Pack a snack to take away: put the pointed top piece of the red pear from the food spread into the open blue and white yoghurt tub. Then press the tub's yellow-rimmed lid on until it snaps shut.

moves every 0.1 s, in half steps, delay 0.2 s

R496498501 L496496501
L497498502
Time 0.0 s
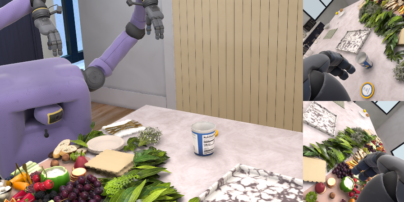C520 R408597676500600500545500411082t517489604i526592607m507592607e331589681 L497602741500600501456499590083t517511604i526408607m507408607e474610812

L498500501
L503504500
L506510498498502501500
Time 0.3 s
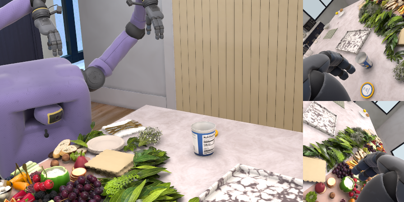C520 R408597676500600500545500411082t517489604i526592607m507592607e331589681 L497602741500600501456499590083t517511604i526408607m507408607e474610812

L509516498497504500500
L510520497497504500500
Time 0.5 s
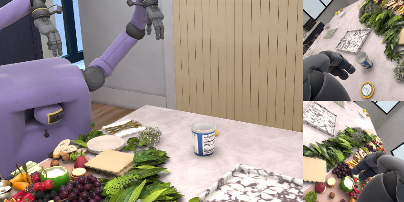C520 R408597676500600500545500411082t517489604i526592607m507592607e331589681 L498603741500600501456499590083t517511604i526408607m507408607e474610813

L512524496497504502500
L514530495497506502500e529536496
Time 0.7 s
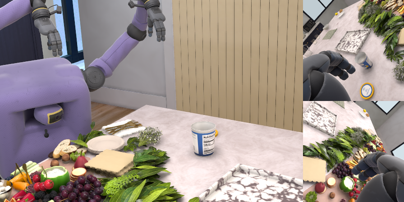C520 R408597676500600500545500411082t517489604i526592607m507592607e331589681 L499605740500600500457500590083t517511604i526408607m507408607e476612813

L516534491496508501500e532542493
L515538486494508499500e531544495
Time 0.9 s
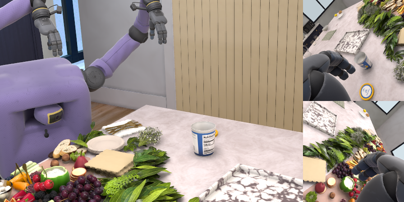C520 R408597676500600500545500411082t517489604i526592607m507592607e331589681 L501608740499600499458501591083t517511604i526408607m507408607e477615813

L513542483494508499500e531548492
L511546482493510500500
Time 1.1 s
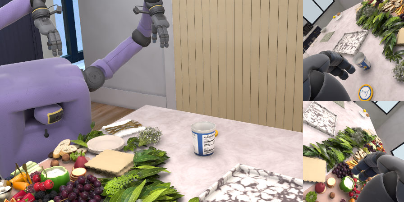C520 R408597676500600500545500411082t517489604i526592607m507592607e331589681 L503612739498600497461502592083t517511604i526408607m507408607e481620813

L509550476493512500500
L507550470493514500500
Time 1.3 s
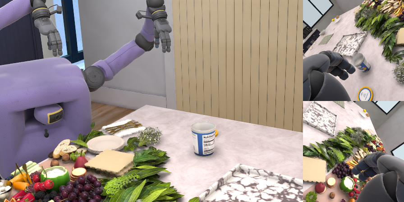C520 R408597676500600500545500411082t517489604i526592607m507592607e331589681 L505617737498600495464504593083t517511604i526408607m507408607e485625812

L502550466490514500500
L497552462489514498500
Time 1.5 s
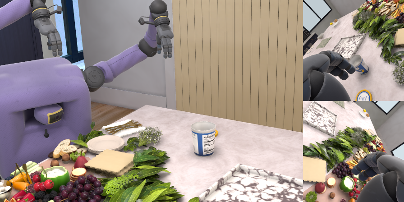C520 R408597676500600500545500411082t517489604i526592607m507592607e331589681 L506623734498600492468507595083t517511604i526408607m507408607e488632811

L491550457488516497500
L484550452488518497500
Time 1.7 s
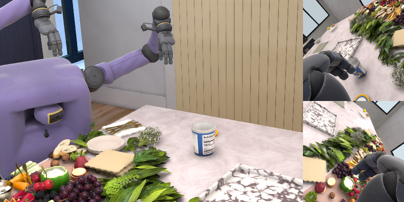C520 R408597676500600500545500411082t517489604i526592607m507592607e331589681 L507628730497599489473510596083t517511604i526408607m507408607e491639808

L479558448491520494500
L474574445498522491500e516576451
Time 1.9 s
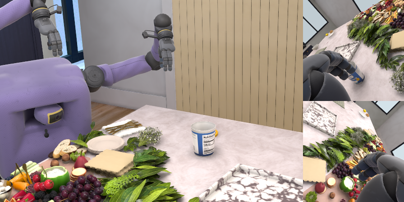C520 R408597676500600500545500411082t517489604i526592607m507592607e331589681 L506634725497599484479515597083t517511604i526408607m507408607e495647805

L469586441508524487500e513572440
L468580437510524490500e511556437
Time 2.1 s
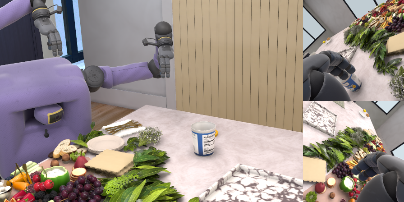C520 R408597676500600500545500411082t517489604i526592607m507592607e331589681 L504641719498598481487519597083t517511604i526408607m507408607e497656800

L467562432506522495500e507544432
L463542423500520500500e505536426
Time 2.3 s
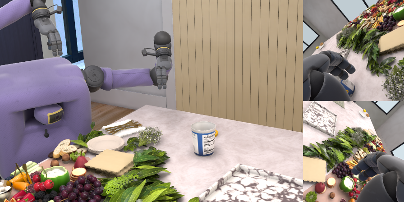C520 R408597676500600500545500411082t517489604i526592607m507592607e331589681 L502648714500598482494518598083t517511604i526408607m507408607e498664793

L454526417497520502500e503526420
L445518412496520501500e501518417
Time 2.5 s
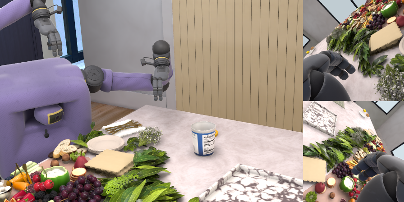C520 R408597676500600500545500411082t517489604i526592607m507592607e331589681 L498658705501599486506514599083t517511604i526408607m507408607e499669786

L436510410496522498500e497508415
L429506414496522495500e494500415
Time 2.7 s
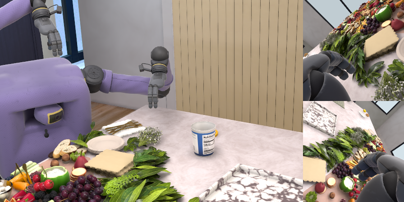C520 R408597676500600500545500411082t517489604i526592607m507592607e331589681 L493661696499599485513515598083t517511604i526408607m507408607e500672778

R497498502 L422502418497522492500e491494417
L419498423497522490500e488490420
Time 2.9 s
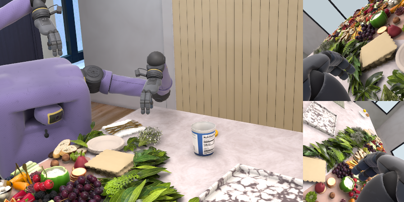C520 R408597676500600500545500411082t517489604i526592607m507592607e331588681 L487663686498599484521516596083t517511604i526408607m507408607e499672768

L416494430495522486500e485480422
L415494436495522484500e482476426
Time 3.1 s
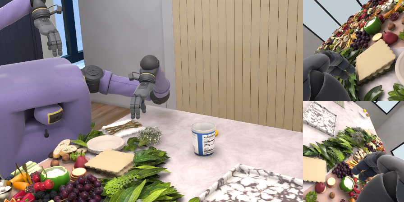C520 R408597676500600500545500411082t517489604i526592607m507592607e331589681 L478664676500599483530516594083t517511604i526408607m507408607e499672759

L416492443497520482500e479470428
L418492449499518481500e477466435
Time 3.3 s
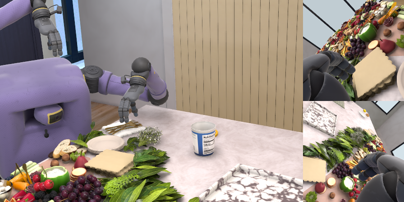C520 R408597676500600500545500411082t517489604i526592607m507592607e331589681 L469664668503598481539516591083t517511604i526408607m507408607e497669751

L422492455497518480500e475464439
L428494464496518481500e475466449
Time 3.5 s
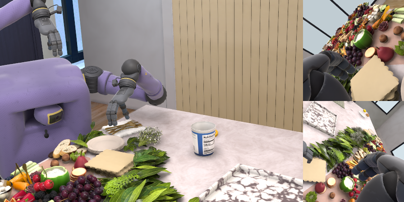C520 R408597676500600500545500411082t517489604i526592607m507592607e331589681 L463663663507598480545515588083t517511604i526408607m507408607e495666743

L435494469496516481500e476466453
L441494474496512481500e475466459
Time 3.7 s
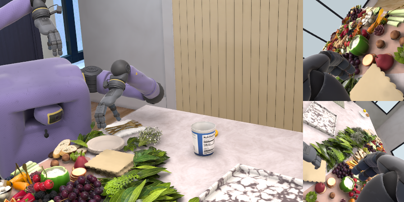C520 R408597676500600500545500411082t517489604i526592607m507592607e331589681 L452663656514597479554511584083t517511604i526408607m507408607e492662736

L446498478496512481500e475470463
L453496483497510482500e477470469
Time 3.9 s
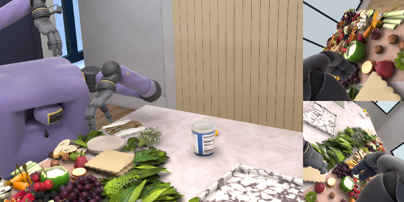C520 R408597676500600500545500411082t517489604i526592607m507592607e331589681 L445662653520595476560507580083t517511604i526408607m507408607e489658731

L460498487498508484500e480476473
L469496488498508487500e482478479
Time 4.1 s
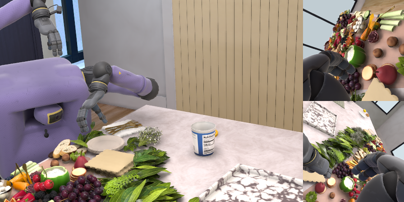C520 R408597676500600500545500411082t517489604i526592607m507592607e331588681 L440662650526593474564504577083t517511604i526408607m507408607e487654728

L473498490497506490500e485482484
L479496495498504491500e489486488
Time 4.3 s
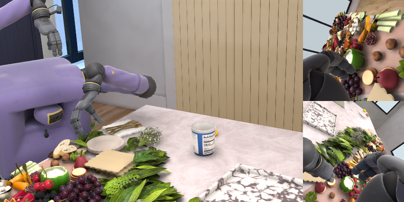C520 R408597676500600500545500411082t517489604i526592607m507592607e331589681 L435662648531591472566500575083t517511604i526408607m507408607e485651725

L486498498e491492492
L492496499499502496500
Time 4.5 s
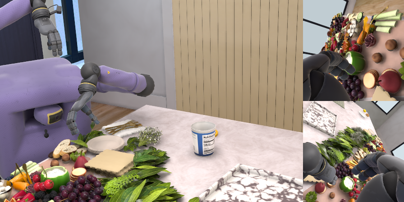C520 R408597676500600500545500411082t517489604i526592607m507592607e331589681 L433662647533590471568499574083t517511604i526408607m507408607e483649723

L496498501
L498498501500500500500
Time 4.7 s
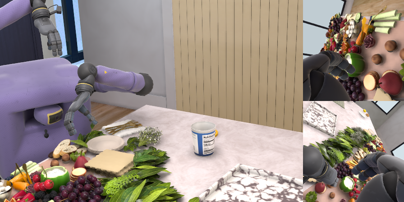C520 R408597676500600500545500411082t517489604i526592607m507592607e331588681 L431662646536589471569497573083t517511604i526408607m507408607e482648722

hold
hold
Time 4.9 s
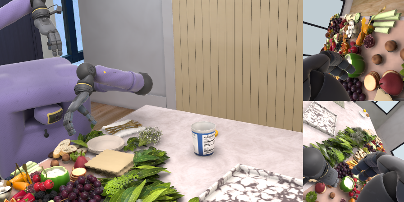C520 R408597676500600500545500411082t517489604i526592607m507592607e331588681 L431662646536588470569496572083t517511604i526408607m507408607e482647722

hold
hold
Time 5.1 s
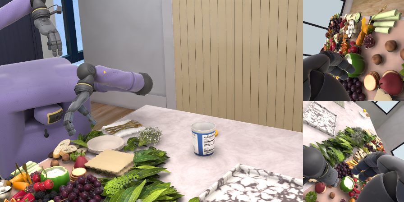C520 R408597676500600500545500411082t517489604i526592607m507592607e331588681 L431662646536588470569496572083t517511604i526408607m507408607e482647722

L497496502
L496496505
hold
L497496502
hold
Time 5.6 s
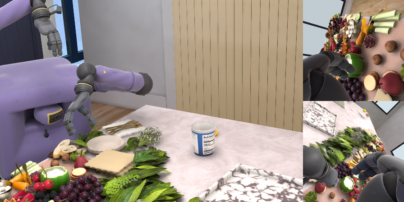C520 R408597676500600500545500411082t517489604i526592607m507592607e331588681 L431662646536588470569496572083t517511604i526408607m507408607e482647722

Lt500499500i500501500m500501500
L497502500499498498500t500489501i500512500m500512500
L494510495496496498500
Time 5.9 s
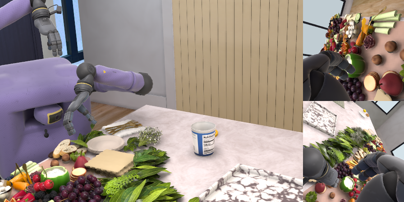C520 R408597676500600500545500411082t517489604i526592607m507592607e331588681 L431662646536588470569496572083t517511604i526408607m507408607e482647722

L488520491496494498500t500487501i500511500m500511500
L486530488496492495500t500494500i500504500m500504500
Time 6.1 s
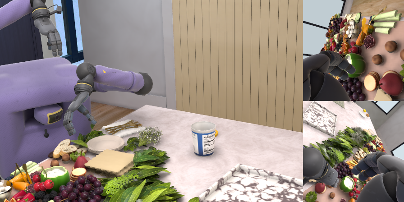C520 R408597676500600500545500411082t517489604i526592607m507592607e331588681 L431662646537588470568496573081t517508605i526411607m507411607e482647722

L486538485495490494500t500495500i500505500m500505500
L488542484495490496500t500496500i500502500m500501500
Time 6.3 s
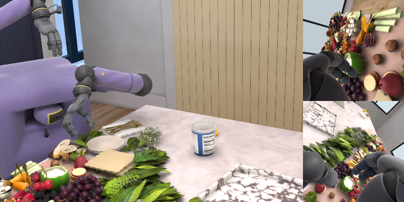C520 R408597676500600500545500411082t517489604i526592607m507592607e331588681 L430664645538587470567497574065t517500605i526420607m507420607e481648721

L491546484496492498500t500493500i500505500m500503500
L495548486498496497500t500497500i500501500m500501500
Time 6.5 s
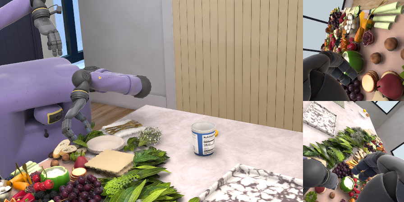C520 R408597676500600500545500411082t517489604i526592607m507592607e331588681 L429667644540586470565497576060t517497606i526421607m507421607e480650719

L498548487t500502500i500501500m500501500
L499548488t500503500
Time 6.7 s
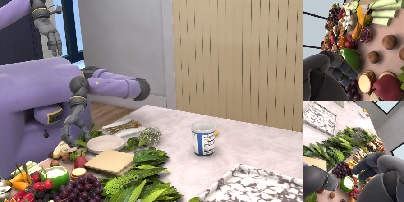C520 R408597676500600500545500411082t517489604i526592607m507592607e331588681 L428672642542585470562497579056t517495606i526423607m507423607e479653718

L498544491
L499538496
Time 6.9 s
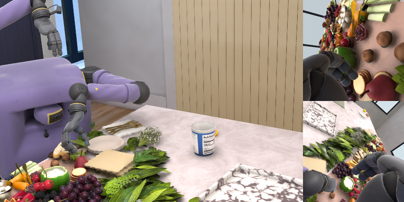C520 R408597676500600500545500411082t517489604i526592607m507592607e331588681 L428678640543585470561497579052t517492606i526424607m507424607e478656718

L499530496
L500520497
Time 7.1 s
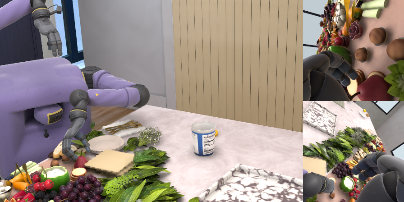C520 R408597676500600500545500411082t517489604i526592607m507592607e331588681 L428684639543585470561497579054t517494606i526424607m507424607e478659717

L497510500
hold
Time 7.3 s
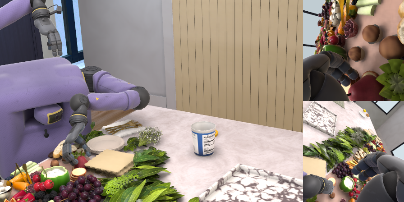C520 R408597676500600500545500411082t517489604i526592607m507592607e331588681 L428689638543585470561497579055t517495606i526424607m507424607e478661718

hold
Lt500499500i500501500m500501500
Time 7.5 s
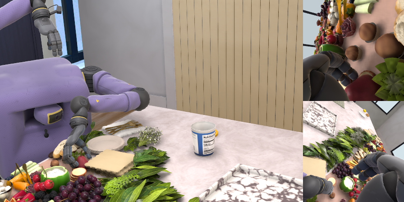C520 R408597676500600500545500411082t517489604i526592607m507592607e331588681 L428690638543585470561497579055t517495606i526424607m507424607e478662718

Lt500495500i500511500m500511500
hold
Lt500495500i500505500m500505500
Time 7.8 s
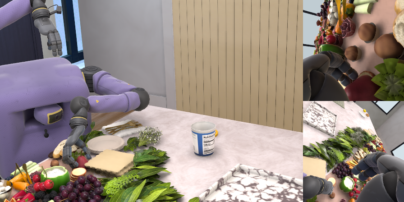C520 R408597676500600500545500411082t517489604i526592607m507592607e331588681 L427690638543585470561497579055t517494606i526424607m507424607e478662717

Lt500496500i500503500m500503500
Lt500496500
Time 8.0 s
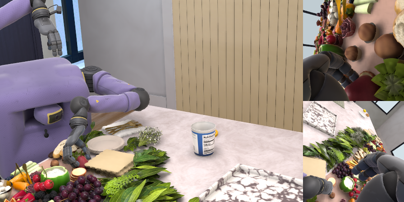C520 R408597676500600500545500411082t517489604i526592607m507592607e331588681 L427690638543585470561497579044t517491606i526432607m507432607e478662717

Lt500501500
Lt500498500i500502499m500501499
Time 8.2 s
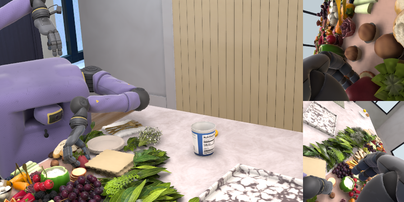C520 R408597676500600500545500411082t517489604i526592607m507592607e331588681 L427690638543585470561497579041t517489606i526433607m507433607e478662717

hold
L500498503t500496500i500503500m500502500
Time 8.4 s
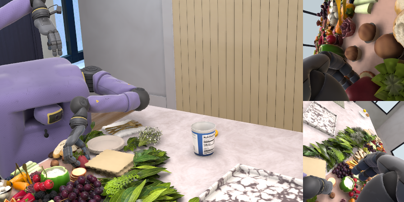C520 R408597676500600500545500411082t517489604i526592607m507592607e331588681 L427690638543585470561497579039t517489606i526434607m507434607e478662717

Li500502500m500502500
hold
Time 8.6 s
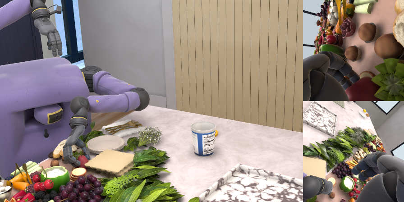C520 R408597676500600500545500411082t517489604i526592607m507592607e331588681 L427690638543585470561497579039t517489606i526435606m507435606e478662717

Li500502500
hold
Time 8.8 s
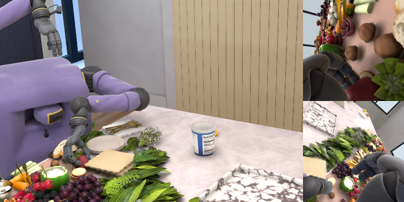C520 R408597676500600500545500411082t517489604i526592607m507592607e331588681 L428690638543585469561497579038t517488606i526435607m507435607e478662718

L498498504500504500500
L499498508500514500500e513496510
L498498511500522500500
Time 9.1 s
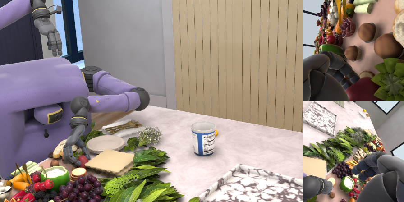C520 R408597676500600500545500411082t517489604i526592607m507592607e331588681 L428690638543585469561497579038t516488606i526435607m507435607e478662718

L500496513500528500500
L501496514500532500500
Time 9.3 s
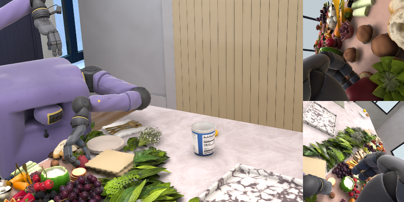C520 R408597676500600500545500411082t517489604i526592607m507592607e331589681 L427690639541585466567497575038t516488606i526435607m507435607e479662719

L501498514500532500500t501496500i500503500m500502500
L499498516500532500500
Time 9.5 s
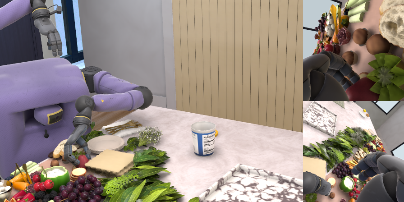C520 R408597676500600500545500411082t517489604i526592607m507592607e331589681 L427690640537585462575497567037t516488606i526435607m507435607e481662721

L499498516500532500500
L500498513500528500500
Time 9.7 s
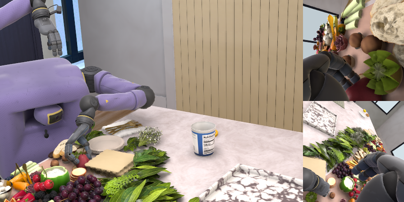C520 R408597676500600500545500411082t517489604i526592607m507592607e331589681 L428690641532585458582497557037t516488606i526436607m507436607e483662723

L500498510500524500500
L499498508500516500500i500502499
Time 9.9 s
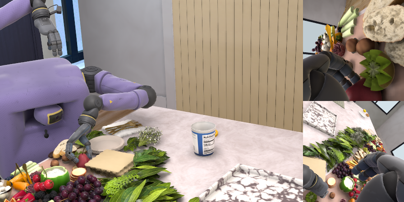C520 R408597676500600500545500411082t517489604i526592607m507592607e331589681 L428690643527585454588497547037t516488606i526436607m507436607e485663725

hold
L497498502500502500500t501497499
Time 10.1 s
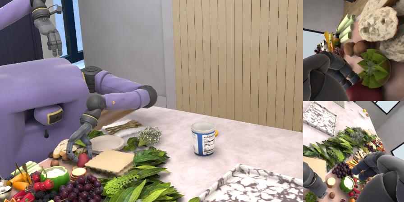C520 R408597676500600500545500411082t517489604i526592607m507592607e331589681 L428690643523585452592497540037t516488606i526436607m507436607e486663726

hold
hold
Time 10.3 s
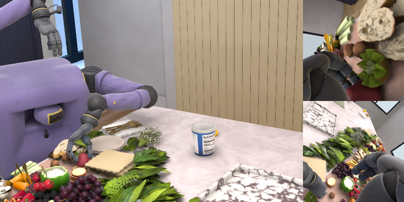C520 R408597676500600500545500411082t517489604i526592607m507592607e331589681 L428690644522585452592498538036t516488606i526436607m507436607e486663727

L498498501500502500500t501498500i500501500m500501500
L498498501500506500500t500500501i500499500m500499500
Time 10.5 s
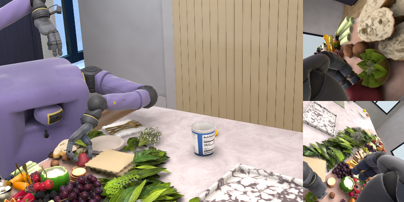C520 R408597676500600500545500411082t517489604i526592607m507592607e331589681 L427690644522585452593498538037t516488605i526436607m507436607e486663727

Lt500502501i500497500m500497500
L498500501500502500500t500504500i500495500m500495500
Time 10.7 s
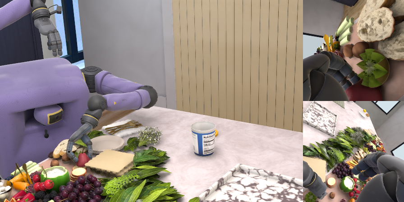C520 R408597676500600500545500411082t517489604i526592607m507592607e331589681 L427690644521585451593498537037t516489605i526436607m507436607e486663727

L498504501t500511500i500487500m500488500
L498506501i500489500
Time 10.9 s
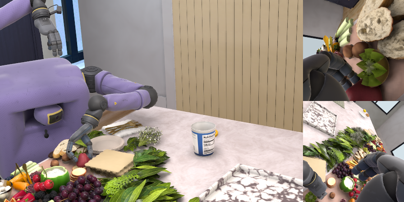C520 R408597676500600500545500411082t517489604i526592607m507592607e331589681 L427690643521585451594498535039t516489606i526435607m507435607e486663727

L498506501t500505500i500493500
L497504502t500499500
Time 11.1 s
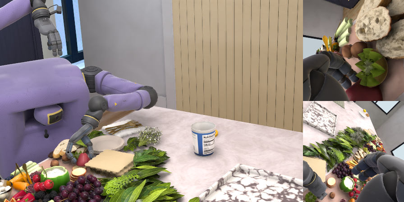C520 R408597676500600500545500411082t517489604i526592607m507592607e331589681 L427691643520585451594498535053t516496606i526427607m507427607e486664727

L497504502
L498502501
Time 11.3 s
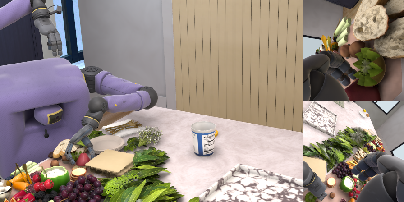C520 R408597676500600500545500411082t517489604i526592607m507592607e331589681 L427692643520585451594498535060t516499606i526423607m507423607e486664727

L498502501
hold
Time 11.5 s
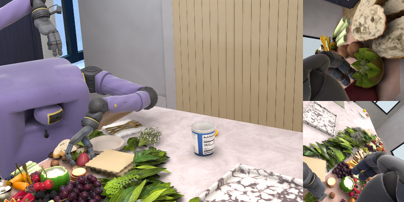C520 R408597676500600500545500411082t517489604i526592607m507592607e331589681 L427693644520585451594498535058t516497606i526423607m507423607e486665727

L498500501
L498502501
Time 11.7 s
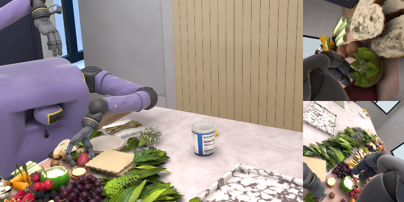C520 R408597676500600500545500411082t517489604i526592607m507592607e331589681 L427693643520585451594498535058t516497606i526423607m507423607e486665727

hold
L498498501
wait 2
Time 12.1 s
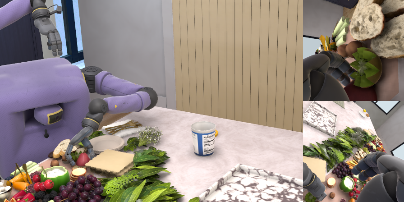C520 R408597677500600500545500411082t517489604i526592607m507592607e331589681 L427693643520585451594498535058t516497606i526423607m507423607e486665727

hold
hold
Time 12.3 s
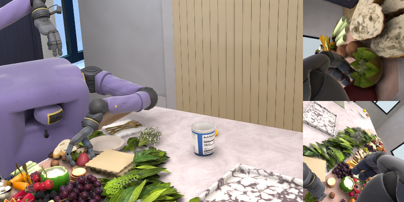C520 R408597676500600500545500411082t517489604i526592607m507592607e331589681 L427693643520585451594498535058t516497606i526423607m507423607e486665727

hold
Lt500498500i500504500m500504500
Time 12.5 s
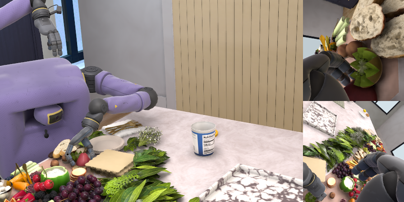C520 R408597676500600500545500411082t517489604i526592607m507592607e331589681 L427693643520585451594498535058t516497606i526423607m507423607e486665727

Lt500490500i500510500m500510500
Li500506500m500506500
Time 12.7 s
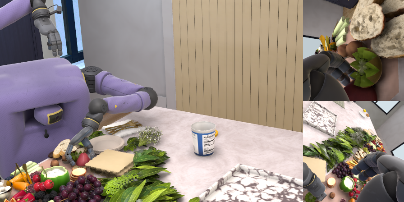C520 R408597676500600500545500411082t517489604i526592607m507592607e331589681 L427693643520585451594498535058t516497606i526423607m507423607e486665727

Li500505500m500505500
L500500503t501501500i500502500m500501500
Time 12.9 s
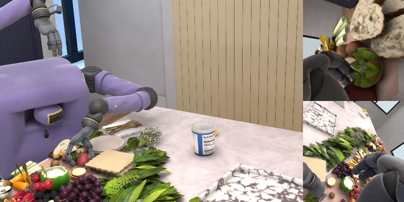C520 R408597676500600500545500411082t517489604i526592607m507592607e331589681 L427693643520585451594498535053t516495606i526426607m507426607e486665727

Lt501498500i500505499m500503499
Lt501497500
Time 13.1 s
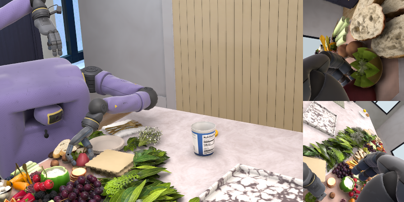C520 R408597676500600500545500411082t517489604i526592607m507592607e331589681 L427693643520585451594498535048t516492606i526428607m507428607e486665727

Lt501495499
hold
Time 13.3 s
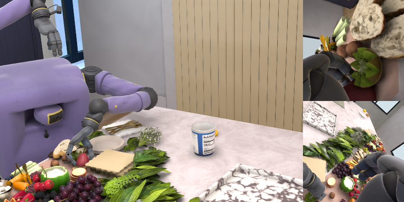C520 R408597676500600500545500411082t517489604i526592607m507592607e331589681 L427693644520585451594498535049t516493606i526429607m507429607e486665727

Lt500494500i500505500m500502500
Lt500494500i500506500m500504500
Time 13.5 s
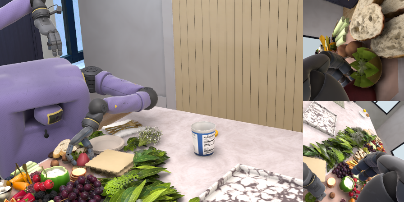C520 R408597676500600500545500411082t517489604i526592607m507592607e331589681 L427693644520585451594498535048t516493606i526429606m507429606e486665727

L498498501t500494500
hold
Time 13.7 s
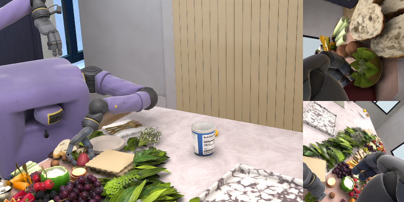C520 R408597676500600500545500411082t517489604i526592607m507592607e331589681 L427693644520585451594498535047t517492605i526429606m507429606e486665727

L498496501
L498492501
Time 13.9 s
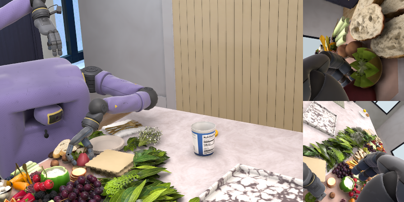C520 R408597676500600500545500411082t517489604i526592607m507592607e331589681 L427693644520585451594498535046t516492606i526430607m507430607e486665727

L497490500
L495486496
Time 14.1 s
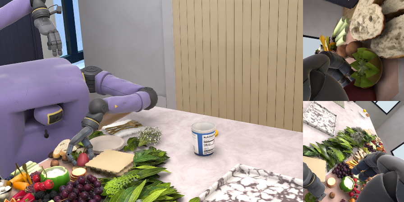C520 R408597676500600500545500411082t517489604i526592607m507592607e331589681 L427693644520585451594498535046t516492606i526430607m507430607e486665727

L493484498
L494486499
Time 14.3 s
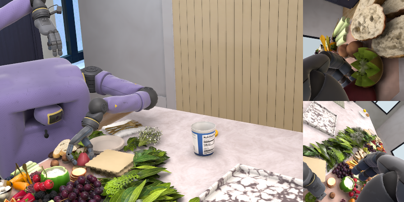C520 R408597676500600500545500411082t517489604i526592607m507592607e331589681 L427693643520585451594498535046t516492606i526431607m507431607e486665727

hold
hold
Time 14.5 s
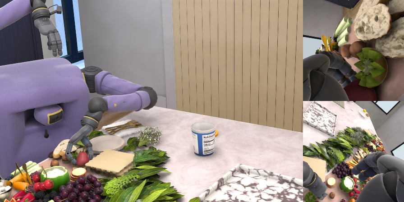C520 R408597676500600500545500411082t517489604i526592607m507592607e331589681 L427691643520585451594498535046t516492606i526431607m507431607e486664726

hold
L497484500
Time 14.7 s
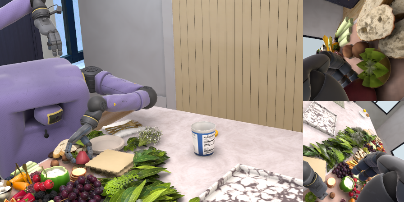C520 R408597676500600500545500411082t517489604i526592607m507592607e331589681 L427691643520585451594498535046t516492606i526431607m507431607e485664726

L496470501
L494454499
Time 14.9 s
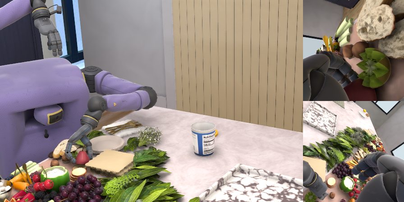C520 R408597676500600500545500411082t517489604i526592607m507592607e331589681 L427691643520585451594498535046t516492606i526431607m507431607e485664726

L495442496
L503428498501494502500
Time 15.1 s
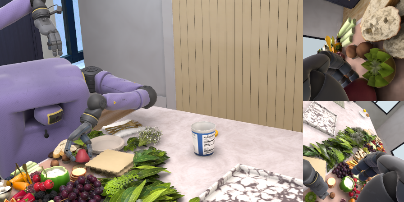C520 R408597676500600500545500411082t517489604i526592607m507592607e331589681 L427688643520585451594498535046t516492606i526431607m507431607e485662726

L518420501501486504500
L539430509500476507500
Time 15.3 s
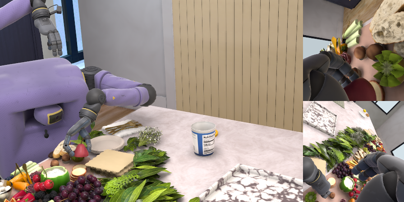C520 R408597676500600500545500411082t517489604i526592607m507592607e331589681 L426682642520585451594498535046t516492606i526431607m507431607e485660724

L556446516500470510500
L563460518500466510500e525480537
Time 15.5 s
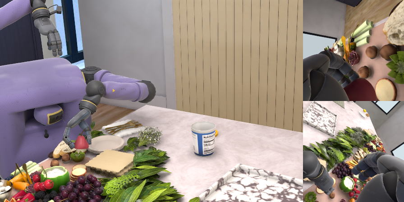C520 R408597676500600500545500411082t517489604i526592607m507592607e331589681 L427676642521585452592499538046t516492606i526431607m507431607e485655724

L566466518500466510500
L565470517500466510500
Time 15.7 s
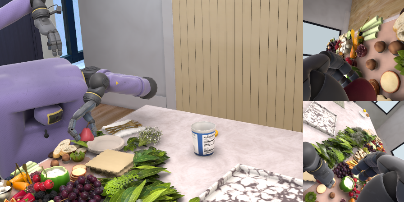C520 R408597676500600500545500411082t517489604i526592607m507592607e331589681 L435668643524586455587502550046t516492606i526431607m507431607e487653727

L565472517501466512500
L563474518501466512500
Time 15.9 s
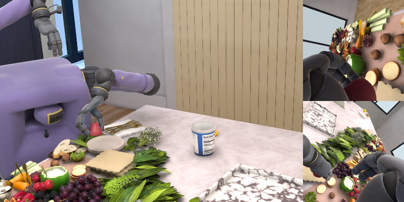C520 R408597676500600500545500411082t517489604i526592607m507592607e331588681 L442664645526587459579505561046t516492606i526431607m507431607e490651732

L563476518500466510500
L562478516500466510500
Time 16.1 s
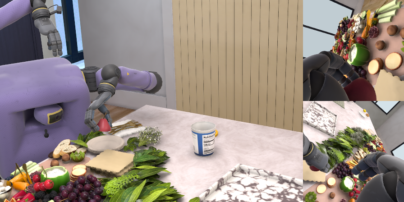C520 R408597676500600500545500411082t517489604i526592607m507592607e331589681 L450662647527589462570509571046t516492606i526431607m507431607e492650736

L561480515500466510500
L561484515502466509500
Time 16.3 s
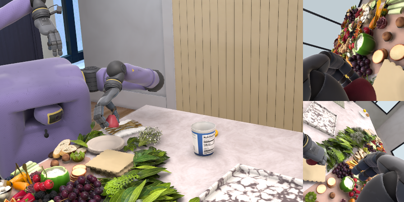C520 R408597676500600500545500411082t517489604i526592607m507592607e331589681 L457659649528590466560511579046t516492606i526431607m507431607e494650740

L559486516503466510500
L558486514501466512500e507490520
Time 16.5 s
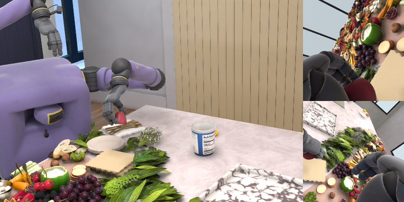C520 R408597676500600500545500411082t517489604i526592607m507592607e331589681 L464658650528591470549513586046t516492606i526431607m507431607e495649743

L558488514500466510500
L558492514500466510500
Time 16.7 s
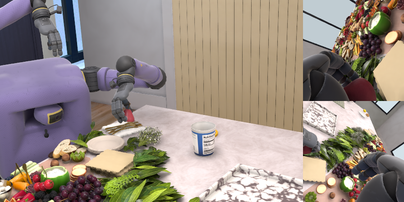C520 R408597676500600500545500411082t517489604i526592607m507592607e331589681 L471656652528592475536514592046t516492606i526431607m507431607e496649745

L555494514500466510500
L555494514500466510500
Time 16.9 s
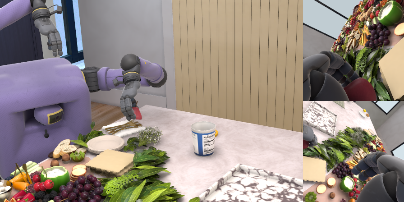C520 R408597676500600500545500411082t517489604i526592607m507592607e331589681 L476656653528593477527515595046t516492606i526431607m507431607e497648748

L557496513500466510500
L557496513500466510500
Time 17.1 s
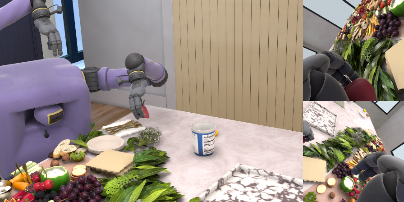C520 R408597676500600500545500411082t517489604i526592607m507592607e331589681 L483655655526595481514516598045t516492606i526431607m507431607e498648750

L557496513503466510500
L555494514503466510500
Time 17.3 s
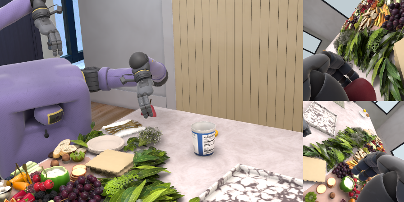C520 R408597676500600500545500411082t517489604i526592607m507592607e331589681 L491655656524596485497516599045t516492606i526431607m507431607e498648751

L555496514500466510500
L555496514500466510500
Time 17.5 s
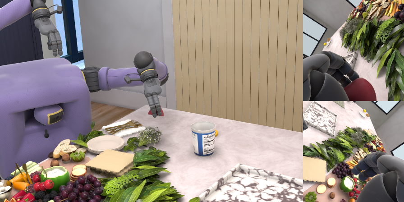C520 R408597676500600500545500411082t517489604i526592607m507592607e331589681 L496655657523597488486515598045t516492606i526431607m507431607e498648752

L557496513500466510500e498490494
L557496513500466510500t501492500i500505499e498486497
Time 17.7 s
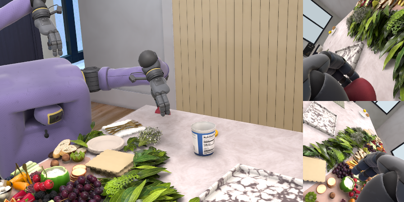C520 R408597676500600500545500411082t517489604i526592607m507592607e331589681 L504655659519598492470514594045t516492606i526431607m507431607e498647752

L555496514500466510500e497492492
L555496514500466510500
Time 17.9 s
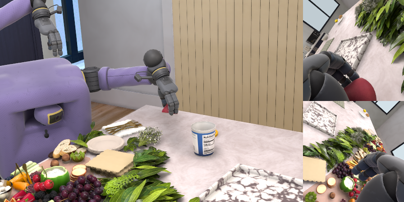C520 R408597676500600500545500411082t517489604i526592607m507592607e331589681 L510655660516599494457512590045t516492606i526431607m507431607e498646752

L555496514502468509500
L557496513502468509500
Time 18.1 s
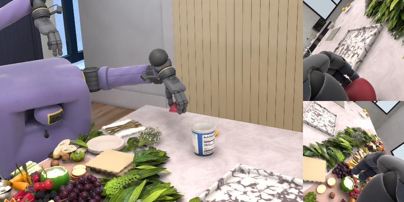C520 R408597676500600500545500411082t517489604i526592607m507592607e331589681 L517655662512599496445510583045t516492606i526431607m507431607e498645752

L555496514501466512500
L547496513500470510500
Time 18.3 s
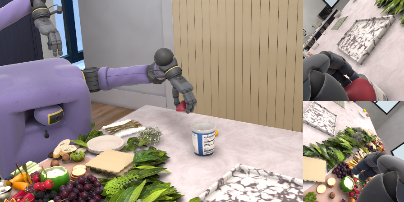C520 R408597676500600500545500411082t517489604i526592607m507592607e331589681 L524655663509600498435507576045t516492606i526431607m507431607e498645750

L538496511500476507500
L526496508501482504500
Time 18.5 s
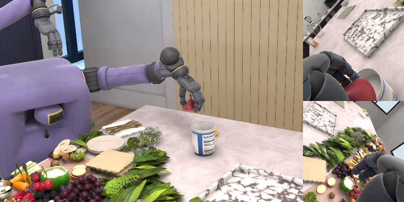C520 R408597676500600500545500411082t517489604i526592607m507592607e331589681 L530655665504600499426504567045t516492606i526431607m507431607e497644748

L518496507500488503500
L508496504500494500500
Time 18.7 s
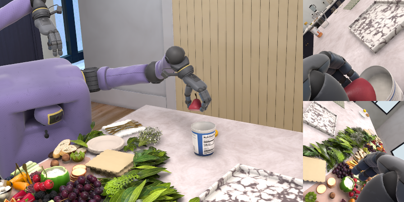C520 R408597676500600500545500411082t517489604i526592607m507592607e331589681 L535655666501600500420501559045t516492606i526431607m507431607e496643746

hold
hold
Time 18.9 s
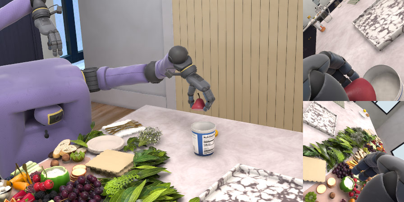C520 R408597676500600500545500411082t517489604i526592607m507592607e331589681 L537655666500600500417500555045t516492606i526431607m507431607e495642745

hold
hold
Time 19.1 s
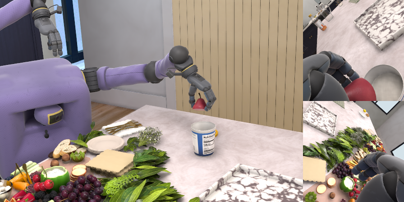C520 R408597676500600500545500411082t517489604i526592607m507592607e331589681 L538655666500600500416500554045t516492606i526431607m507431607e495642745

hold
L496496501
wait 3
L498500494
L498504484
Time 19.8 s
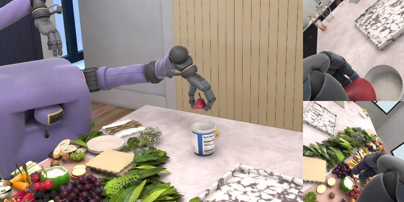C520 R408597676500600500545500411082t517489604i526592607m507592607e331589681 L538655666500600500416500555045t516492606i526431607m507431607e495642745

L499510476
L502514469
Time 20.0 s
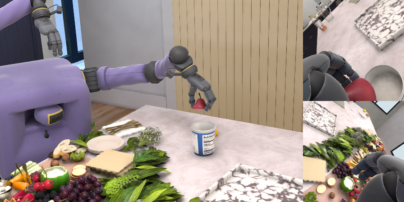C520 R408597677500600500545500411082t517489604i526592607m507592607e331589681 L538655666500600500416500555045t516492606i526431607m507431607e495642744

L503522468
L500528470
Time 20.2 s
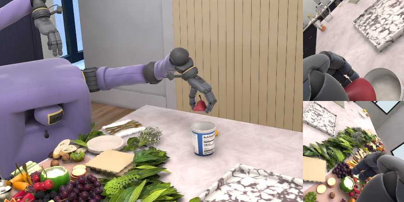C520 R408597676500600500545500411082t517489604i526592607m507592607e331589681 L538657663500600500416500555045t516492606i526431607m507431607e494642741

L499532481
L498530494
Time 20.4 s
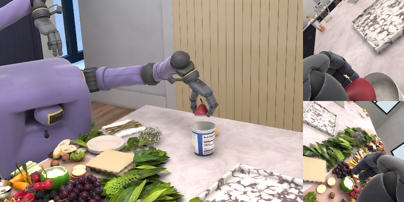C520 R408597676500600500545500411082t517489604i526592607m507592607e331589681 L539659659500600500416500555045t516492606i526431607m507431607e492642737

L497522500
L497514502
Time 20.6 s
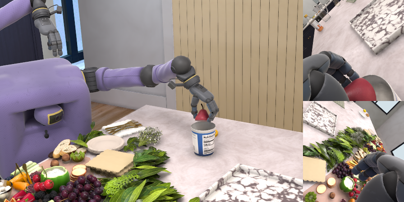C520 R408597676500600500545500411082t517489604i526592607m507592607e331589681 L539663656500600500416500555045t516492606i526431607m507431607e491644735

L496504501
hold
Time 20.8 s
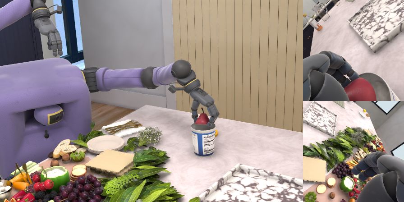C520 R408597677500600500545500411082t517489604i526592607m507592607e331589681 L539667656500600500416500555045t516492606i526431607m507431607e492646736

hold
hold
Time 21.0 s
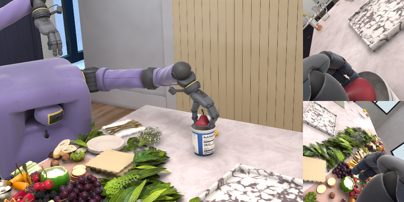C520 R408597677500600500545500411082t517489604i526592607m507592607e331589681 L539668656500600500416500555045t516492606i526431607m507431607e492646736

L497498502t500497500i500503500m500501500
Lt501500500i500499500m500499500
L497496502t500502500i500498500m500498500
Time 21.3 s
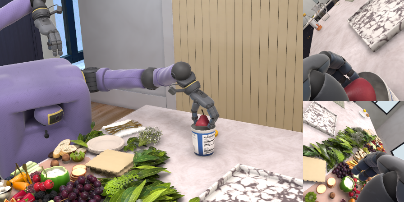C520 R408597676500600500545500411082t517489604i526592607m507592607e331589681 L539668656500600500416500555045t516492606i526431607m507431607e492646736

Lt500506500i500493500m500493500
Lt500508500i500489500m500489500
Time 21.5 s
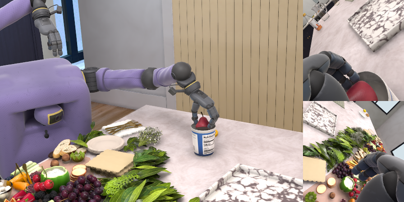C520 R408597676500600500545500411082t517489604i526592607m507592607e331589681 L539668656500600500416500555045t517491606i526431607m507431607e492647736

hold
hold
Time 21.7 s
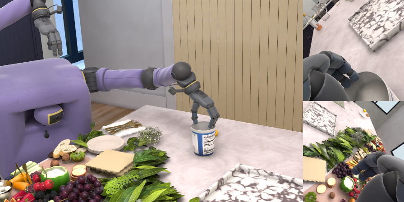C520 R408597676500600500545500411082t517489604i526592607m507592607e331589681 L539668656500600500416500555049t516493606i526429607m507429607e492646736

Lm500496500
Lm500499500
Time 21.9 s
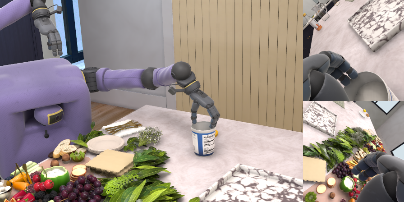C520 R408597676500600500545500411082t517489604i526592607m507592607e331589681 L539668656500600500416500555061t517498606i526422607m507422607e492646736

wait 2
L496476505
L496458515
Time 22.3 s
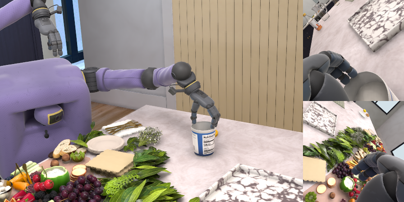C520 R408597676500600500545500411082t517489604i526592607m507592607e331589681 L539668656500600500416500555064t517500606i526420607m507420607e492646736

L496462548e519486539
L498480581501500502500
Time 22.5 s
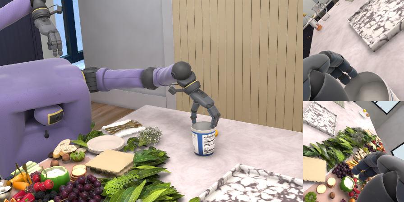C520 R408597676500600500545500411082t517489604i526592607m507592607e331589681 L539666656500600500416500555064t517500606i526420607m507420607e492646736

L503494598501500504500
L500502597
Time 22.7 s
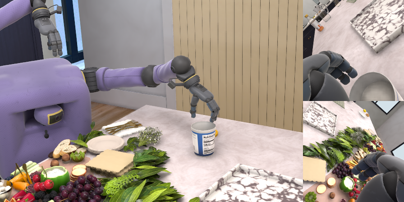C520 R408597676500600500545501411082t517489604i526592607m507592607e331589681 L539662660501600500416500555064t517500606i526420607m507420607e494644740

L500514594501500502500
L499528590
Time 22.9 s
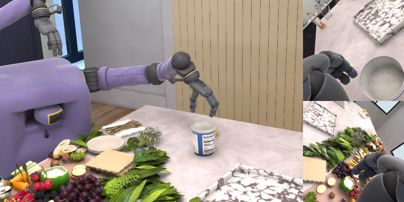C520 R408597677500600500545500411082t517489604i526592607m507592607e331589681 L540661671499600500416499555064t517500606i526420607m507420607e498646751

L500542584502502503500
L500550577
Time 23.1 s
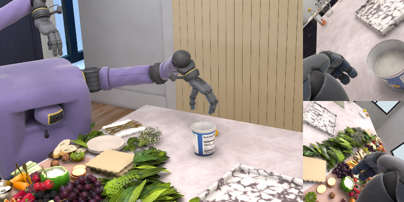C520 R408597677500600500545500411082t517489604i526592607m507592607e331589681 L540663682499600501416499555064t517500606i526420607m507420607e500648761

L499550563
L498544548
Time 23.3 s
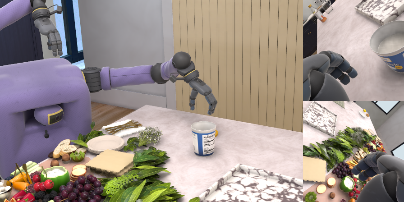C520 R408597676500600500545500411082t517489604i526592607m507592607e331589681 L540667689498600501416498555064t517500606i526420607m507420607e502651771

L497534537501500502500
L497524527
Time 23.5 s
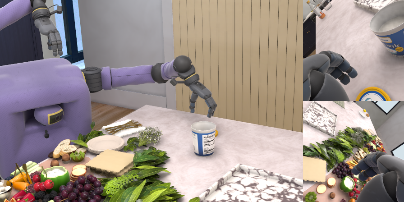C520 R408597677500600500545500411082t517489604i526592607m507592607e331589681 L540674698497600502417497555064t517500606i526420607m507420607e501654780

L498510514
hold
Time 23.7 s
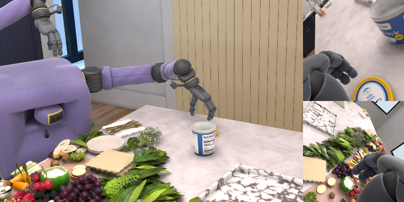C520 R408597677500600500545500411082t517489604i526592607m507592607e331589681 L540678702497600502417496555064t517500606i526420607m507420607e501655785

hold
hold
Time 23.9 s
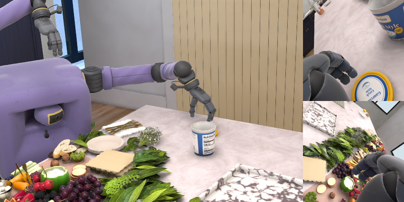C520 R408597677500600500545500411082t517489604i526592607m507592607e331589681 L540680704497600502417496555064t517500606i526420607m507420607e500655786

hold
Li500491499m500491499
hold
Li500491499m500491499
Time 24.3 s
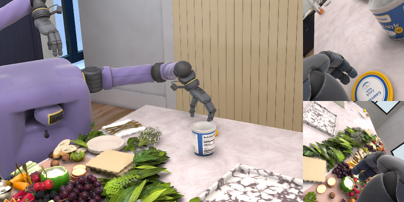C520 R408597676500600500545500411082t517489604i526592607m507592607e331589681 L540680704497600502417496555064t517500606i526420607m507420607e500655786

Li500491498m500491498
Li500491498m500491498
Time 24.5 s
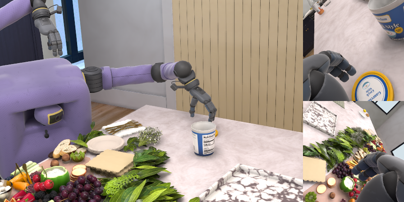C520 R408597676500600500545500411082t517489604i526592607m507592607e331589681 L540680704497600502417496555072t517500606i526412606m507412606e500655786

Li500491498m500491498
Li500491497m500491497
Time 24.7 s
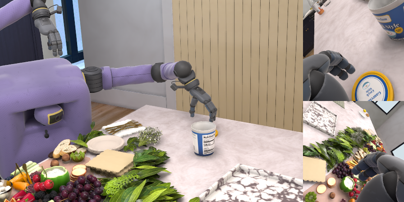C520 R408597676500600500545500411082t517489604i526592607m507592607e331589681 L540680704497600502417496555077t517500606i526407605m507407605e500655786

Li500492497m500492497
Li500492496m500492496
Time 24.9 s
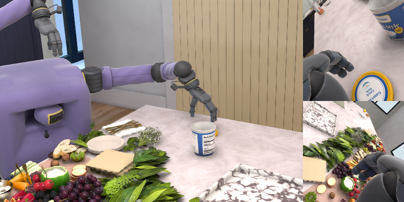C520 R408597676500600500545500411082t517489604i526592607m507592607e331589681 L540680704497600502417496555082t517500606i526402604m507402604e500655786

Li500492496m500492496
Li500493497m500493497
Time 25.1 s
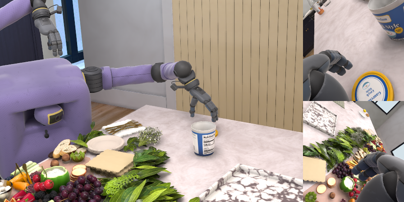C520 R408597676500600500545500411082t517489604i526592607m507592607e331589681 L540680704497600502417496555083t517500606i526397602m507397602e500655786

Li500495498m500495498
L497498500i500496498m500496498
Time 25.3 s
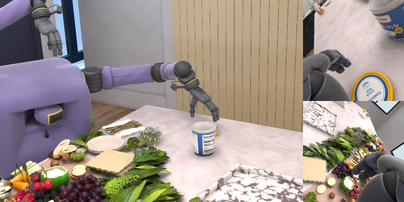C520 R408597676500600500545500411082t517489604i526592607m507592607e331589681 L540680704497600502417496555083t517500606i526392599m507392599e500655786

L497504500i500496498m500496498
L497514500
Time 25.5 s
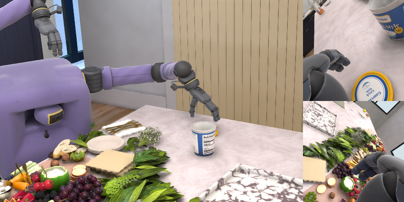C520 R408597676500600500545500411082t517489604i526592607m507592607e331589681 L540680704497600502417496555083t517500606i526389598m507389598e500655786

L496524498i500497499m500497499
L496532495i500497499m500497499
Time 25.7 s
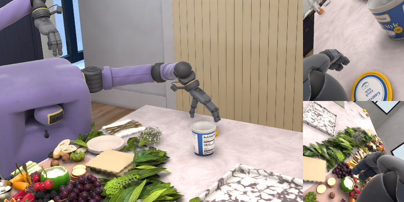C520 R408597676500600500545500411082t517489604i526592607m507592607e331589681 L540681704497600502417496556083t517500606i526387597m507387597e500655786

L496536495i500497499m500497499
L498536497i500497498m500497498
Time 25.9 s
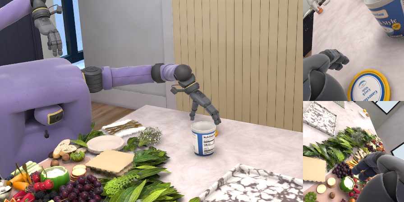C520 R408597676500600500545500411082t517489604i526592607m507592607e331589681 L540685703497600502417496556083t517500606i526385596m507385596e500656787

L497532500i500497498m500497498
L497526500i500497498m500497498
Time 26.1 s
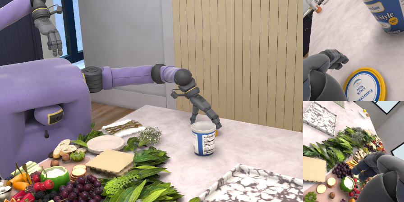C520 R408597676500600500545500411082t517489604i526592607m507592607e331589681 L540689703496600502417496556083t517500606i526383596m507383596e500656787

L497518500
L498512501i500498499m500498499e500496497
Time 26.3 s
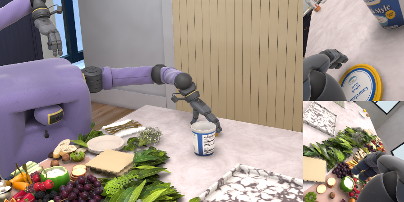C520 R408597676500600500545500411082t517489604i526592607m507592607e331589681 L540693703496600502417496556083t517500606i526381594m507381594e500657787

L497504502i500498499m500498499
hold
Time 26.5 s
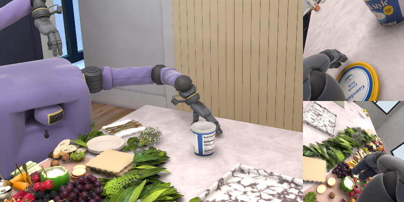C520 R408597676500600500545500411082t517489604i526592607m507592607e331589681 L540695702496600502417496556083t517500606i526380594m507380594e500658787

Li500499499m500499499
hold
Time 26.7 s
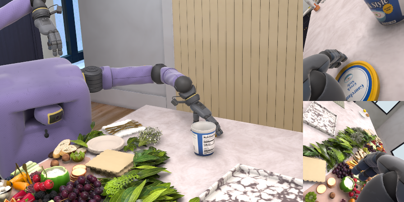C520 R408597677500600500545500411082t517489604i526592607m507592607e331589681 L540696703496600502417496556083t517500606i526378593m507378593e500657788

Li500504504m500504504
Li500507506m500507506
Li500507506m500507506
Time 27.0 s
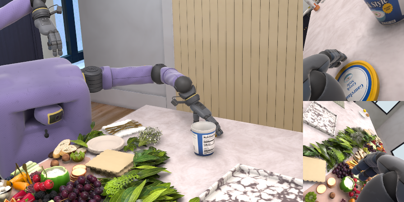C520 R408597676500600500545500411082t517489604i526592607m507592607e331589681 L540696703496600502417496556083t517500606i526378592m507378592e500657788

L497498500i500508506m500508506
Li500507505m500507505
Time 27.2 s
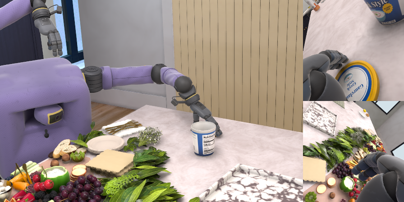C520 R408597676500600500545500411082t517489604i526592607m507592607e331589681 L540696703496600502417496556083t517500606i526381596m507381596e500657788

hold
Li500505503m500505503
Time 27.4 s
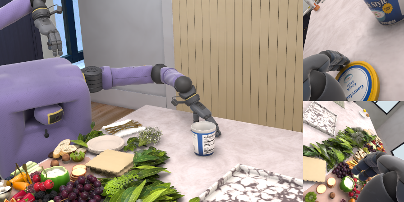C520 R408597676500600500545500411082t517489604i526592607m507592607e331589681 L540696702496600502417496556083t517500606i526387600m507387600e500657788

hold
hold
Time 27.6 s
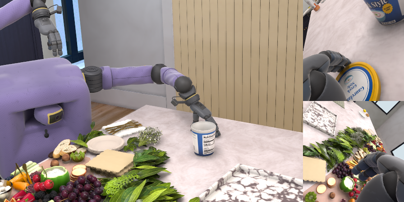C520 R408597676500600500545500411082t517489604i526592607m507592607e331589681 L540696702496600502417496556083t517501606i526389601m507389601e500657788

Lt500498500m500502501
Li500502501
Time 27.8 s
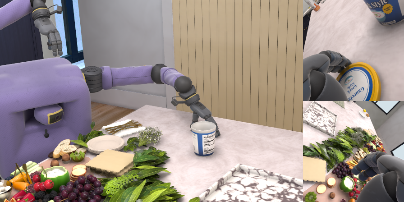C520 R408597676500600500545500411082t517489604i526592607m507592607e331589681 L540696702497600502417496556083t517501606i526390602m507390602e500657788

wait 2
L497480502
L497462502
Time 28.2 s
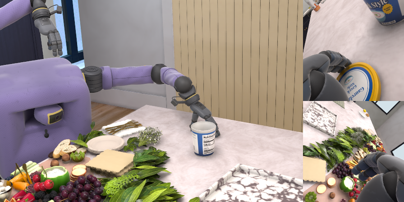C520 R408597676500600500545500411082t517489604i526592607m507592607e331589681 L540696702497600502417496556083t517501605i526390602m507390602e500657788

L496438498
L495422494
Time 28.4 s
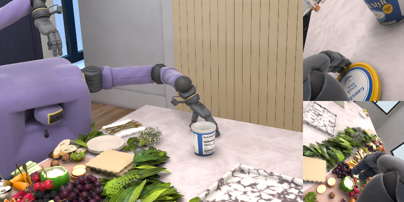C520 R408597676500600500545500411082t517489604i526592607m507592607e331589681 L540695702497600502417496556083t517501605i526390602m507390602e500657788

L491412484
L488406474499500498500
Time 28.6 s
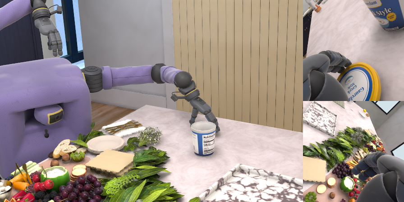C520 R408597676500600500545500411082t517489604i526592607m507592607e331589681 L540689702497600502417496555083t517501605i526391602m507391602e500656787

L483408460
L480416450499500498500
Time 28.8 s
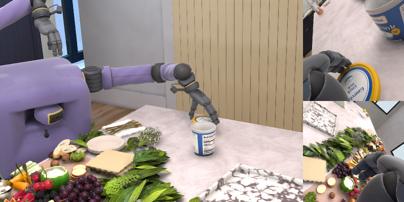C520 R408597677500600500545500411082t517489604i526592607m507592607e331589681 L540679701497600502417496555083t517501605i526391602m507391602e501654783

L476436433e497472422
L473454423499500496500
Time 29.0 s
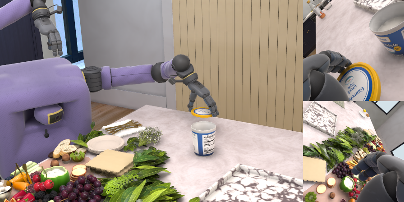C520 R408597676500600500545500411082t517489604i526592607m507592607e331589681 L538670696497600501417497555083t517501605i526391602m507391602e501652777

L472474426
L475490436498500497500
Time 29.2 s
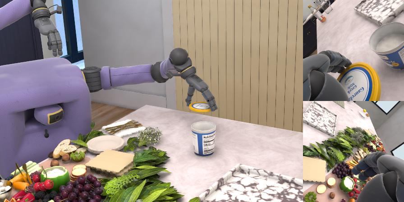C520 R408597676500600500545500411082t517489604i526592607m507592607e331589681 L536663689497600501417497555083t517501605i526391602m507391602e501649769

L483496453
L488496467
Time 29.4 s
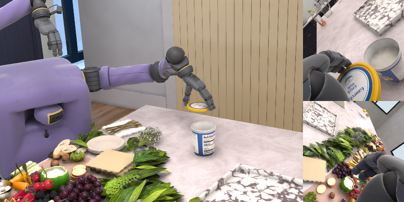C520 R408597676500600500545500411082t517489604i526592607m507592607e331589681 L534660683499600501417498555083t517501605i526391602m507391602e500647761

L490496483
L495496496
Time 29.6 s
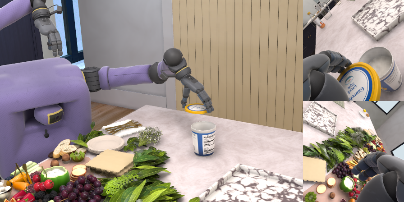C520 R408597676500600500545500411082t517489604i526592607m507592607e331589681 L532660675500600500417499555083t517501605i526391602m507391602e499647756

hold
hold
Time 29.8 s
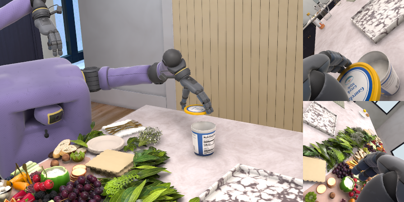C520 R408597676500600500545500411082t517489604i526592607m507592607e331589681 L531660673500600500417500555083t517501605i526391602m507391602e499646754

L500498490
L503502478502500499500
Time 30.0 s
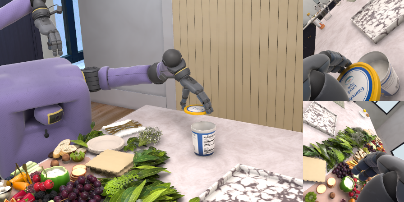C520 R408597677500600500545500411082t517489604i526592607m507592607e331589681 L531659673500600500417500555083t517501605i526391602m507391602e499646754

L507504465503500500500
L511506457503500500500
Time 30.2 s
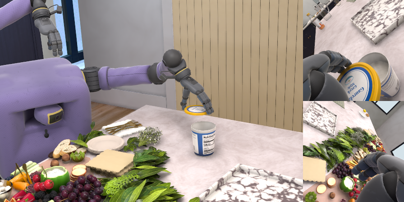C520 R408597677500600500545500411082t517489604i526592607m507592607e331589681 L531660672500600500417500556083t517501605i526391602m507391602e498646753

L513510450503500500500
L513514450503500500500
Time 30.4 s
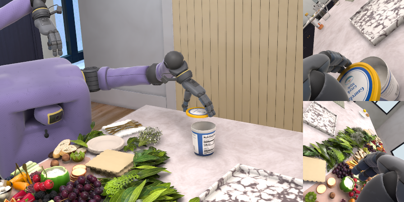C520 R408597676500600500545500411082t517489604i526592607m507592607e331589681 L533661667499600501417498556083t517501605i526391602m507391602e497646749

L508520464503500500500
L503524483
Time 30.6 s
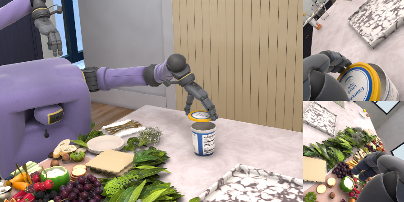C520 R408597676500600500545500411082t517489604i526592607m507592607e331589681 L535662661499600503417497555083t517501605i526391602m507391602e495645742

L500518497
L497510502
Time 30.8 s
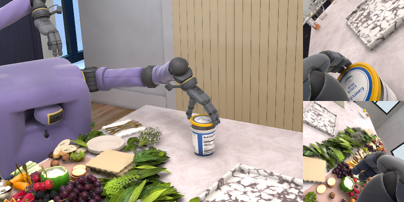C520 R408597676500600500545500411082t517489604i526592607m507592607e331589681 L536665657498600504417496555083t517501605i526391602m507391602e492645737

L495504504
L495502504
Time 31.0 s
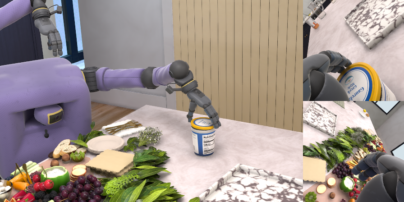C520 R408597677500600500545500411082t517489604i526592607m507592607e331589681 L536667657498600504417496555083t517501605i526391602m507391602e492646736

L495500504
L492500503
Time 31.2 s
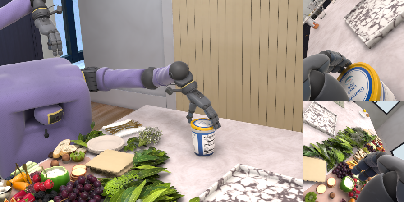C520 R408597677500600500545500411082t517489604i526592607m507592607e331589681 L536668657498600504417497555083t517501605i526391602m507391602e492646737

L492498503499500498500
hold
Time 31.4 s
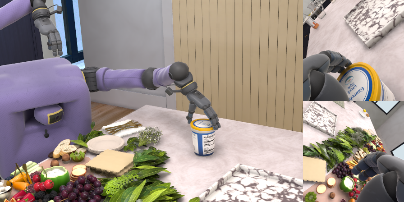C520 R408597676500600500545500411082t517489604i526592607m507592607e331589681 L536669657498600504417497555083t517501605i526391602m507391602e492647737

L495498504498500497500
L494498502496500495500
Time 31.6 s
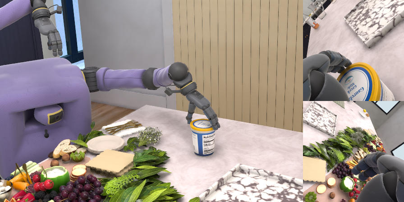C520 R408597676500600500545500411082t517489604i526592607m507592607e331589681 L535669658499600503417497555083t517501605i526391602m507391602e493647738

hold
hold
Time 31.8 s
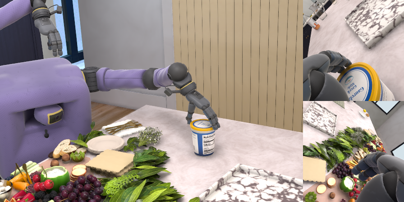C520 R408597676500600500545500411082t517489604i526592607m507592607e331589681 L535669658500600502417499556083t517501605i526391602m507391602e493648739

L497498502
L497500502
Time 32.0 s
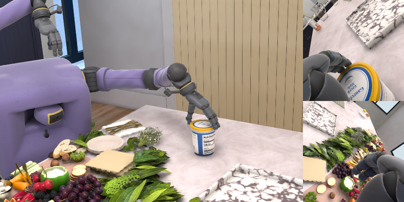C520 R408597676500600500545500411082t517489604i526592607m507592607e331589681 L535669658501600502417500555083t517501605i526391602m507391602e494648739

L497500502499500498500
L496500501
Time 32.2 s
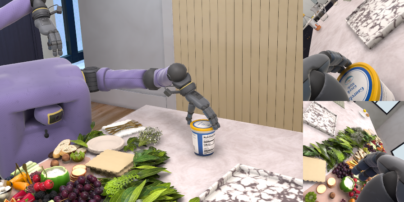C520 R408597676500600500545500411082t517489604i526592607m507592607e331589681 L535669658501600502417500555083t517501605i526391602m507391602e494648739

hold
hold
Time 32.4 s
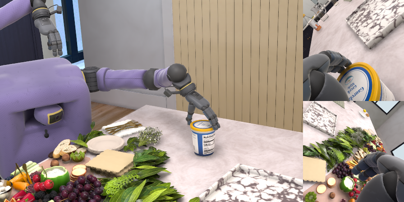C520 R408597676500600500545500411082t517489604i526592607m507592607e331589681 L535670658502600501417501555083t517501605i526391602m507391602e494649740

hold
Lt499510497i500496497m500496497
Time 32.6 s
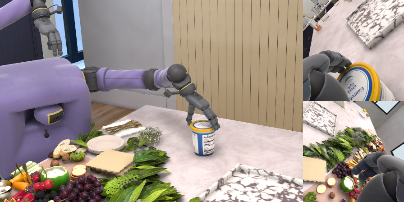C520 R408597676500600500545500411082t517489604i526592607m507592607e331589681 L535670658502600501417501555083t517501605i526391602m507391602e494649740

Lt495515495i500495496m500495496
L497496502t495515495
Lt496506499i500497498m500497498
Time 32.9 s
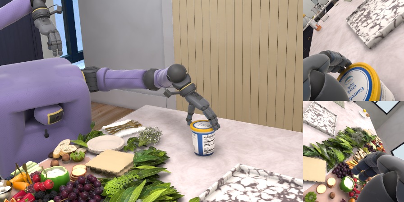C520 R408597676500600500545500411082t517489604i526592607m507592607e331589681 L535670658502600501417501555083t516502605i526390602m507390602e494649740

Lt499499500i500499499m500499499
Lt499498501
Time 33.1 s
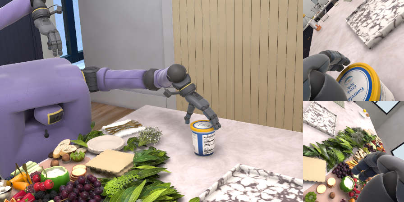C520 R408597676500600500545500411082t517489604i526592607m507592607e331589681 L535670658502600501417501556083t513513602i526386599m507386599e494649740

Lt499501500i500501500m500501500
Lt504503500
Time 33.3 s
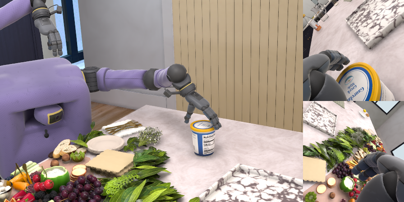C520 R408597676500600500545500411082t517489604i526592607m507592607e331589681 L535670658502600501417501556083t512515602i526385598m507385598e494649740

Lt502504499
Lt499502499
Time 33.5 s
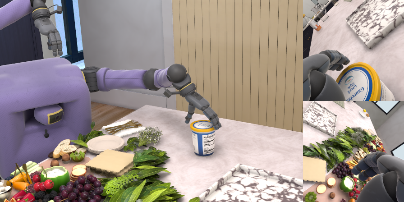C520 R408597676500600500545500411082t517489604i526592607m507592607e331589681 L535670658502600501417501556083t511514602i526386598m507386598e494649740

hold
hold
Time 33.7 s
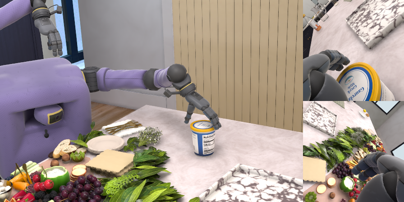C520 R408597676500600500545500411082t517489604i526592607m507592607e331589681 L535670658502600501417501555083t514516602i526386598m507386598e494649740

L497490500
L500482500
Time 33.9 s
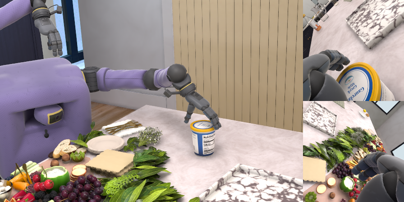C520 R408597676500600500545500411082t517489604i526592607m507592607e331589681 L535670658502600501417501555083t512517601i526386598m507386598e494649740

L503476498498500501500
L506478495498500504500
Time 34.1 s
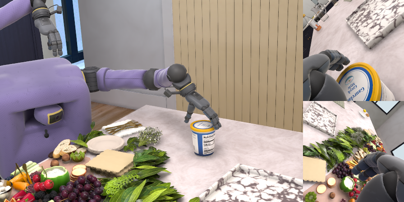C520 R408597676500600500545500411082t517489604i526592607m507592607e331589681 L535669658502600501417501555083t511517601i526386598m507386598e494648740

L508482494
L508488494
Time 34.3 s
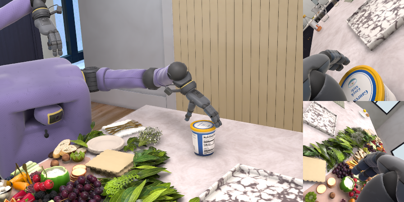C520 R408597676500600500545500411082t517489604i526592607m507592607e331589681 L536667657501600501417500555083t511517601i526386598m507386598e493647738

hold
L498496501
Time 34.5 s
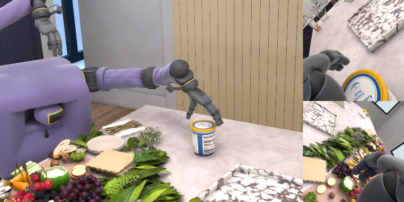C520 R408597676500600500545500411082t517489604i526592607m507592607e331589681 L537665656500600500417499556083t511517601i526386598m507386598e492646736

hold
hold
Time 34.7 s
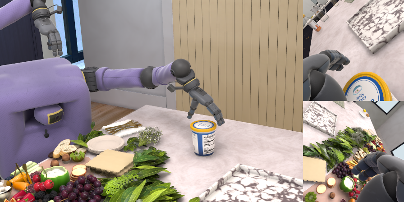C520 R408597676500600500545500411082t517489604i526592607m507592607e331589681 L538665656500600500417499556083t511517601i526386598m507386598e491645735

Lt506489505i500521508m500521508
Lt506487505i500524509m500523509
Lt505481506i500528508m500523507
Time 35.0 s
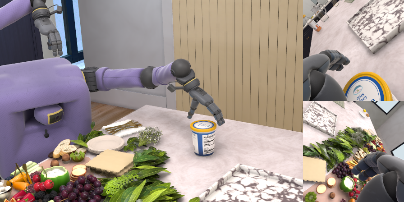C520 R408597676500600500545500411082t517489604i526592607m507592607e331589681 L538665656500600500417500556083t511517601i526386598m507386598e491645735

Lt502492501i500517501m500517501
L497500502t500498500i500512500m500512500
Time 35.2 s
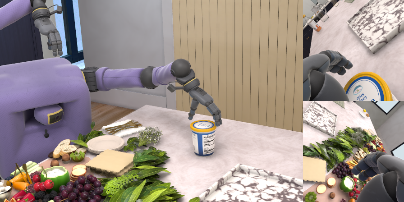C520 R408597676500600500545500411082t517489604i526592607m507592607e331589681 L538665656500600500417500556083t515510604i526402605m507402605e491645735

L497504502t500501499i500502499m500502499
L496508501t500499500i500501500m500499500
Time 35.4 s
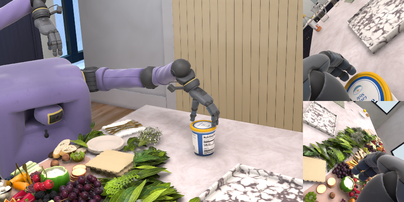C520 R408597676500600500545500411082t517489604i526592607m507592607e331589681 L538665656500600500417500556071t517501607i526414607m507414607e491645735

L496512501t501486501i500510500m500505500
L496514501t500498499i500503500m500503500
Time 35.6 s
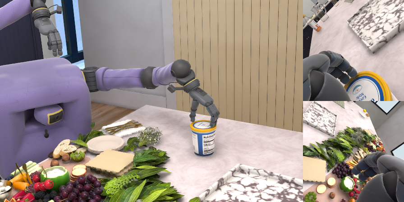C520 R408597676500600500545500411082t517489604i526592607m507592607e331589681 L538666656500600500417500556068t517502606i526418607m507418607e491646735

L497520502t500492500i500508500m500504500e501504502
L498524501t501479499i500516499m500509500
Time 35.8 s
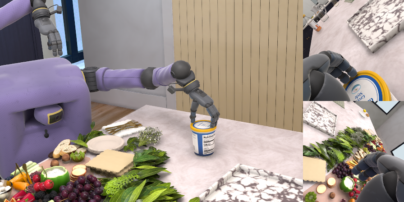C520 R408597677500600500545500411082t517489604i526592607m507592607e331589681 L538667656500600500417500556066t517499606i526418607m507418607e492646736

L498528501t501475499i500519498m500511500
L498530501t501482499i500512499m500506500
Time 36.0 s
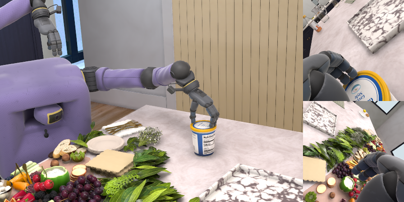C520 R407597677500600500545500411082t517489604i526592607m507592607e331589681 L538667656501600499417501556063t517498606i526420606m507420606e492646736

L501534502t501491500i500503500m500498500
Lt502497500i500497500m500493500
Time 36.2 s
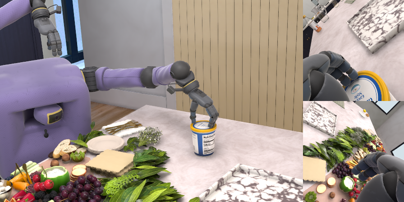C520 R407597677500600500545500411082t517489604i526592607m507592607e331589681 L538667656500600499417501556052t516494606i526427606m507427606e492646736

Lt502502501i500495501
Lt502504501i500494501m500492501
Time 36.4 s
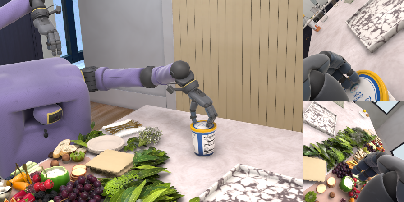C520 R407597677500600500545500411082t517489604i526592607m507592607e331589681 L537667656499600500417500556044t515490606i526430606m507430606e492646736

Lt502505500i500494501
L503532500t502505500m500493501
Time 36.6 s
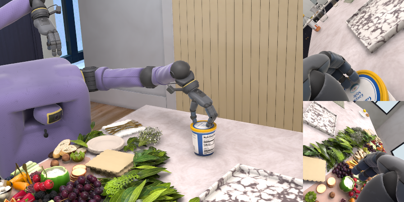C520 R407597677500600500545500411082t517489604i526592607m507592607e331589681 L537667656499600500417500556044t515490606i526430606m507430606e492646736

L501514502t502508500i500492501m500491501
L500494503500500500500t502513500i500488500m500487500
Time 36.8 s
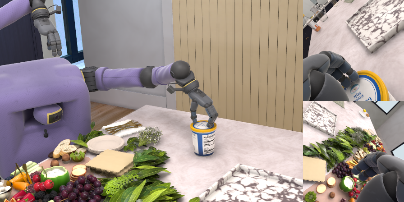C520 R407597676500600500545500411082t517489604i526592607m507592607e331589681 L538667656499600500417500556047t515490606i526428606m507428606e491645736

L496466505t501515499i500486500m500486500
L489436508t500511499i500489500m500489500
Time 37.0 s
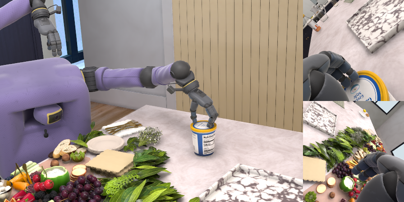C520 R407597676500600500545500411082t517489604i526592607m507592607e331589681 L538667656500600500417499556049t515492606i526427606m507427606e491645735

L474426515i500495500m500495500
L464438522
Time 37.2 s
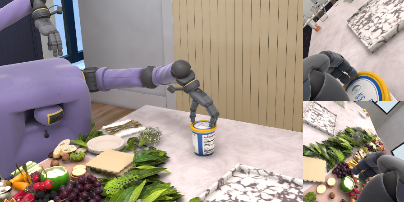C520 R408597676500600500545501411082t517489604i526592607m507592607e331589681 L538666656499600500417499556065t517500606i526419607m507419607e491644736

L463454525
L467466522
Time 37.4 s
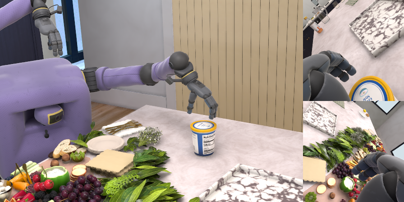C520 R408597677500600500545500411082t517489604i526592607m507592607e331589681 L536657657500600500417500556079t516507605i526412607m507412607e491641736

L473474517
L480480513
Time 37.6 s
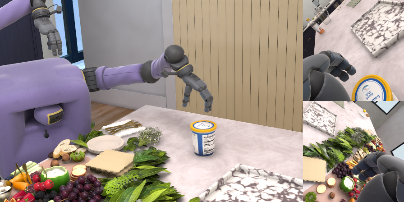C520 R408597677500600500545500411082t517489604i526592607m507592607e331589681 L532652659500600500417500556080t516508605i526412607m507412607e492640739

L488488507
hold
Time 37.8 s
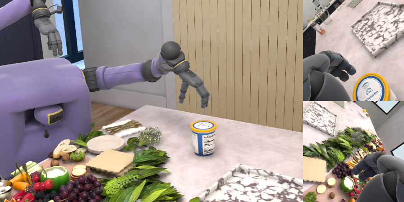C520 R408597677500600500545500411082t517489604i526592607m507592607e331589681 L530649661500600499417500556080t516508605i526412607m507412607e493639740

L496498501
hold
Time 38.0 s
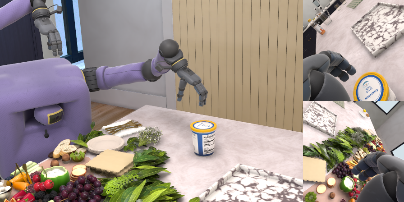C520 R408597677500600500545500411082t517489604i526592607m507592607e331589681 L528648662500600500417500556080t516508605i526412607m507412607e493639741

hold
hold
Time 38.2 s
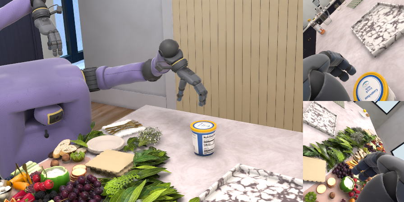C520 R408597676500600500545500411082t517489604i526592607m507592607e331589681 L528648662500600500417500556080t516508605i526412607m507412607e493639741

hold
hold
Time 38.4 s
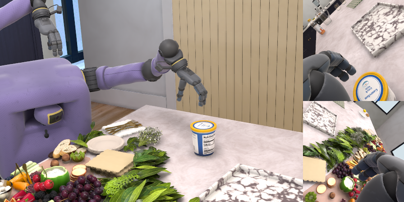C520 R408597676500600500545500411082t517489604i526592607m507592607e331589681 L528648662500600500417500556080t516508605i526412607m507412607e493639741

hold
hold
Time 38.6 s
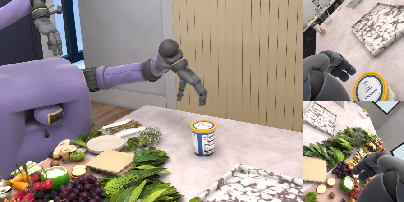C520 R408597676500600500545500411082t517489604i526592607m507592607e331589681 L528648662500600500417500556080t516508605i526412607m507412607e493639741

hold
hold
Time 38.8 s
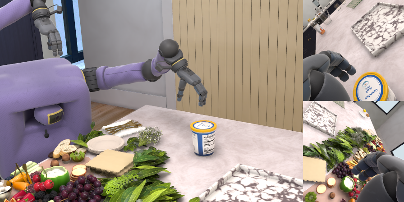C520 R408597676500600500545500411082t517489604i526592607m507592607e331589681 L528648662500600500417500556080t516508605i526412607m507412607e493639741

done
